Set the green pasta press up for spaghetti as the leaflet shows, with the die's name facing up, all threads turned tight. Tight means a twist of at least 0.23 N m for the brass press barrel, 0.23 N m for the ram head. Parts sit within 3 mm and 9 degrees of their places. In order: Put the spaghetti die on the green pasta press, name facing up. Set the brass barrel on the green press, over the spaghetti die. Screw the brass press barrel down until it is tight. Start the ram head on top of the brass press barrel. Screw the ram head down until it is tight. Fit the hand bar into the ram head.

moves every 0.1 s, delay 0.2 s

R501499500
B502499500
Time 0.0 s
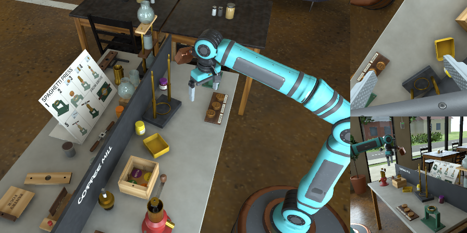C547 R529706467500600500417500444110

B507496500
B515491500
B523487500
B530482500
B537479500
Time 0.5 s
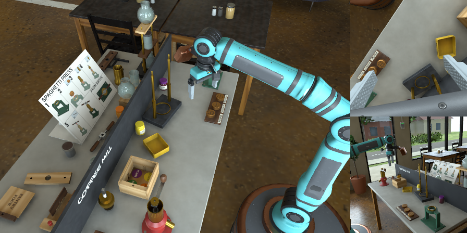C547 R529706471500600500417500444110

B543475500
B548472500
B553469500
R502498499 B557467500
B560465500
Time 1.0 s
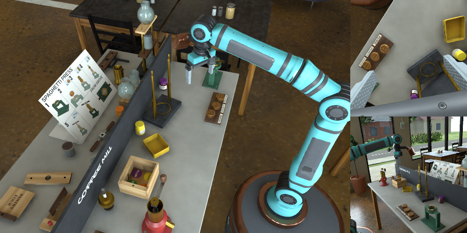C547 R527706496500600500417500444110

B562464500
B563463500
B564463500
B563463500
B562464499
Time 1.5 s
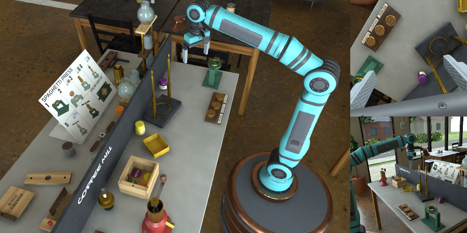C547 R524706533500600500417500444110

B559466499
B555468500
B551470500
B546473500
B540477500
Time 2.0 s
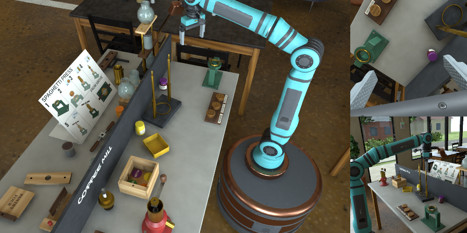C547 R522706569500600500417500444110

B534481500
B527484500
B520488500
B512493500
hold
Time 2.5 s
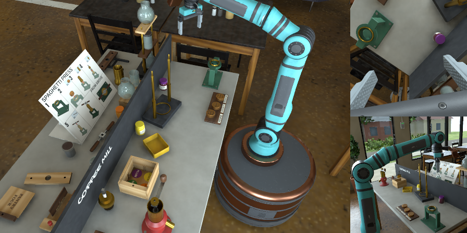C547 R521706590500600500417500444110

hold
R501499499
hold
hold
hold
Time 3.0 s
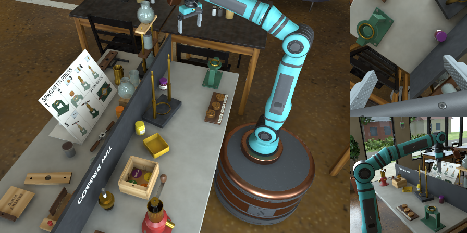C547 R520706592500600500417500444110

R502501498500500500460
R508510492500497500460
R514522483500494500466
R523537472500490500500
R529548464500487501500
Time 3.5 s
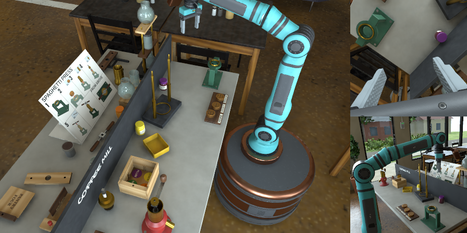C547 R521708591500600500418500443070

R534557459500485501500
R536560456500484501500
R537562455500483500500
R537562455500483500500
R537562455500483500500
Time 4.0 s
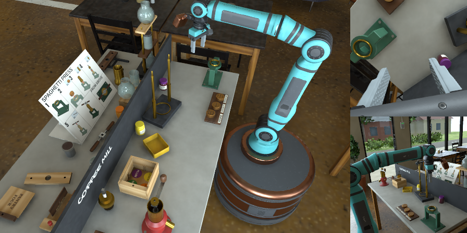C547 R533730576500600500431500428066

R537562455500484500500
R536562455499484500500
R536561456499484500500
R534559458499484501500
R532554460500486501500
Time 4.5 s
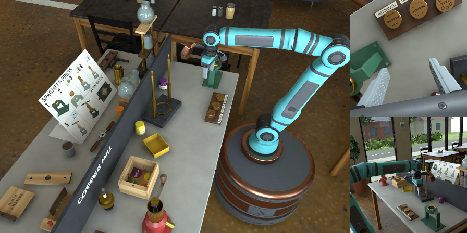C547 R548756557500600500450501413066

R526544468500489501500
R519532476500492500500
R511518486499495500500
hold
hold
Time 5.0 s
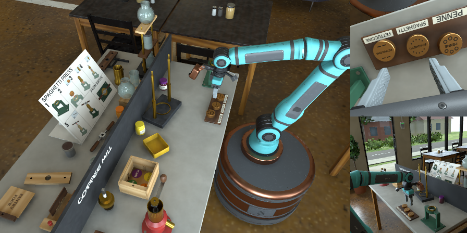C547 R558776543500600501466501406066

hold
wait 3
R501498499
hold
hold
hold
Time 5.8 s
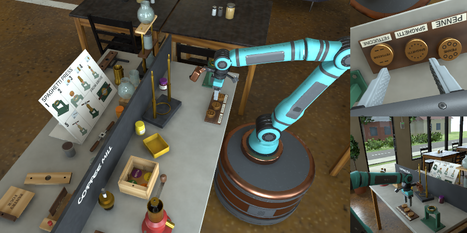C547 R559777542500600500467500405066

hold
R500501498500493500500
R500503496500485500500
R500506495500474500500
R501508494500466500500
R501509493500461500500
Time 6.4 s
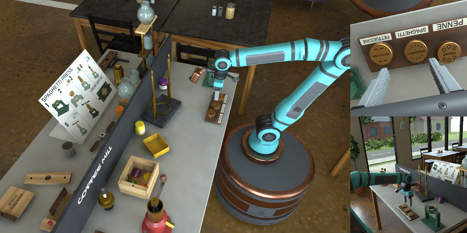C547 R559777541500600500477500403066

R500510492500458500500
R500510492500458500500
R501510493500459500500
R501509494500464500500
R501508494500470500500
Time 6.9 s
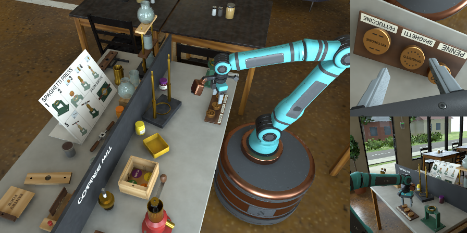C547 R559782539500600500533500405066

R500510496500478500500
R500511497500486500500
R500509498
R501505499
hold
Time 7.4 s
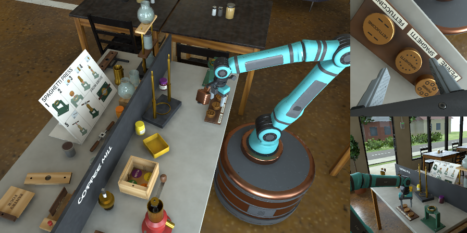C547 R559786537500600500564500424066

hold
hold
R500506499
R500513500
R500517500
R500515500
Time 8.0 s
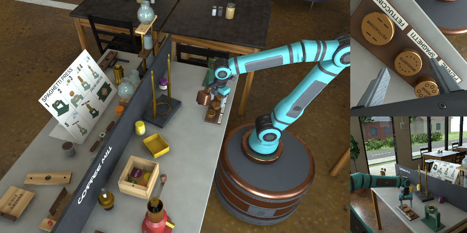C547 R559787537500600500565500424066

R500510500
hold
hold
hold
R501499499500500501460
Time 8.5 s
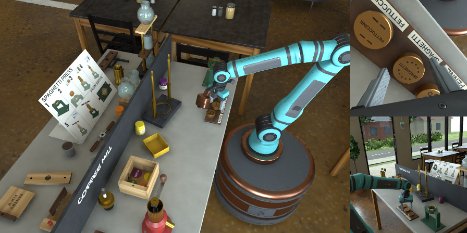C547 R559793537500600500565500424066

R501499499500500501460
R501499499500500500460
R500499499500500500490
R500497499500500500490
R500486500500500500490
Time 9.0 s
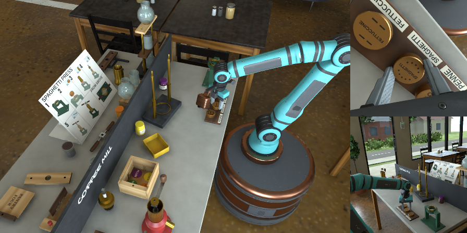C547 R559793537500600500565500424048

R500472503
R500460514
R501453526
R501447539
R501444548
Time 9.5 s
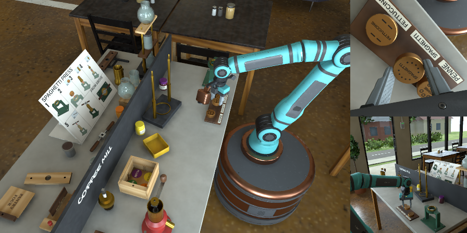C547 R559784539500600500565500424048

R501442555
R501444559501501500500
R501449564
R501457568
R501469574501501499500
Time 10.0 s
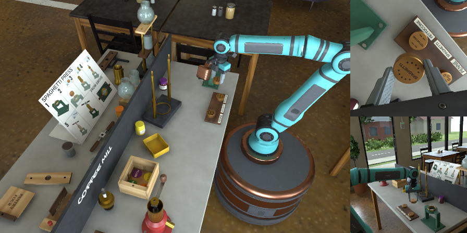C547 R560762560499600499565500424048

R502480576
R502489570
R502494560
R502501542
R501508526
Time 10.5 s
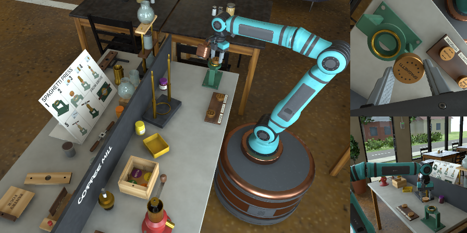C547 R560752589500600499564499423048

R501508512
hold
hold
hold
R500508502
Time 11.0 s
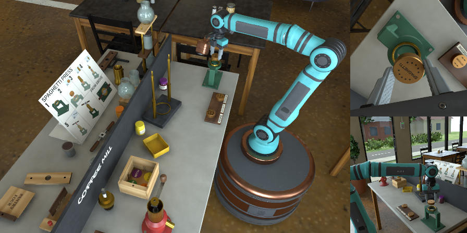C547 R561754598500600500564500423048

R500517504500499500500
R500522504
R501520502
R501514500500499501500
R501510500
R501508500
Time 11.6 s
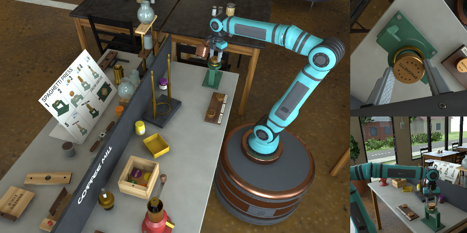C547 R561760600500600500565500424048

R500507500
hold
R500502499
hold
hold
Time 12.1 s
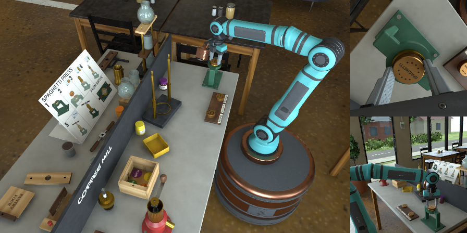C547 R561764600500600500565500424048

R500498499
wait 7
R501499499500500500536
hold
hold
hold
R500496500
R500485500
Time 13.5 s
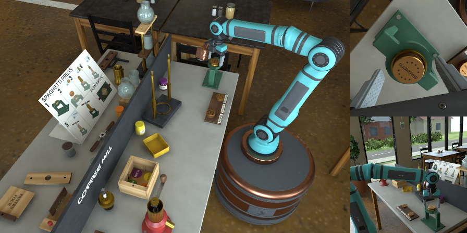C547 R561764600500600500565500424084

R499470499
R494451496500502500500
R487438493500505500500
R474433488500510501500
R463436483500514501500
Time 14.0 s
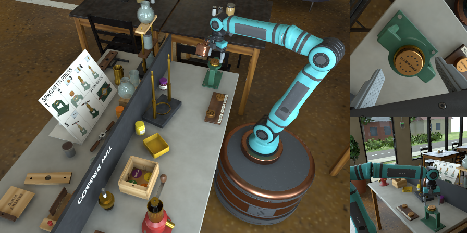C547 R560757600500600500565500424084

R449445477499519501500
R440455474499522502500
R432466471499525502500
R429473469499527502500
R426477469499527503500
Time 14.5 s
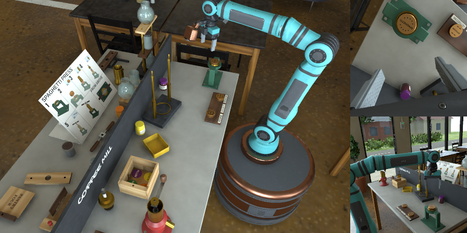C547 R544732593499600500548500412084

R425479471499528503500
R424479475499528503500
R423479479499528503500
R421479484500528503500
R421478488500528503500
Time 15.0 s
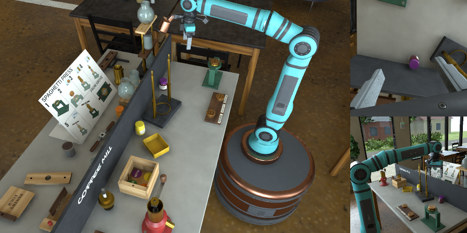C547 R514722582495600500511500401084

R420478494500529503500
R421478499500529503500
R421479505501529503500
R422479510501528503500
R422480515501528503500
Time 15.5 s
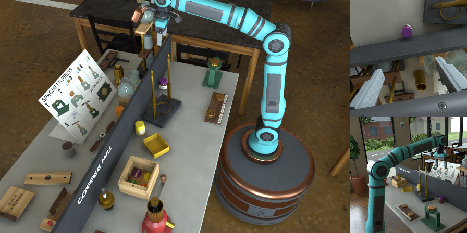C547 R481713578493600502470500405084

R424482518501527503500
R430488519502525502500
R436493519502523502500
R440502518502522501500
R441515518501522502500
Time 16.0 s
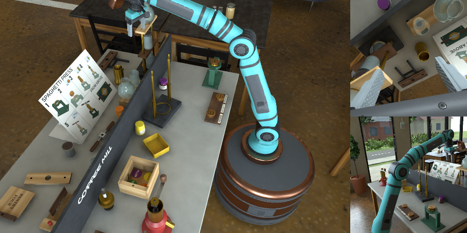C547 R449705584491599507436500423084

R443531518501521501500
R451548516501518501500
R462562512501514500500
R477572507501509500500
R488576504
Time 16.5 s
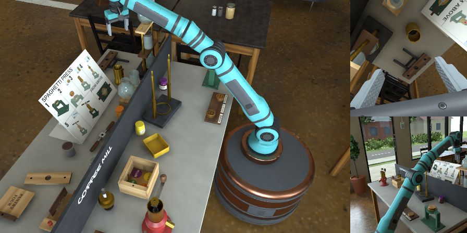C547 R425713592492599512416500446084

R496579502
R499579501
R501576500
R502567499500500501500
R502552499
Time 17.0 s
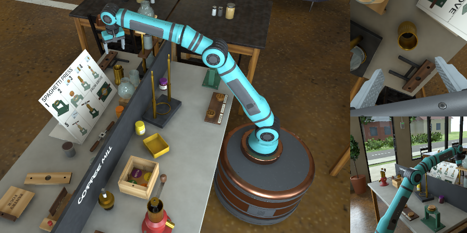C547 R418744594494599513412501453084

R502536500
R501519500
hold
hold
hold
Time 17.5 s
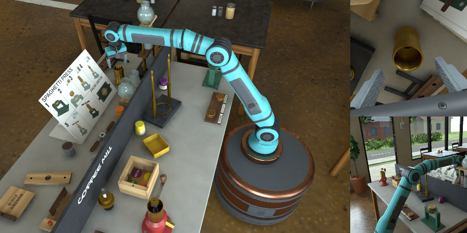C547 R418766594493599513412500453084

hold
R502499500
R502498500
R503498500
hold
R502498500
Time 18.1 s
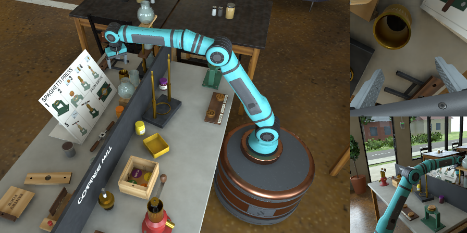C547 R418766594493599513412500453084

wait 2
R510498489
R519498478
R526500470
R525504471
R518515480
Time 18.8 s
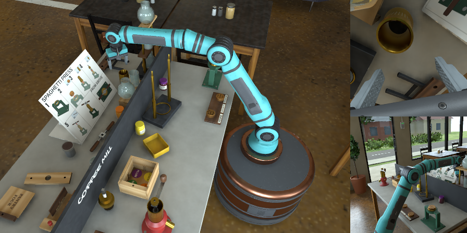C547 R420767592493599513412500453084

R510524489
R504528495
R502527499
R501518499
hold
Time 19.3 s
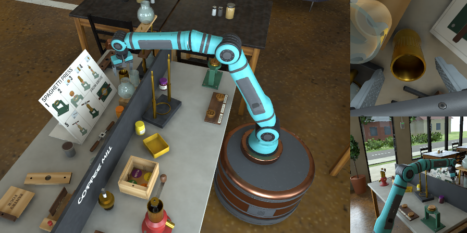C547 R427773584493599513412500453084

hold
hold
hold
R502498500500500500460
R502498500500500500460
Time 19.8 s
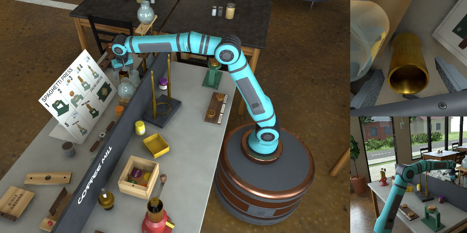C547 R427778584493599513412500453084

R501498500500500500460
R501498500500500500460
R501498500500500500490
R501498500500500500490
R501491500500500500490
R501478500
R499458502502495502500
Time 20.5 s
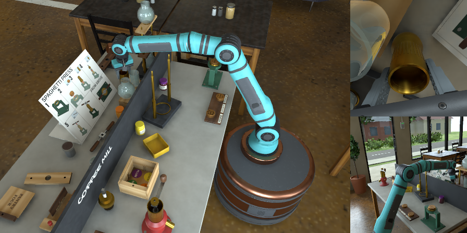C547 R427778584493599513412500453056

R495438505505487504500
R493423507508478506500
R493419509509472508500
R504420506508473508500
R521426500505480506500
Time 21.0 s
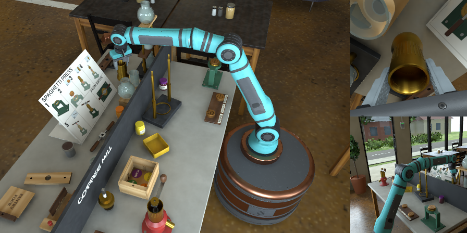C547 R425759585487598517420500439056

R540433493503489503500
R553441488500496500500
R561446485499500499500
R564448484498502498500
R566450485498503498500
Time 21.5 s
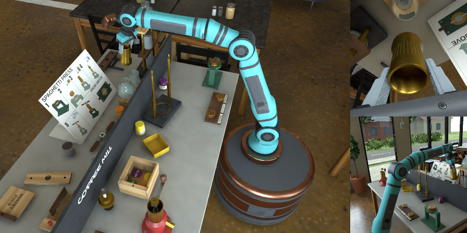C547 R436732584478596518436500423056

R568452486498502497500
R571456490498500497500
R573460493498497498500
R576465498498494498500
R578470503498491498500
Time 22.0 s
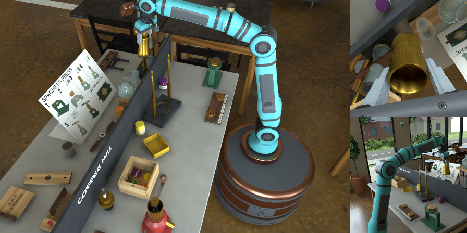C547 R464713578482597516435500424056

R579477508498488498500
R579483512499486498500
R579489516499483498500
R579493519499481498500
R579497522499480498500
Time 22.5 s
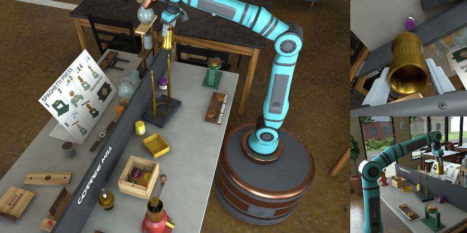C547 R495704580483598511447500415056

R578500524500479498500
R578502525500478498500
R578504525500478498500
R576509524500479499500
R574518524500480499500
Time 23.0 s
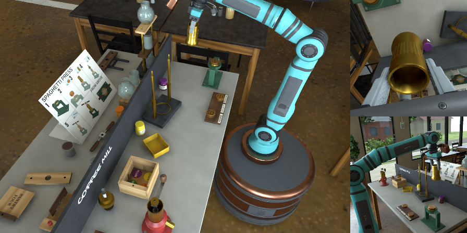C547 R527704589483598505475500403056

R566532521500481499500
R556547519500484498500
R542557514500488498500
R528562509500493498500
R516557505500496499500
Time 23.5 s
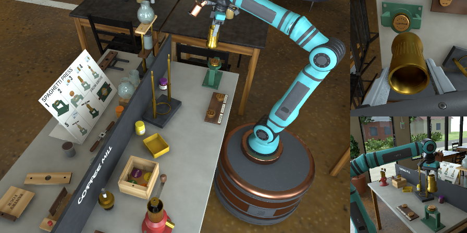C547 R555717598484599500502500400056

R508545501
R504529500
hold
R501503500
hold
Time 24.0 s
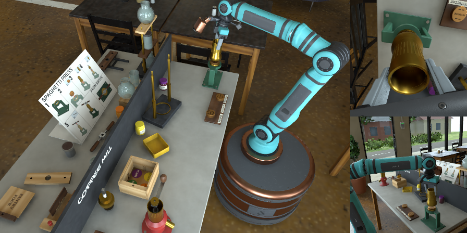C547 R560738600485599499507500400056

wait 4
R500497499
hold
hold
R500506499
R500514499
R500517499
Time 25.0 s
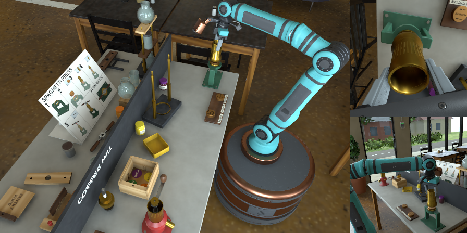C547 R560738600485599499507500400056

R501514499
R501509499
R501506499
R501503500
hold
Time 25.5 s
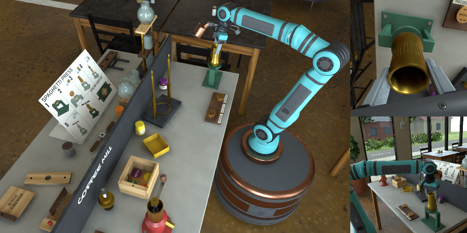C547 R560745600485599499507500400056

hold
R501497499
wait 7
R501497499500500500512
R501499499
hold
hold
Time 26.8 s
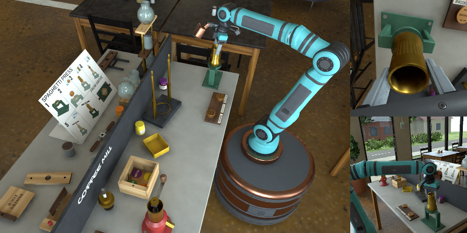C547 R560745600485599499507500400066

hold
R501500500501496495500
R502501500502490487500
R503502500503484485500
R502501500502480489500
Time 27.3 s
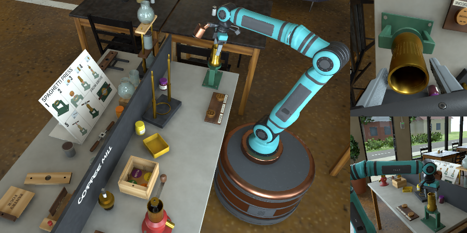C547 R560745600487599499509500400068

R502500499501469495500
R501499499500453498500
R500499499500439499500
R500499499500431500500
R501499499500428500500
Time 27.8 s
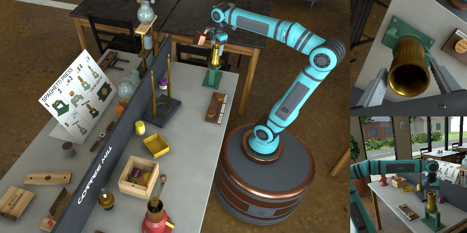C547 R561746600500600500551500414068

R501499499500427500500
R501499500500427500500
R501499500500428500500
R501499500500435500500
R501499499500455500500
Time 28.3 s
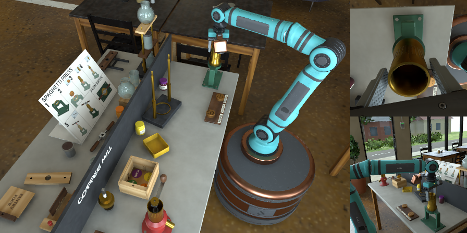C547 R561746600500600500600500500068

hold
hold
R500499499
hold
R500499499500500500460
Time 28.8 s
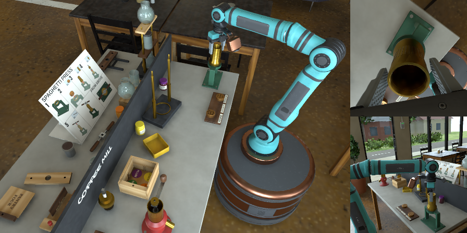C547 R561746600500600500588500548068

R501499499500500500460
R501499499500500500460
R500499499500500500490
R500499499500501500490
R500499499500516500490
R500499499500538500500
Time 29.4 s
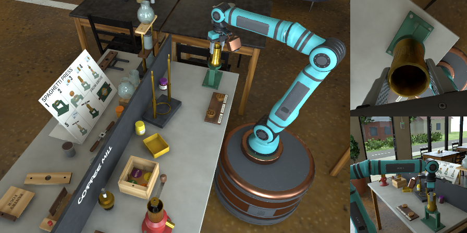C547 R561746600500600500588500548056

R500499499500557500500
R500499499500567500500
R500499499500569500500
R500499499500570500500
R500499499500570500500
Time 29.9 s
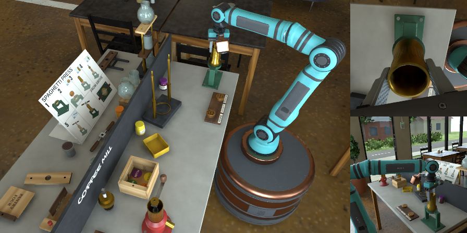C547 R561746600500600500599500487056

R500499499500571500500
R500499499500571500500
R500499499500571500500
R500499499500570500500
R500499499500570500500
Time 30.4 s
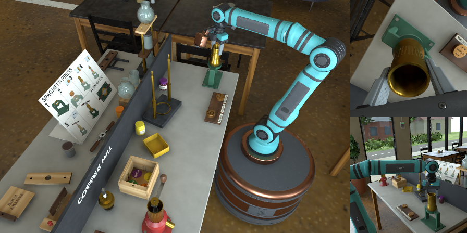C547 R561746600500600500542500409056

R500499499500570500500
R500499499500570500500
R500499499500570500500
R500499499500571500500
R500499499500571500500
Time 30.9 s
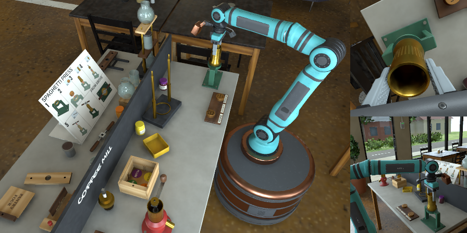C547 R561746600500600500446500416056

R500499499500571500500
R500499500500570500500
R500499500500570500500
R500499500500570500500
R500499500500570500500
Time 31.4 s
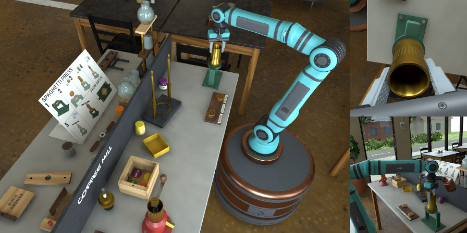C547 R561746600500600500400500501056

R500499500500570500500
R500499499500570500500
R500499499500571500500
R500499499500571500500
R500499499500570500500
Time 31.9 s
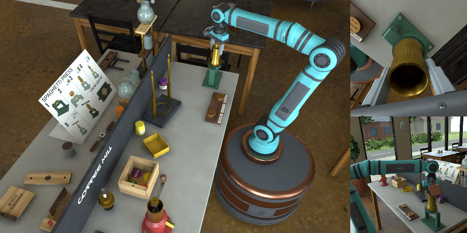C547 R561747600500600500447500585056

R500499499500569500500
R500499499500554500500
R500499499500532500500
R500499499500513500500
hold
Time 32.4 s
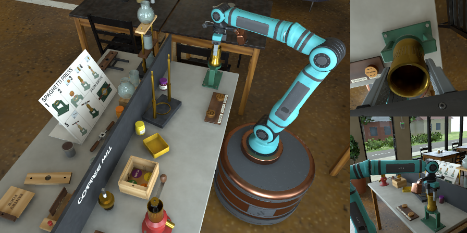C547 R561747600500600500536500593056

hold
hold
R500499499500500500512
hold
hold
hold
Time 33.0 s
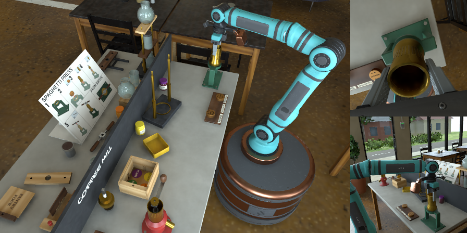C547 R561747600500600500542500591059

R501499500500493500500
R501499500500473500500
R501499499500452500500
R501498499500438500500
R501498499500433500500
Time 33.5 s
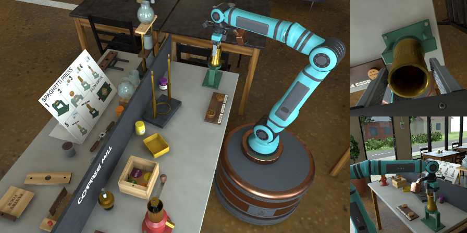C547 R561747600500600500534500594068

R501499499500431500500
R501499499500431501500
R501499499500430501500
R501499499501431501500
R500499499501430500500
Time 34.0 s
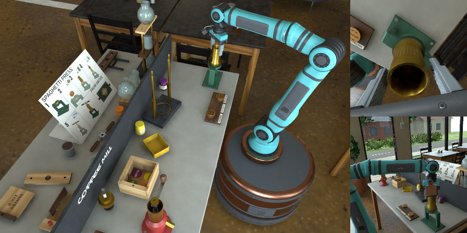C547 R561747600500600499444501583068

R500499499501431500500
R501499500500431500500
R501499500500431500500
R501498500500431501500
R501498499500430501500
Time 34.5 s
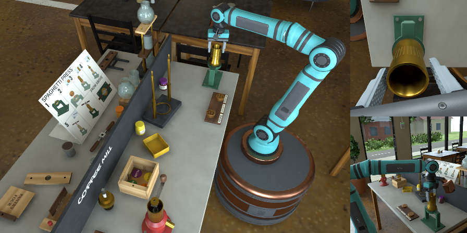C547 R560746600501600500400501498068

R501499499500430501500
R501499499500431500500
R500499499500431500500
R500499500500431500500
R501499500500431500500
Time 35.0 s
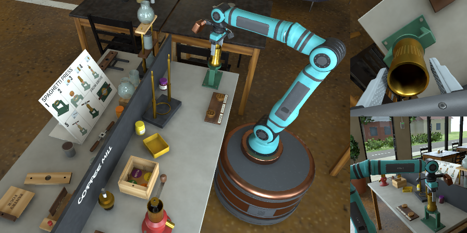C547 R561746600500600500448500414068

R501499500500431500500
R501499499500431500500
R501499499499437500500
R501499499499457500500
hold
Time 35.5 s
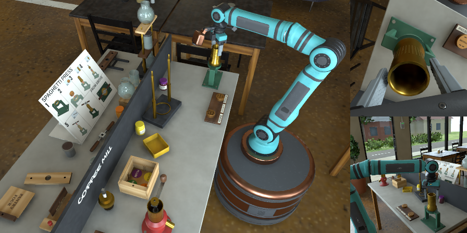C547 R561746600500600501544501410068

R500499499500493500500
hold
hold
R501499500500500500460
R501499500500500500460
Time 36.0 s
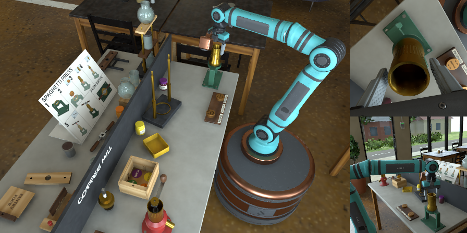C547 R561746600500600500574500433068

R501499500500500500460
R500499500500500500490
R500499500500501500490
R500499500500516500490
R500499500500538500500
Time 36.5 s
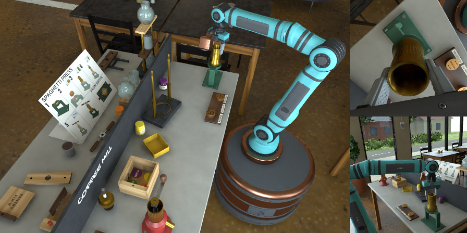C547 R561746600500600500574500433055

R500499500500557500500
R500499500500566500500
R501499499500569500500
R501499499500570500500
R501499499500570500500
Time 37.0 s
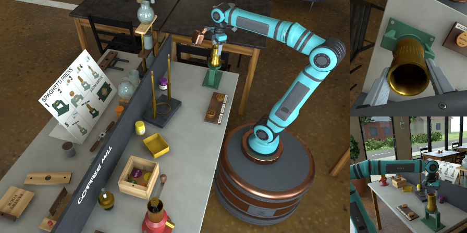C547 R561746600500600500522500402055

R501499499500570500500
R501499499500569500500
R500499499500569500500
R500499499500569500500
R500499499500569500500
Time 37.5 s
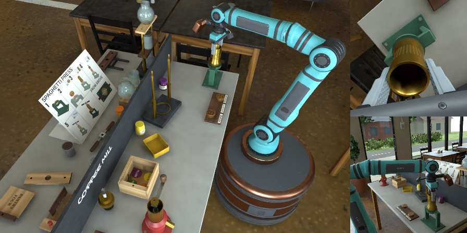C547 R561746600500600500429500430055

R500499499500570500500
R500499499500570500500
R500499499500569500500
R500499499500569500500
R500499499500569500500
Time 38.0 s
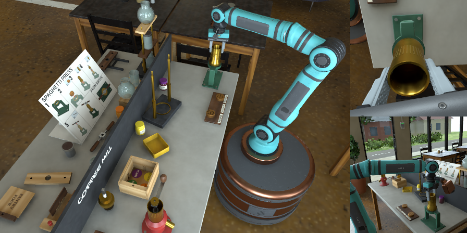C547 R561746600500600500403500522055

R500499499500569500500
R500499499500569500500
R500499499500569500500
R500499499500570500500
R500499499500569500500
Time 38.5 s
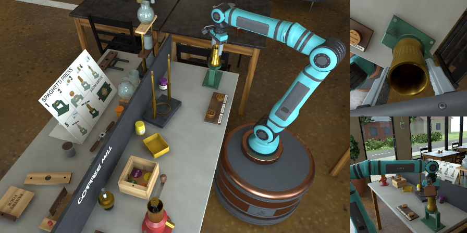C547 R561747600500600500466500594055

R500499499500554500500
hold
R500499499500512500500
hold
R500498499500501500500
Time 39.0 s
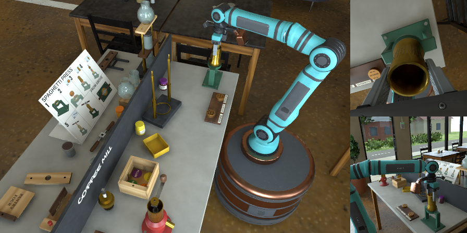C547 R561747600500600500541500591055

hold
hold
R500498500500499500512
hold
hold
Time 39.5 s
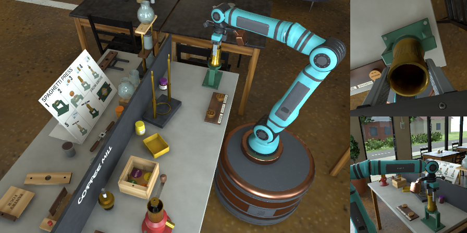C547 R561747600500600500542500591055

R500499499
R500499499500494500500
R500499499500474500500
R501499499500453500500
R501499499500437500500
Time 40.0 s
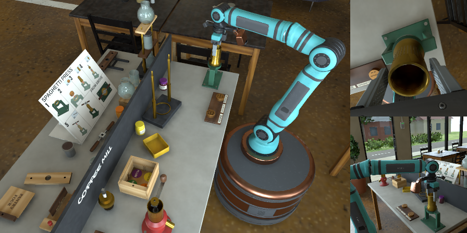C547 R561746600500600500539500592067

R501499499500432500500
R501499499500431500500
R501499499500431501500
R501499499500430501500
R501499499501430501500
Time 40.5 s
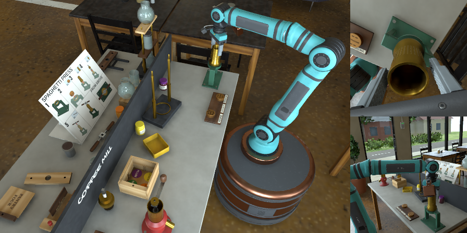C547 R561746600501600499453501588067

R501499500501431500500
R501499499501431500500
R500499499500431500500
R500499499500431500500
R501499500500431501500
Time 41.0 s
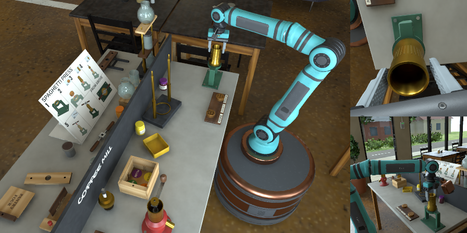C547 R561746600501600500400501508067

R501499500500431501500
R501499500500430501500
R501499499500430500500
R501499499500430500500
R501499499500431500500
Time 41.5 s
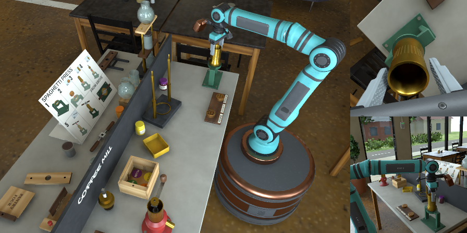C547 R561746600500600500440500420067

R501499499500431500500
R500499500500431500500
R500499500500431500500
R500499500499437500500
R501499499499457500500
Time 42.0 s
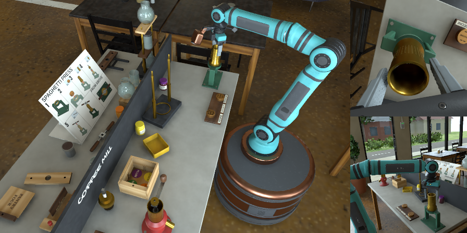C547 R561746600500600501535501406067

hold
hold
hold
hold
R501499500500500500460
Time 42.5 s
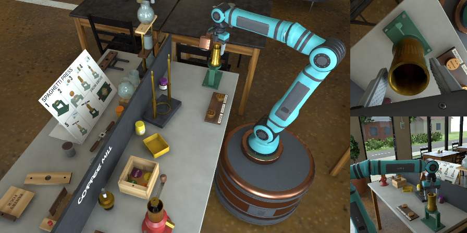C547 R561746600500600500574500433067

R501499500500500500460
R501499499500500500460
R500499500501500500490
R500499499501501500490
R500499500500516500490
R500500499500538500500
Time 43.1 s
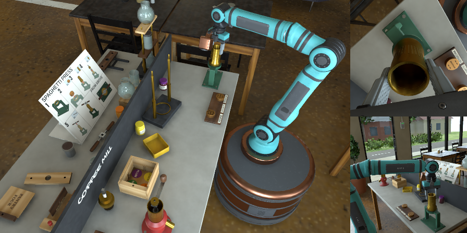C547 R561746600500600500574500433055

R500500499500557500500
R500500499500566500500
R500500499500568500500
R500500499500569500500
R500500499500569500500
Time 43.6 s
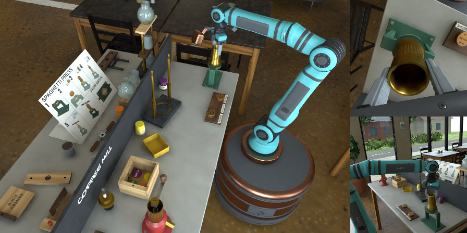C547 R561746600500600500521500402055

R500500499500569500500
R500500499500569500500
R500500499500569500500
R500499499500570500500
R500499499500570500500
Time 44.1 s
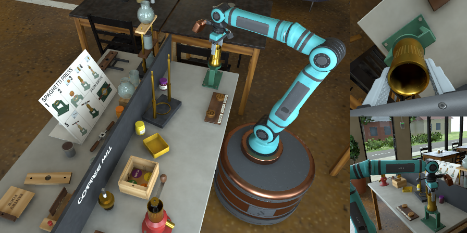C547 R561747600500600500429500430055

R500499499500569500500
R500499499500569500500
R500499499500569500500
R500499499500569500500
R500499499500569500500
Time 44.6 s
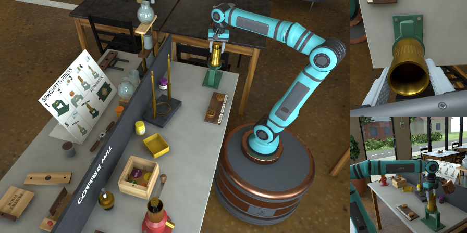C547 R561747600500600500402500522055

R500499499500569500500
R500499499500570500500
R500499499500570500500
R500499499500569500500
R500499499500568500500
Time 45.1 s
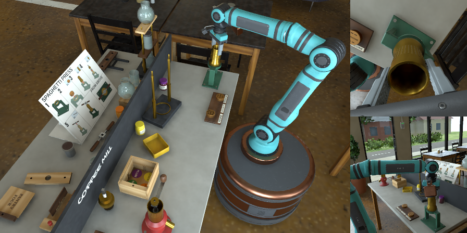C547 R561747600500600500466500594055

R500499499500553500500
R500499499500532500500
hold
hold
hold
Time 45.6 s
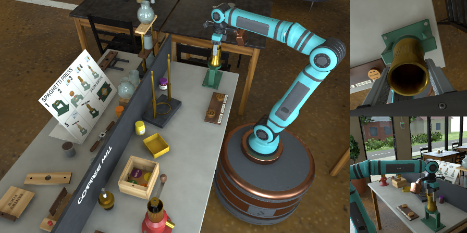C547 R561747600500600500541500591055

hold
R500499499500500500512
hold
hold
hold
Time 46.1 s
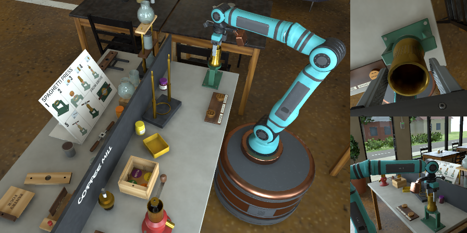C547 R561747600500600500543500590067

R501499500500493500500
R501499500500473500500
R500499500500452500500
R500499499500437500500
R500499499500432500500
R501499499500431500500
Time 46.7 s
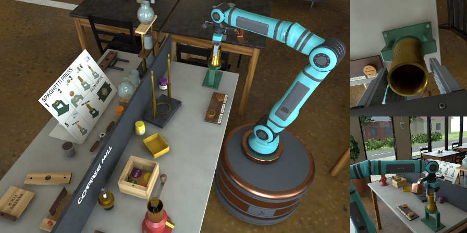C547 R561747600500600500520500598067

R501499499501431500500
R501499499501431500500
R501499499500431500500
R501499499500430500500
R501499499500430500500
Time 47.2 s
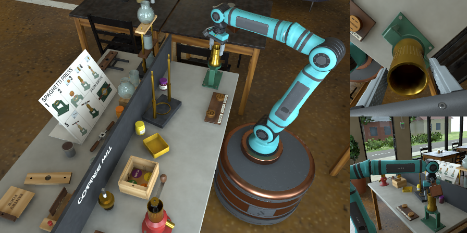C547 R561747600501600500429500570067

R501499499500430501500
R501499499500431501500
R501499500500431501500
R501499500500431500500
R501499500500431500500
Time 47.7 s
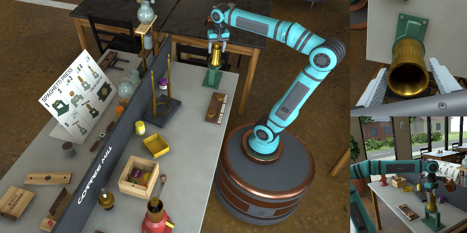C547 R561747600500600500403501478067

R501499499500431500500
R501499499500431500500
R501499499500431500500
R501499499499430500500
R501499500499430500500
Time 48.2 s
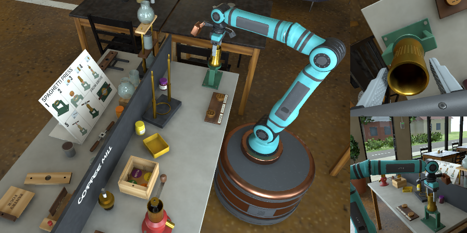C547 R561747600500600501466501406067

R501499500499430500500
R500499500500438500500
R500499499500458500500
R500499499500479500500
hold
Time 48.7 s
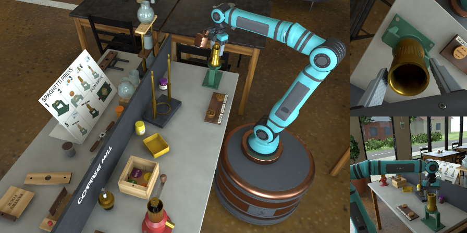C547 R561747600500600500560500420067

hold
R501499499500500500500
hold
R501499499500500500460
R501499499500500500460
R501499499500500500460
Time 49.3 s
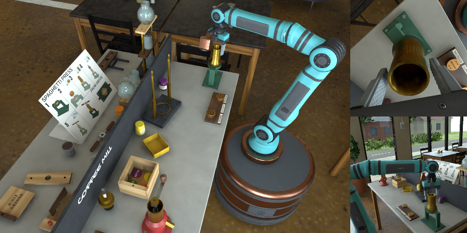C547 R561747600500600500574500433067

R501499499500500500490
R501499499500501500490
R501499499500515500490
R501499499500536500500
R501499499500554500500
R501499499500563500500
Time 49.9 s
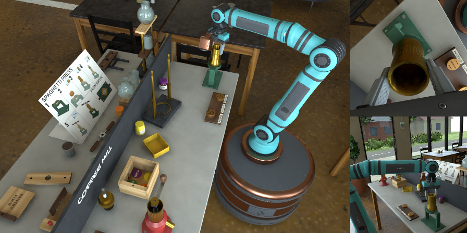C547 R561747600500600500572500430056

R501499499500565500500
R501499499500566500500
R501499499500566500500
R501499499500567500500
R501499499500567500500
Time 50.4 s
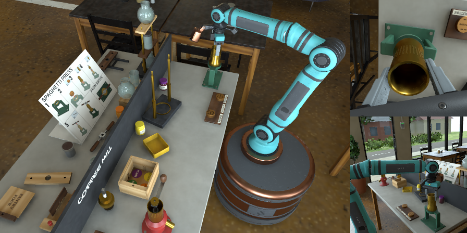C547 R561747600500600500496500400056

R501499499500567500500
R501499499500566500500
R501499499500566500500
R501499499501566500500
R501499499501566500500
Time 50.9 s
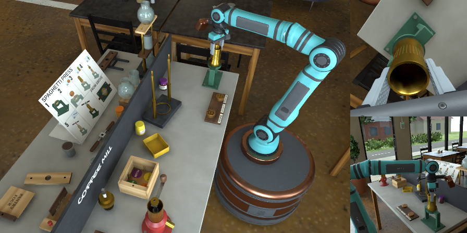C547 R561747600500600500416500446056

R500499499501566500500
R500499499500566500500
R500499499500566500500
R500499499500566500500
R500499499500566500500
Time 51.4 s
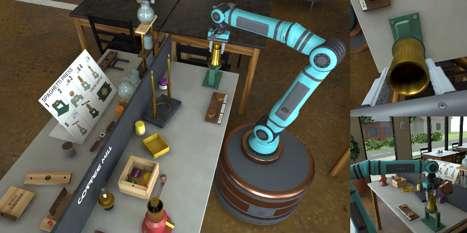C547 R561747600500600500407500538056

R500499499500566500500
R500499499500561500500
R500499499500555500500
R500499499500546500500
R500499499500538500500
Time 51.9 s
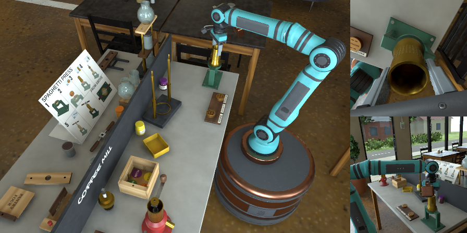C547 R561747600500600500477500597056

R500499499500530500500
R500499499500524500500
R500499499500519500500
R501499499500514500500
R501499499500509500500
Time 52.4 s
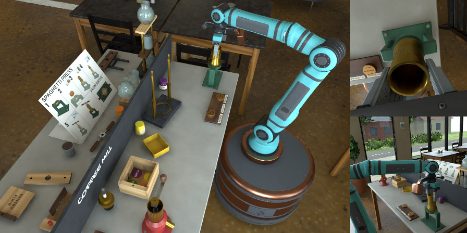C547 R561747600500600500530500595055

hold
hold
hold
R501499499500501500519
hold
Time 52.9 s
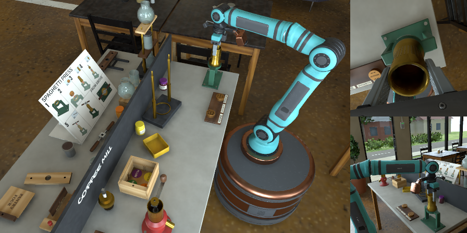C547 R561747600500600500541500591055

hold
hold
hold
R500494499500496500500
R500486499500489500500
R501477499500480500500
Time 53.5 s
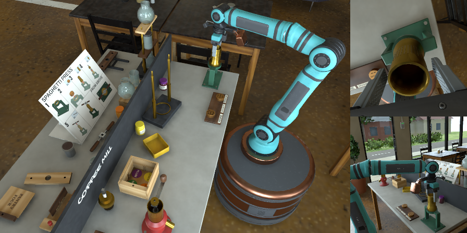C547 R561747600500600500542500591074

R501470499500474500500
R501468499500475500500
R500468499501480500500
R500474500501492500500
R501479499500505501500
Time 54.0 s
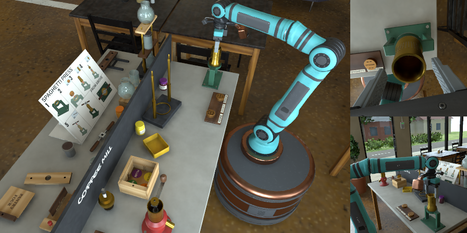C547 R561739600500600500517500599074

R501484500500517501500
R501484499500525500500
R501486499500525500500
R501489499500521500500
R501493500500513500500
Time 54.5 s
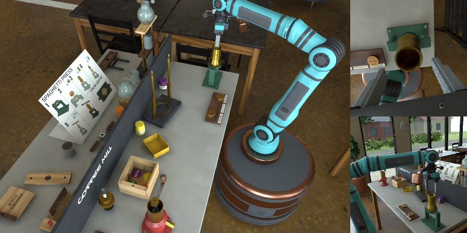C547 R561730600500600500523500597074

R501496499500507500500
hold
hold
hold
hold
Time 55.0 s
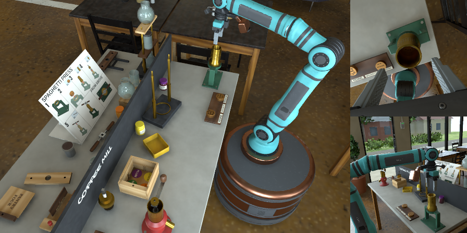C547 R561727600500600500542500591074

B498504500
B493513500
B487525500
B481537500
R499499498 B477547500
B473553500
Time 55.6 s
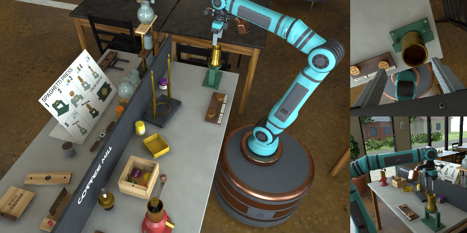C547 R558727595500600500542500591074

B471557500
B470558501
B472556501
B474551500
B478543500
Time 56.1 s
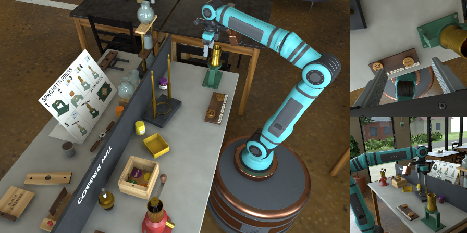C547 R543727568500600500542500591074

B483534500
B489522500
B495510500
hold
hold
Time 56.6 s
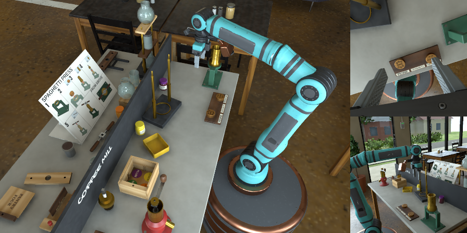C547 R531727547500600500542499591074

hold
hold
hold
hold
R493499487500493500500
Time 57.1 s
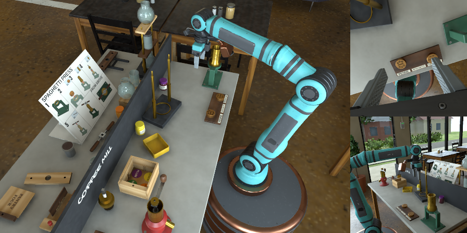C547 R532727547500600500542500591074

R485499473500485500500
R473498454500474500500
R466498442500467500500
R460498433500462500500
R458498429500459500500
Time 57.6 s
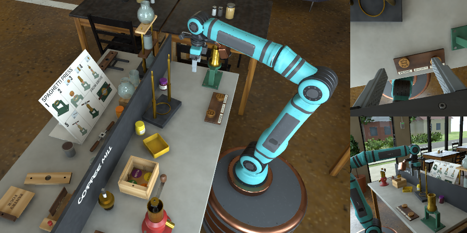C547 R526727538500600500525499597074

R456498427499458501500
R456499427499458501500
R456500427499458501500
R456501426499458500500
R456502426499458500500
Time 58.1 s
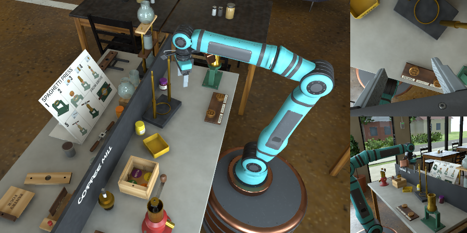C547 R508727510500600501467499595074

R456504426499458500500
R456506427499458501500
R456507427499457501500
R457510427499457501500
R457511427499457500500
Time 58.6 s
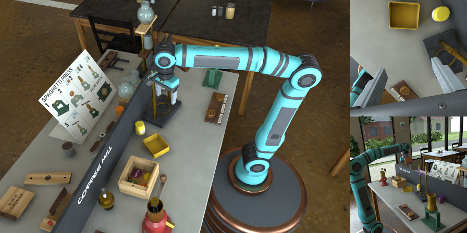C547 R489728480500600501419500559074

R457514428499458500500
R457515428499458500500
R457518429499458501500
R458519429499458501500
R458521430499458501500
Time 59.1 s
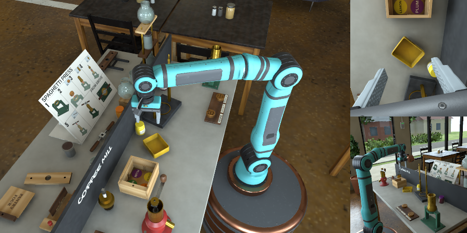C547 R470734451501600501400501502074

R458523430499458500500
R458524431499458500500
R458525431499458500500
R458524430499458501500
R458524431499459501500
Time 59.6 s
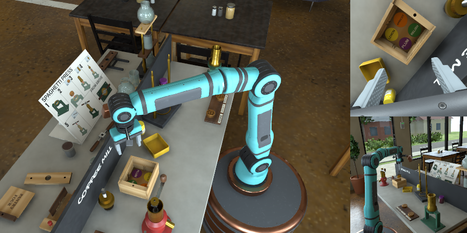C547 R452743422501600501417501445074

R460523434499461501500
R463522440499464500500
R473521454499473500500
R482519470499482500500
R491513485499491501500
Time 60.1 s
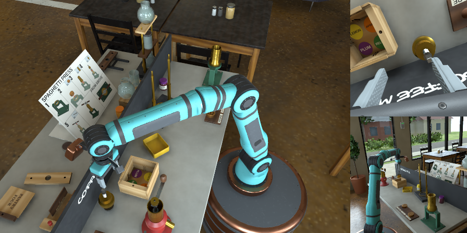C547 R436753395500600501459501409074

hold
hold
hold
R501499500500500500500
hold
R501504500
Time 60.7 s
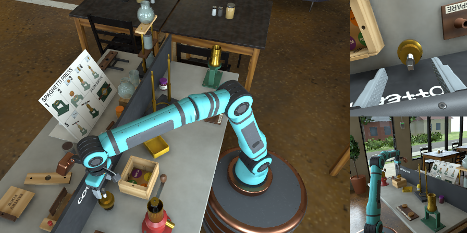C547 R432758390500600500470500405074

R500514500
R499524500
R498531500
R498533500
R498533500
R498532500
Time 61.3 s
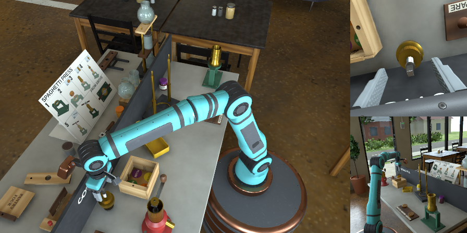C547 R431764390500600500470500405074

R499529500
R499522500
R500512500
hold
hold
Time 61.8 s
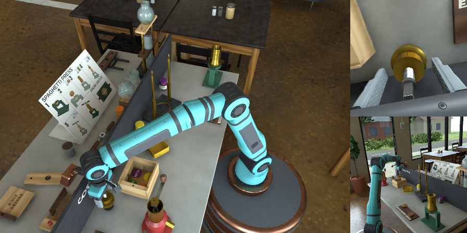C547 R430778390500600500470500405074

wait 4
R502498500
hold
hold
R501498500500500500460
R501498499500500500460
R501498499500500500460
R501499500500500500460
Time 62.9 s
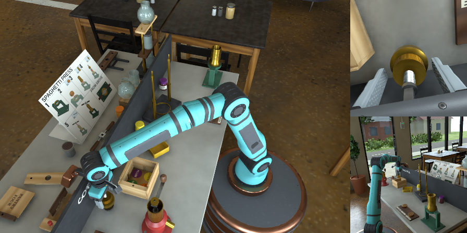C547 R430779390500600500470500405074

R501499500500500500490
R501499500500500500490
R502491500500500500490
R502477500
R502457500
R502436500
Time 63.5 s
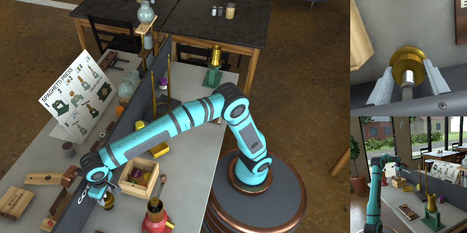C547 R430778390501600500470500405047

R505423505500499501500
R510420513500497501500
R520427527500493501500
R530441542500490500500
R539457554500487500500
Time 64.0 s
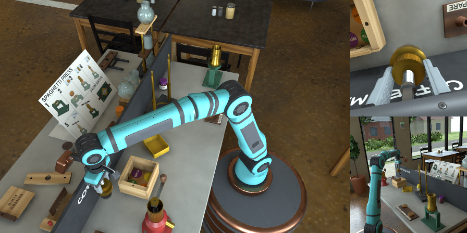C547 R432753392500600500472500404047

R545469562500486500500
R547477566500485500500
R548480567500484500500
R548482567500484500500
R548482567500484500500
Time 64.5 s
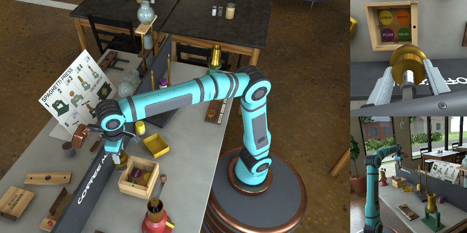C547 R448738416500600500491500400047

R549482567500484500500
R549481568500484500500
R549482568501484500500
R548482568501484500500
R548482567501484500500
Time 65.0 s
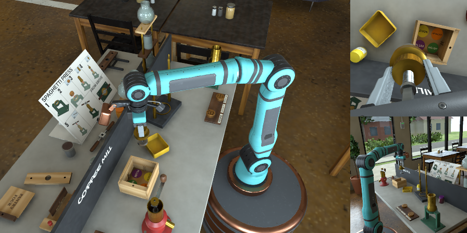C547 R468731443500600500514500401047

R548481567500484500500
R548481567500484500500
R548481568500484500500
R548482568500485500500
R548482568501485500500
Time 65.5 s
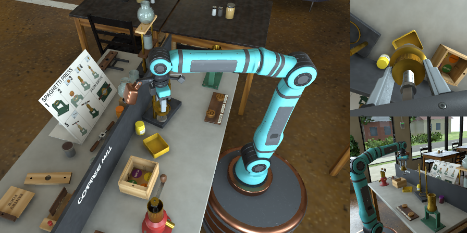C547 R488725471500600500536500407047

R548482568501484500500
R547482568501484500500
R547482569500484500500
R546483569500484500500
R545484570501484500500
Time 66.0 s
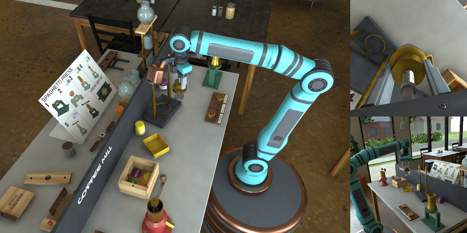C547 R508719499500600500556500417047

R543485571501484500500
R541486573501484499500
R540486574501484499500
R539487575501485499500
R538487575501485500500
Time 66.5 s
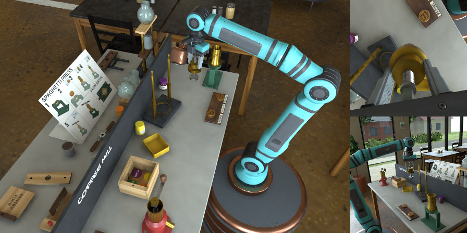C547 R526713528499600499574500433047

R537489576501485500500
R535489577501484499500
R534490578501484499500
R533491578501484499500
R533491578500484500500
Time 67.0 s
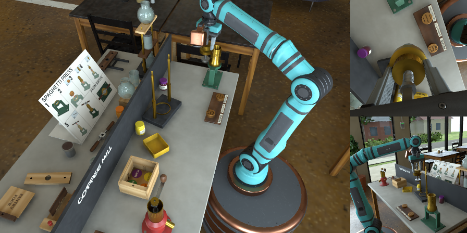C547 R541709559499600500587500451047

R533491578500484500500
R531493573501486499500
R527496564501488499500
R520502548501491499500
R513511529
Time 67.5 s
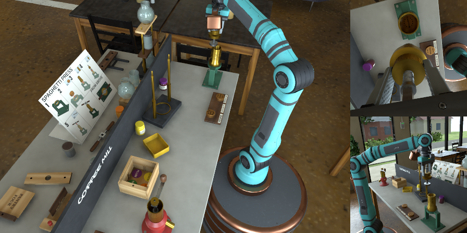C547 R555707590499600500596500472047

R506514514500497500500
R502510505
hold
hold
hold
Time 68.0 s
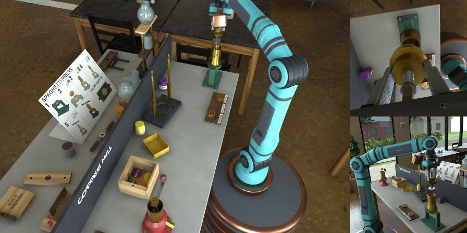C547 R559711600500600500598500479047

hold
hold
hold
R499497498
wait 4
R504508499501500500500
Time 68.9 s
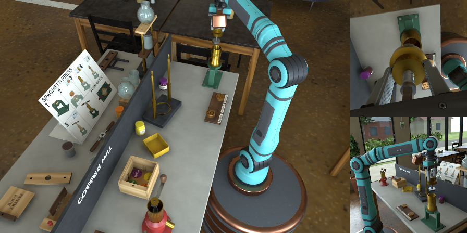C547 R559712600500600500598500478047

R507518499501501500500
R508523498
R505518498
R502513498
R501509499
R501505499
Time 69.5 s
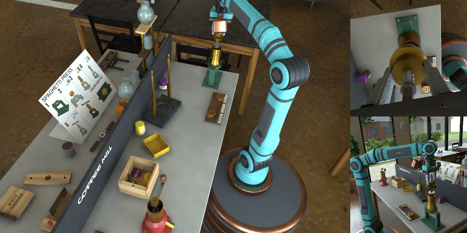C547 R561719600500600500597500478047

hold
hold
hold
R500506499
R500515499
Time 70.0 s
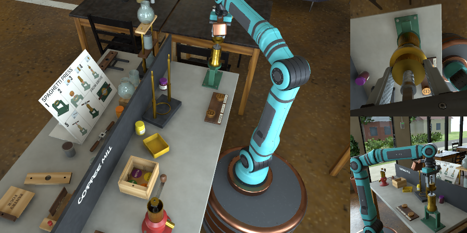C547 R561722600500600500597500478047

R500523499
R500524499
R500521499
R500515499
R501510499
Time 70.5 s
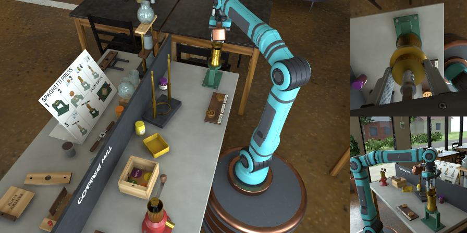C547 R561730600500600500597500478047

R501507499
hold
hold
hold
R500501499500523500500
R500501499500546500500
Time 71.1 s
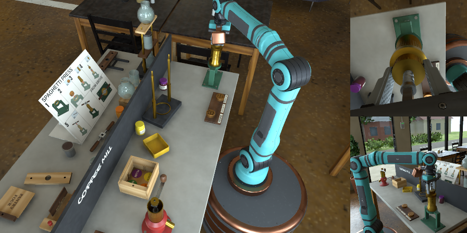C547 R561734600500600500597500478047

R500501499500565500500
R500501499500570500500
R500501499500572500500
R501501499500572500500
R501501499500573500500
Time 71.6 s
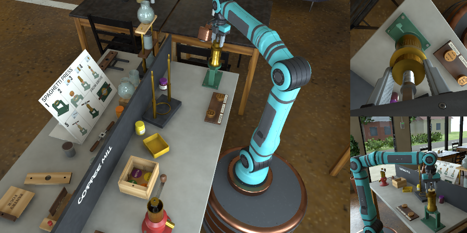C547 R561734600500600500560500420047

R501501499500573500500
R501501499500573501500
R500501499500572501500
R500501499500572501500
R500501499500572500500
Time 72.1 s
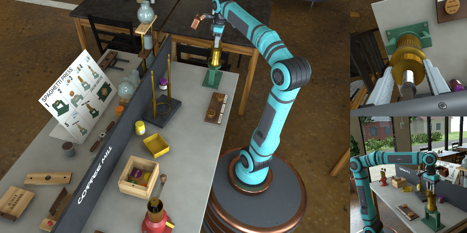C547 R561734600500600500461500408047

R500501499500573500500
R500501499500573501500
R500501499500573501500
R500501499500572501500
R500501499500572501500
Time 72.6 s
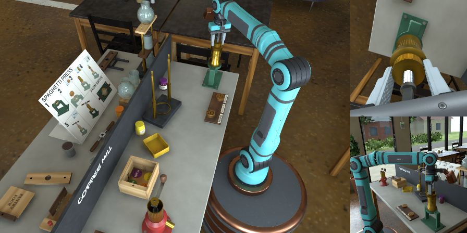C547 R561734600500600500401500487047

R500501499500572500500
R500501499501573500500
R500501499501573500500
R500501499501573500500
R500501499501572500500
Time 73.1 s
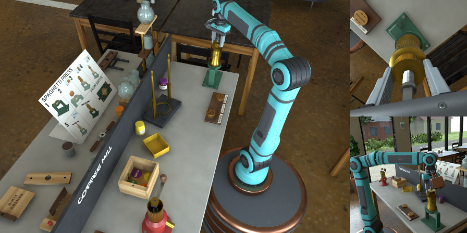C547 R561734600500600500438500578047

R500501499501572501500
R500501499501572500500
R500501499501573500500
R500501499501569500500
R500501499501550500500
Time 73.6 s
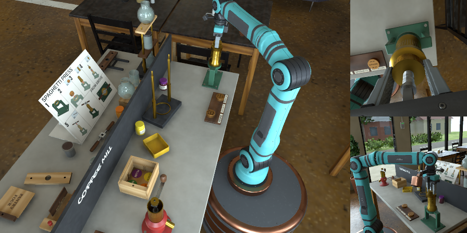C547 R561734600500600500536500593047

hold
hold
hold
hold
hold
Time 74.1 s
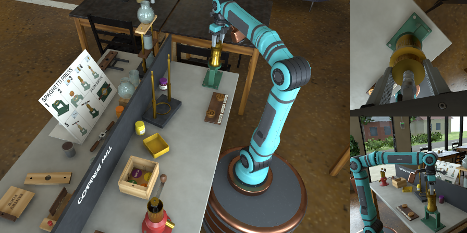C547 R561735600500600500579500562047

R500497499500500500500
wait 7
R500499499500500500512
hold
hold
hold
R501500499500495500500
R501501499501475500500
R500502499501454500500
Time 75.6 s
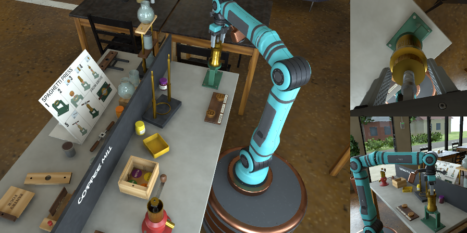C547 R561734600500600500579500562059

R500502499500438500500
R500501499500431500500
R500499499500429500500
R500498499500429500500
R500498499501429500500
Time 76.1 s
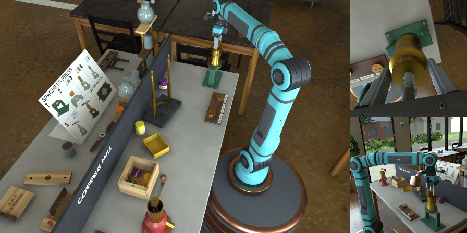C547 R561736600500600500529500596059

R501499499501429500500
R501499499501429500500
R501499499500429500500
R500499499500429500500
R500499499500429500500
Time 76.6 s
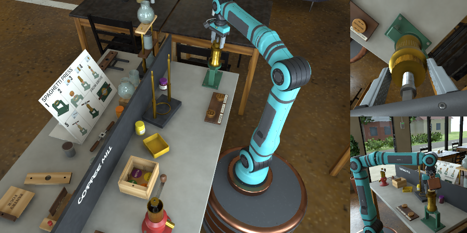C547 R561735600500600500433500574059

R500498499501429500500
R501498499501429500500
R501498499500429500500
R501499499500429500500
R500499499500429500500
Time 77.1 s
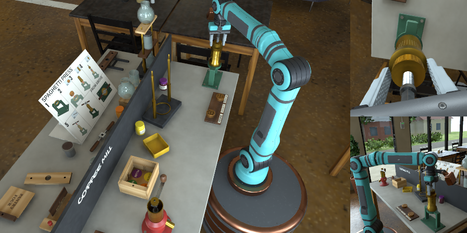C547 R561735600500600500402500481059

R500499499500429501500
R500498499499429500500
R500498499499429500500
R500498499500429500500
R501499499500434500500
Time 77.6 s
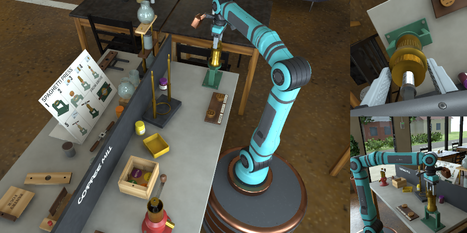C547 R561735600500600500465501406059

R501499499500454500500
hold
R500499499
hold
R500499499500500500500
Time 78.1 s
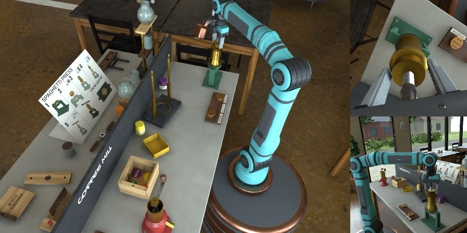C547 R561735600500600501543500410059

hold
R500499499500500500460
R501499499500500500460
R501499499500500500460
R500499499500500500490
R500499499500500500490
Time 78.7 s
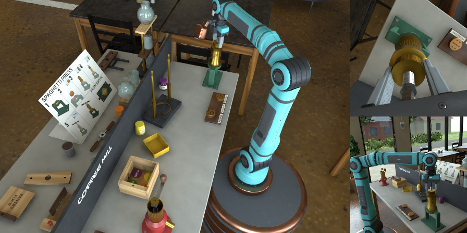C547 R561735600500600500545500411047

R500499499500514500490
R500499499500536500500
R500499499500556500500
R501499499500567500500
R501499499500570500500
R501499499500570500500
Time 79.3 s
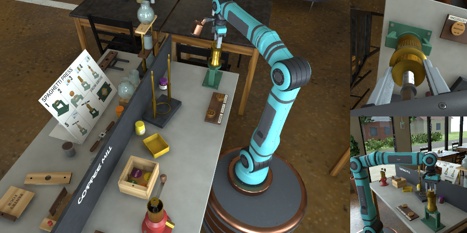C547 R561735600500600500505500400047

R500499499500570500500
R500499499500571500500
R500499499500571500500
R500499499500571500500
R500499499500570500500
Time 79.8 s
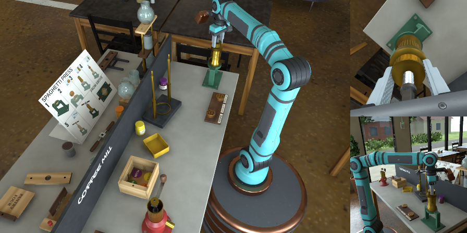C547 R561735600500600500418500443047

R500499499500571500500
R500499499501571500500
R500499499501571500500
R500499499501570500500
R500499499500570500500
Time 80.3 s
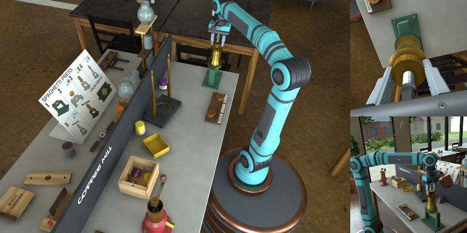C547 R561735600500600500409500541047

R500499499500571500500
R500499499500571500500
R500499499500571500500
R500499499500571500500
R500499499500571500500
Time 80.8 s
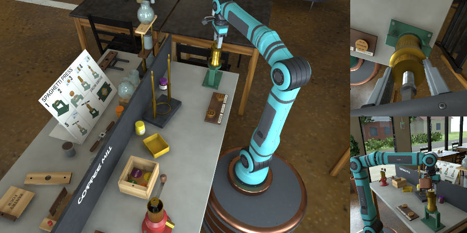C547 R561735600500600500487500599047

R500499499500570500500
R500498499500556500500
R500498499500534500500
R500498499500515500500
hold
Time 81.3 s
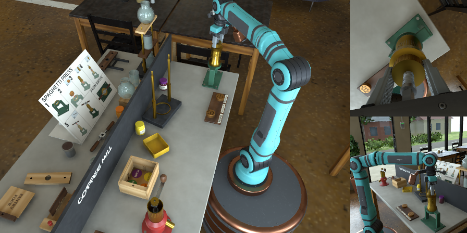C547 R561735600500600500573500569047

hold
hold
R500498499500500500512
hold
hold
hold
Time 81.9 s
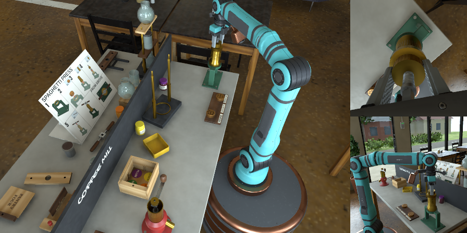C547 R561735600500600500578500563050

R501499499500495500500
R501499499500475500500
R500499499500453500500
R500499499500437500500
R500499499501431500500
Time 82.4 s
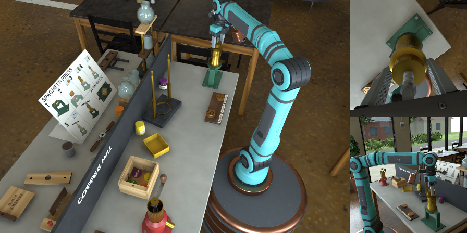C547 R561735600500600500568500573059

R500499499501430500500
R500499499501430500500
R500499499500429500500
R501499499500429500500
R501499499501429500500
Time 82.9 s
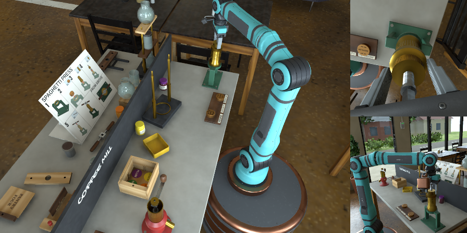C547 R561735600500600500477500597059

R501499499501430500500
R500498499501430500500
R500498499500429500500
R500499499500429500500
R501499499500429500500
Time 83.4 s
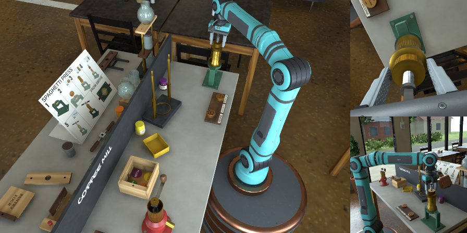C547 R561735600500600500405500531059

R501499499500429501500
R501498499500429501500
R500499499500430501500
R500499499500430500500
R500499499500430500500
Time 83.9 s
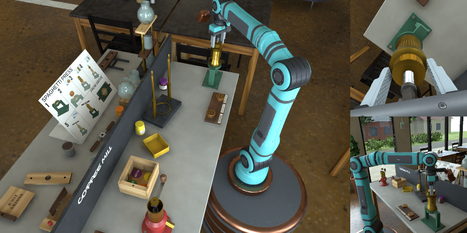C547 R561735600500600500424500435059

R500499499500429500500
R500499499500429500500
R501499499500434500500
R501498499500454500500
hold
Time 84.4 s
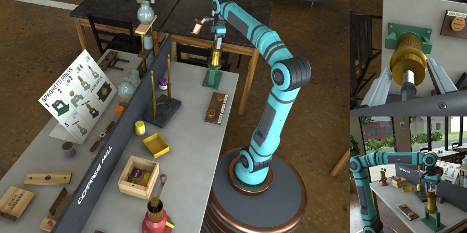C547 R561735600500600500516500401059

hold
R500499499
hold
R500499499500500500460
R500499499500500500460
R500499499500500500460
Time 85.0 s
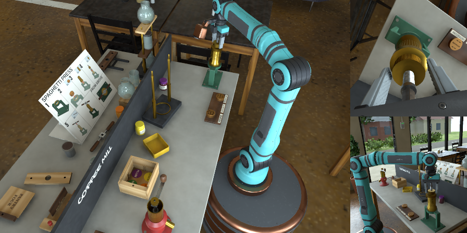C547 R561735600500600500545500411059

R500499499500500500490
R500499499500500500490
R500499499500514500490
R500499499500536500500
R500499499500556500500
R500499499500567500500
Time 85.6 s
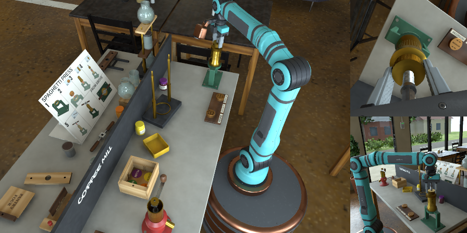C547 R561735600500600500542500409047

R500499499500570500500
R500499499500571500500
R500499499500570500500
R500499499500570500500
R500499499500570501500
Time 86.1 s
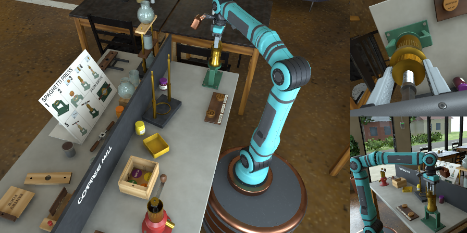C547 R561735600500600500456500410047

R500499499500571501500
R500499499500571500500
R500499499500571500500
R500499499500571500500
R500499499500571500500
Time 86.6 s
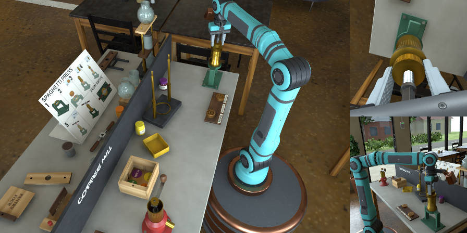C547 R561735600500600500400500491047

R500499499500571500500
R500499499500571500500
R500499499500570500500
R500499499500570500500
R500499499500570500500
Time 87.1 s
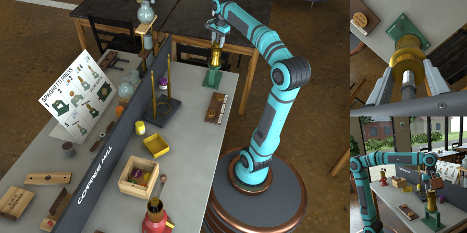C547 R561735600500600500440500580047

R500499499500571500500
R500499499500571500500
R500499499500571500500
R500499499500557500500
R500499499500535500500
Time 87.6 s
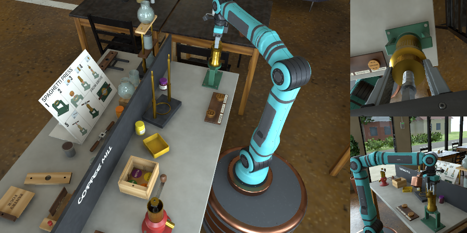C547 R561735600500600500537500593047

hold
hold
hold
hold
R500499499500500500512
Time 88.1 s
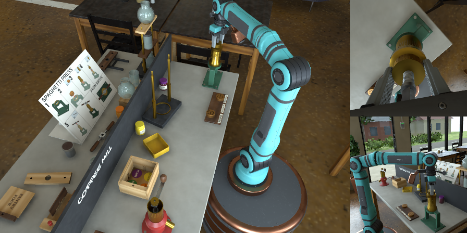C547 R561735600500600500578500563047

hold
hold
hold
R501499499500495500500
R501499499500475500500
R501499499500453500500
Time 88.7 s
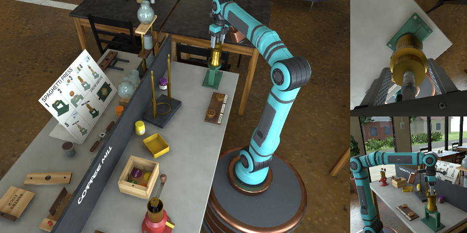C547 R561735600500600500578500563059

R500499499501437500500
R500498499501431500500
R500498499501430500500
R500499499500430500500
R500499499500430500500
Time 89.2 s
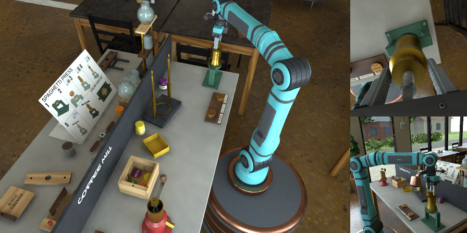C547 R561735600500600500527500596059

R500499499500429500500
R501499499501429500500
R501499499501429500500
R501499498501429500500
R500499498500429501500
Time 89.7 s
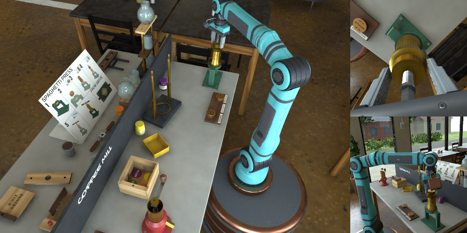C547 R561735600500600499432501573059

R500499499500430501500
R500499499500430501500
R501499499500430500500
R501499499500429500500
R500499499500429500500
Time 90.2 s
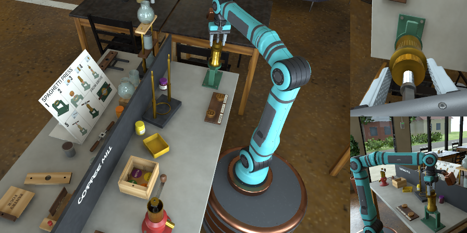C547 R561735600500600500402500480059

R500499499500429501500
R500498499500429501500
R501498499500430501500
R501499499500430500500
R500499499500435500500
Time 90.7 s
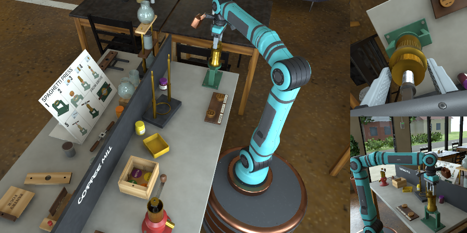C547 R561735600500600500466500406059

R500499499500454500500
hold
R501499499500492500500
hold
hold
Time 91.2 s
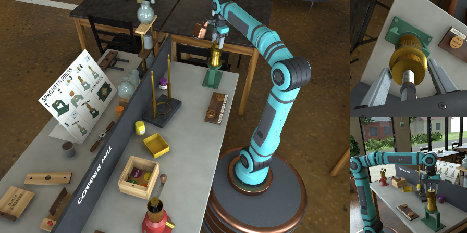C547 R561735600500600500543500410059

R500499499500500500460
R500499499500500500460
R500499499500500500460
R500499499500500500490
R500499499500501500490
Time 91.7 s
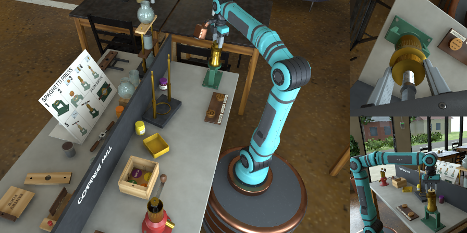C547 R561735600500600500545500411047

R500499499500514500490
R500499499500535500500
R500499499500553500500
R500499499500563500500
R500499499500566500500
R500499499500567500500
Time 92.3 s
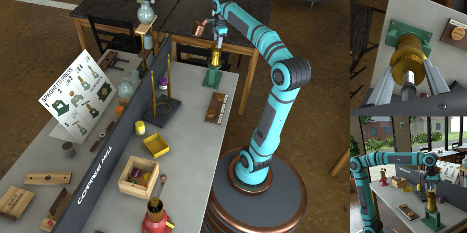C547 R561735600500600500515500401047

R500499499500568500500
R500499499500568500500
R500499499500568500500
R500499499500567500500
R500499499500567500500
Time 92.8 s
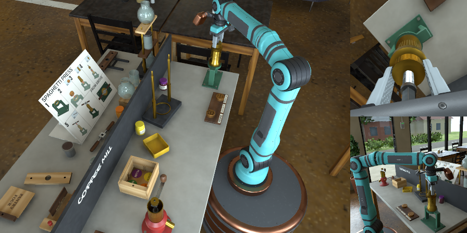C547 R561735600500600500428500431047

R500499499500567500500
R500499499500568500500
R500499499500568500500
R500499499500568500500
R500499499500567500500
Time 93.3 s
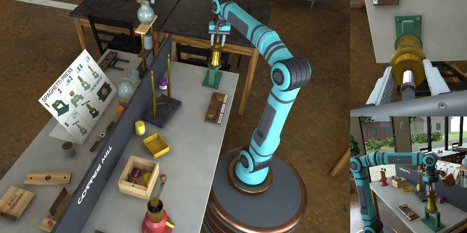C547 R561735600500600500402500521047

R500499499500567500500
R500499499500567500500
R500499499500568500500
R500499499500568500500
R500499499500564500500
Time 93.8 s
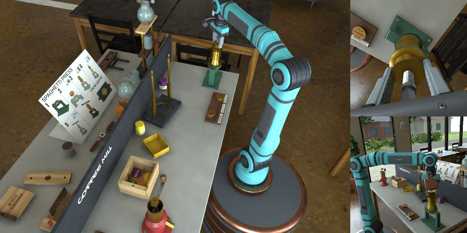C547 R561736600500600500462500593047

R500499499500557500500
R500499499500547500500
R500499499500539500500
R500499499500531500500
R500499499500525500500
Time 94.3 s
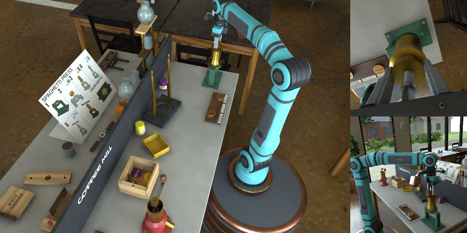C547 R561736600500600500547500588047

R500499499500519500500
R500498499500514500500
R500498499500510500500
hold
hold
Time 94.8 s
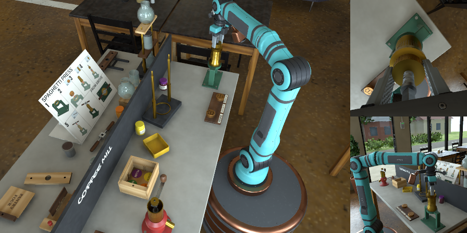C547 R561736600500600500574500567047

hold
R500498499500501500512
hold
hold
hold
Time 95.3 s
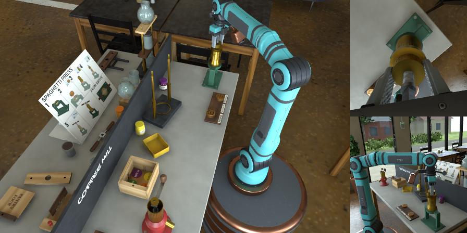C547 R561736600500600500577500564048

hold
R501492499500495500500
R501480499500487500500
R501463499500476500500
R500447499500467500500
R497440496501460500500
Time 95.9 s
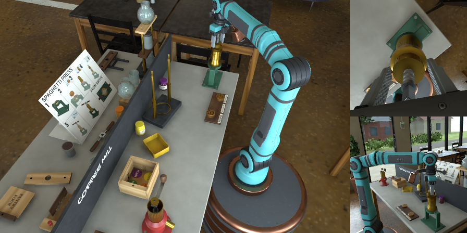C547 R561733600500600500574500567059

R491441492501455500500
R481451483500453500500
R469463474500453500500
R457476466500453500500
R450484460500453501500
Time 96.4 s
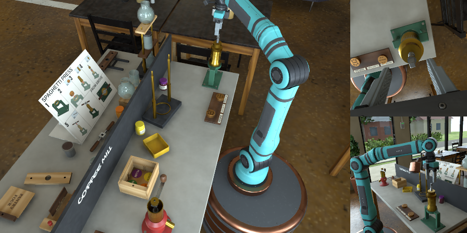C547 R558712598500600500527500596059

R446489457500453501500
R445491456500453501500
R444492455500453501500
R444493455500453500500
R444493455500453500500
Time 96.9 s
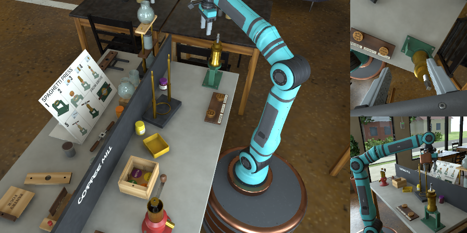C547 R538705583500600500461500592059

R444492455500453501500
R445492456499453501500
R445492456499453501500
R444493456499453501500
R444495456499453501500
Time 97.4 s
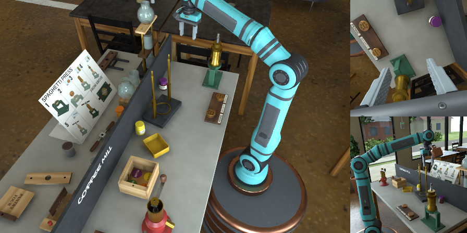C547 R515702565501600500411500546059

R445496455499453501500
R445498456500453501500
R445500456500453501500
R446503456500453501500
R446506457499453500500
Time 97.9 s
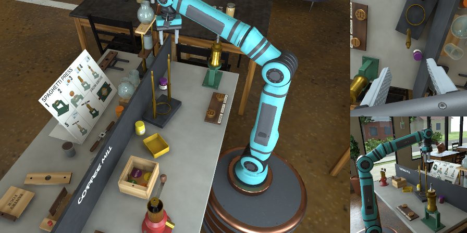C547 R491700548501600500402501480059

R447508457499453500500
R447510457499453500500
R448512457499453501500
R448514457499453501500
R448517458499454501500
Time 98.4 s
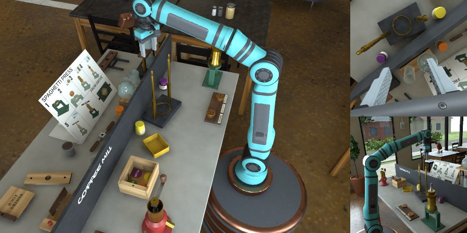C547 R469702530501600501437501422059

R449519458499454501500
R449522458499453500500
R450523458499453500500
R449525458499453501500
R449528458499453501500
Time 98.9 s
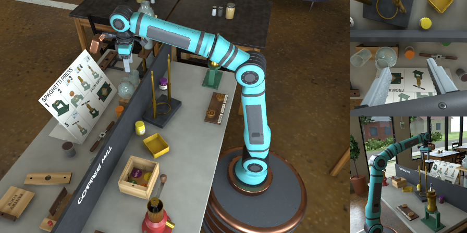C547 R447709513500600500500500400059

R450532458499453501500
R452539459500455500500
R455548461500458500500
R461558467500463500500
R468566473499469500500
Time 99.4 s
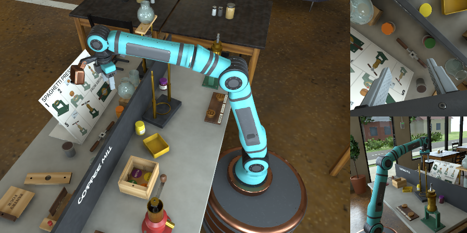C547 R425722496500600500563500422059

R476572480499477501500
R484576486499484501500
R492578491500491501500
R497579495500495500500
R500577498
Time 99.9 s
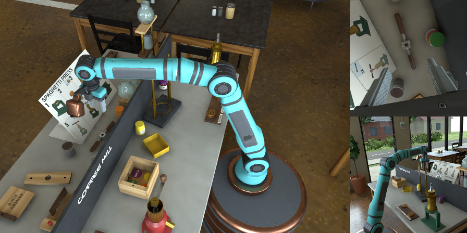C547 R411750485500600500590500456059

R501573499
R501561500
R501546499
R501528500
R502514500
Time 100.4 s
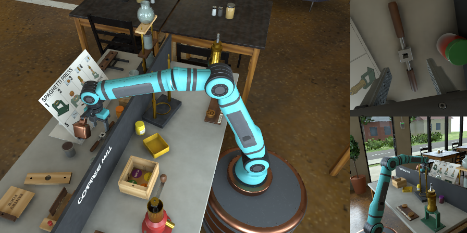C547 R410781484501600500591499460059

R502504500
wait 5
R502498500
hold
hold
hold
R498506502500500501491
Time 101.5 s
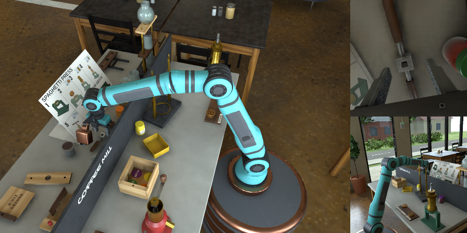C547 R410789484501600500591500459059

R495514503
R495521503
R497521502
R500514501500500500500
hold
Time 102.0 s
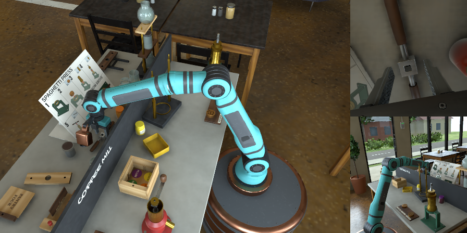C547 R409794485500600500591500459050

hold
hold
R501498499500500500460
R501498499500500500460
R501498499500500500460
R501498500500500500473
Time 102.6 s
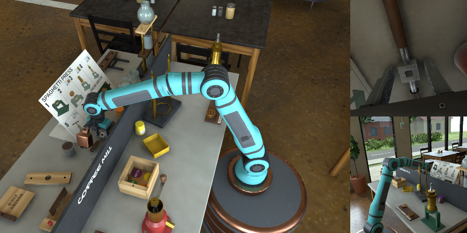C547 R409797485500600500591500459044

R501496500
R501484500
R501468500
R501446500
R501430500
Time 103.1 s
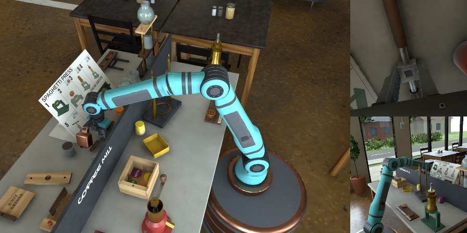C547 R409795485500600500591500459028

R501420500
R502416500
R502414500
R502414500
R505415502
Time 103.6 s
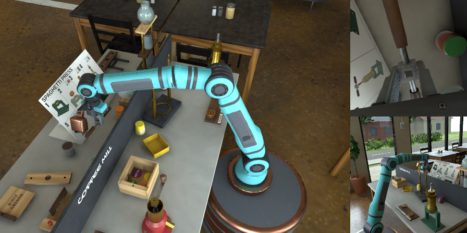C547 R409766485500600500591500460028

R509416505
R517418511
R526421518500499500500
R536428525
R545436532500499500500
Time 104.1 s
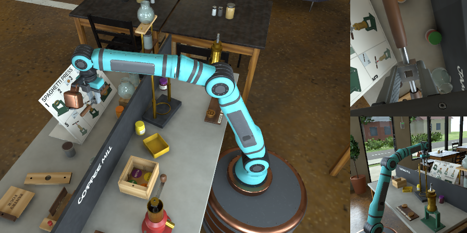C547 R412732487500600500591500460028

R552446537500499500500
R558454541
R562462544500498500500
R564467545
R566472547501498500500
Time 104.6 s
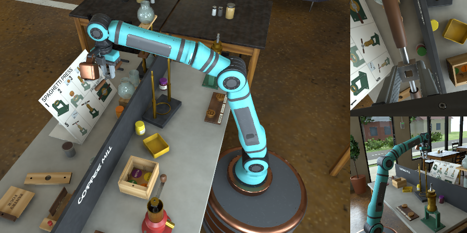C547 R431708501500600499592500461028

R566475547
R567479548501499499500
R567482549500498499500
R568486550
R568489551500498500500
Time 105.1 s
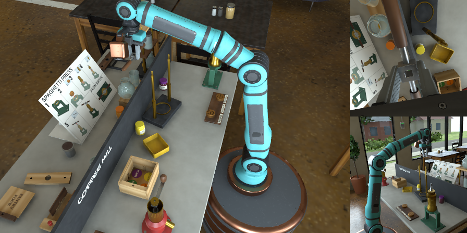C547 R458698521500600500593500463028

R568492551
R568496552501499500500
R567500552501499500500
R567503552501498499500
R567505552
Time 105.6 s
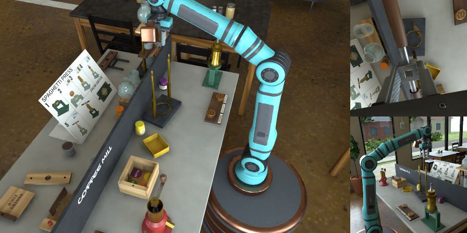C547 R486694541499600499594500466028

R567507553
R567507553501499500500
R567508553501499500500
R567508553501498500500
R566508553
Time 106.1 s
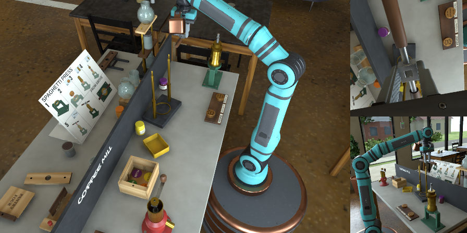C547 R513697563499600499595500468028

R566508553501498499500
R566508553
R566508552501499499500
R564508551500499499500
R557511545500499499500
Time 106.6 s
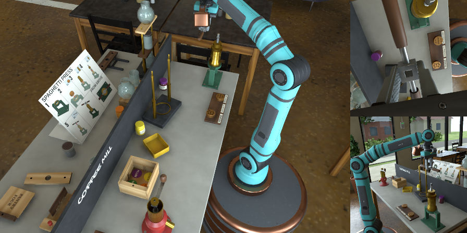C547 R541701584499600500596501471028

R546516536
R529521523
R515524512501500499500
R505518505
hold
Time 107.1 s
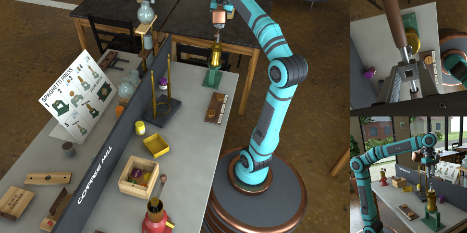C547 R561707599500600499596500472028

hold
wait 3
R500499498
hold
R500499498
hold
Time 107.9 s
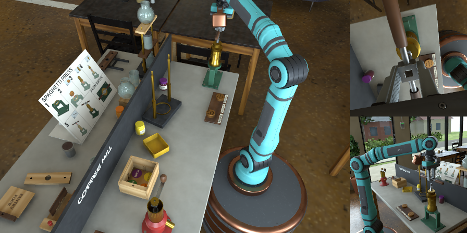C547 R561711600500600500596500472028

hold
R499506498
R499512497
R499515497
R499512498
R500508499
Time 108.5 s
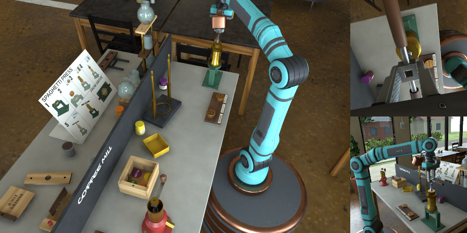C547 R561714600500600500596500472028

R500506499
R500503499
hold
R500501498
hold
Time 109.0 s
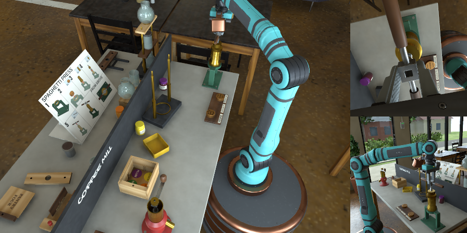C547 R561718600500600500596500472028

hold
R500503498
R500507498
R500510498
R500511498
hold
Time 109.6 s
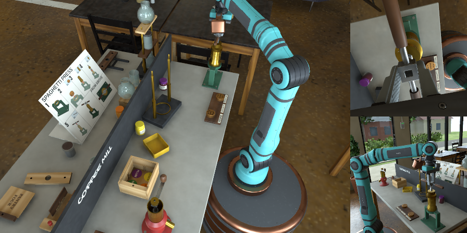C547 R561719600500600500596500472028

hold
hold
R500498499
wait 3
R500499499500500500522
hold
hold
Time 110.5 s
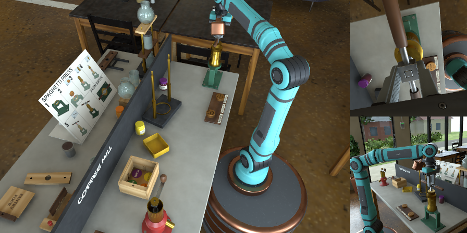C547 R561722600500600500596500472028

hold
R501498499
R501489498
R501476498
R502458494
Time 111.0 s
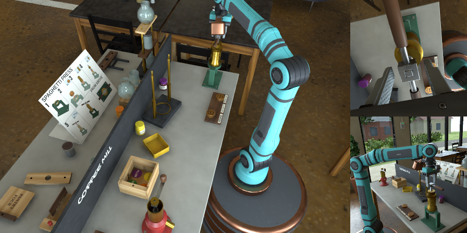C547 R561722600500600500596500472050

R504445489
R509443477
R514449466
R516461463
R514472468
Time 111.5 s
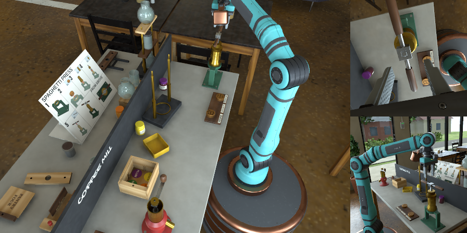C547 R562704596500600500596500472050

R509484480
hold
hold
hold
hold
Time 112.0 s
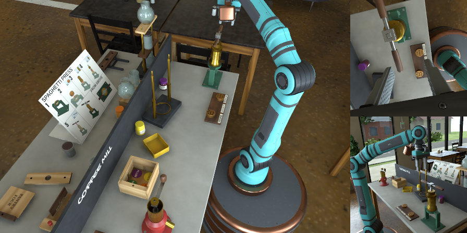C547 R566695586500600500596500472050

hold
hold
hold
hold
hold
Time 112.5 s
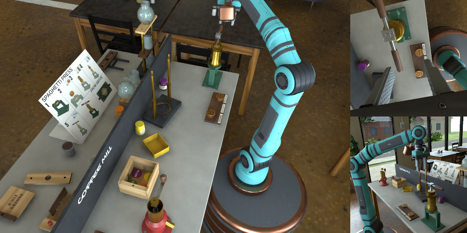C547 R566695586500600500596500472050

hold
hold
hold
hold
hold
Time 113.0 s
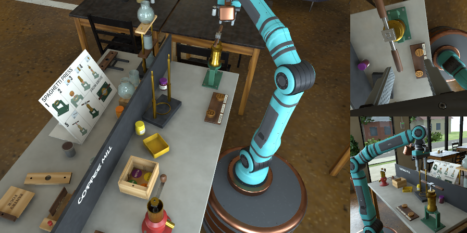C547 R566695586500600500596500472050

done
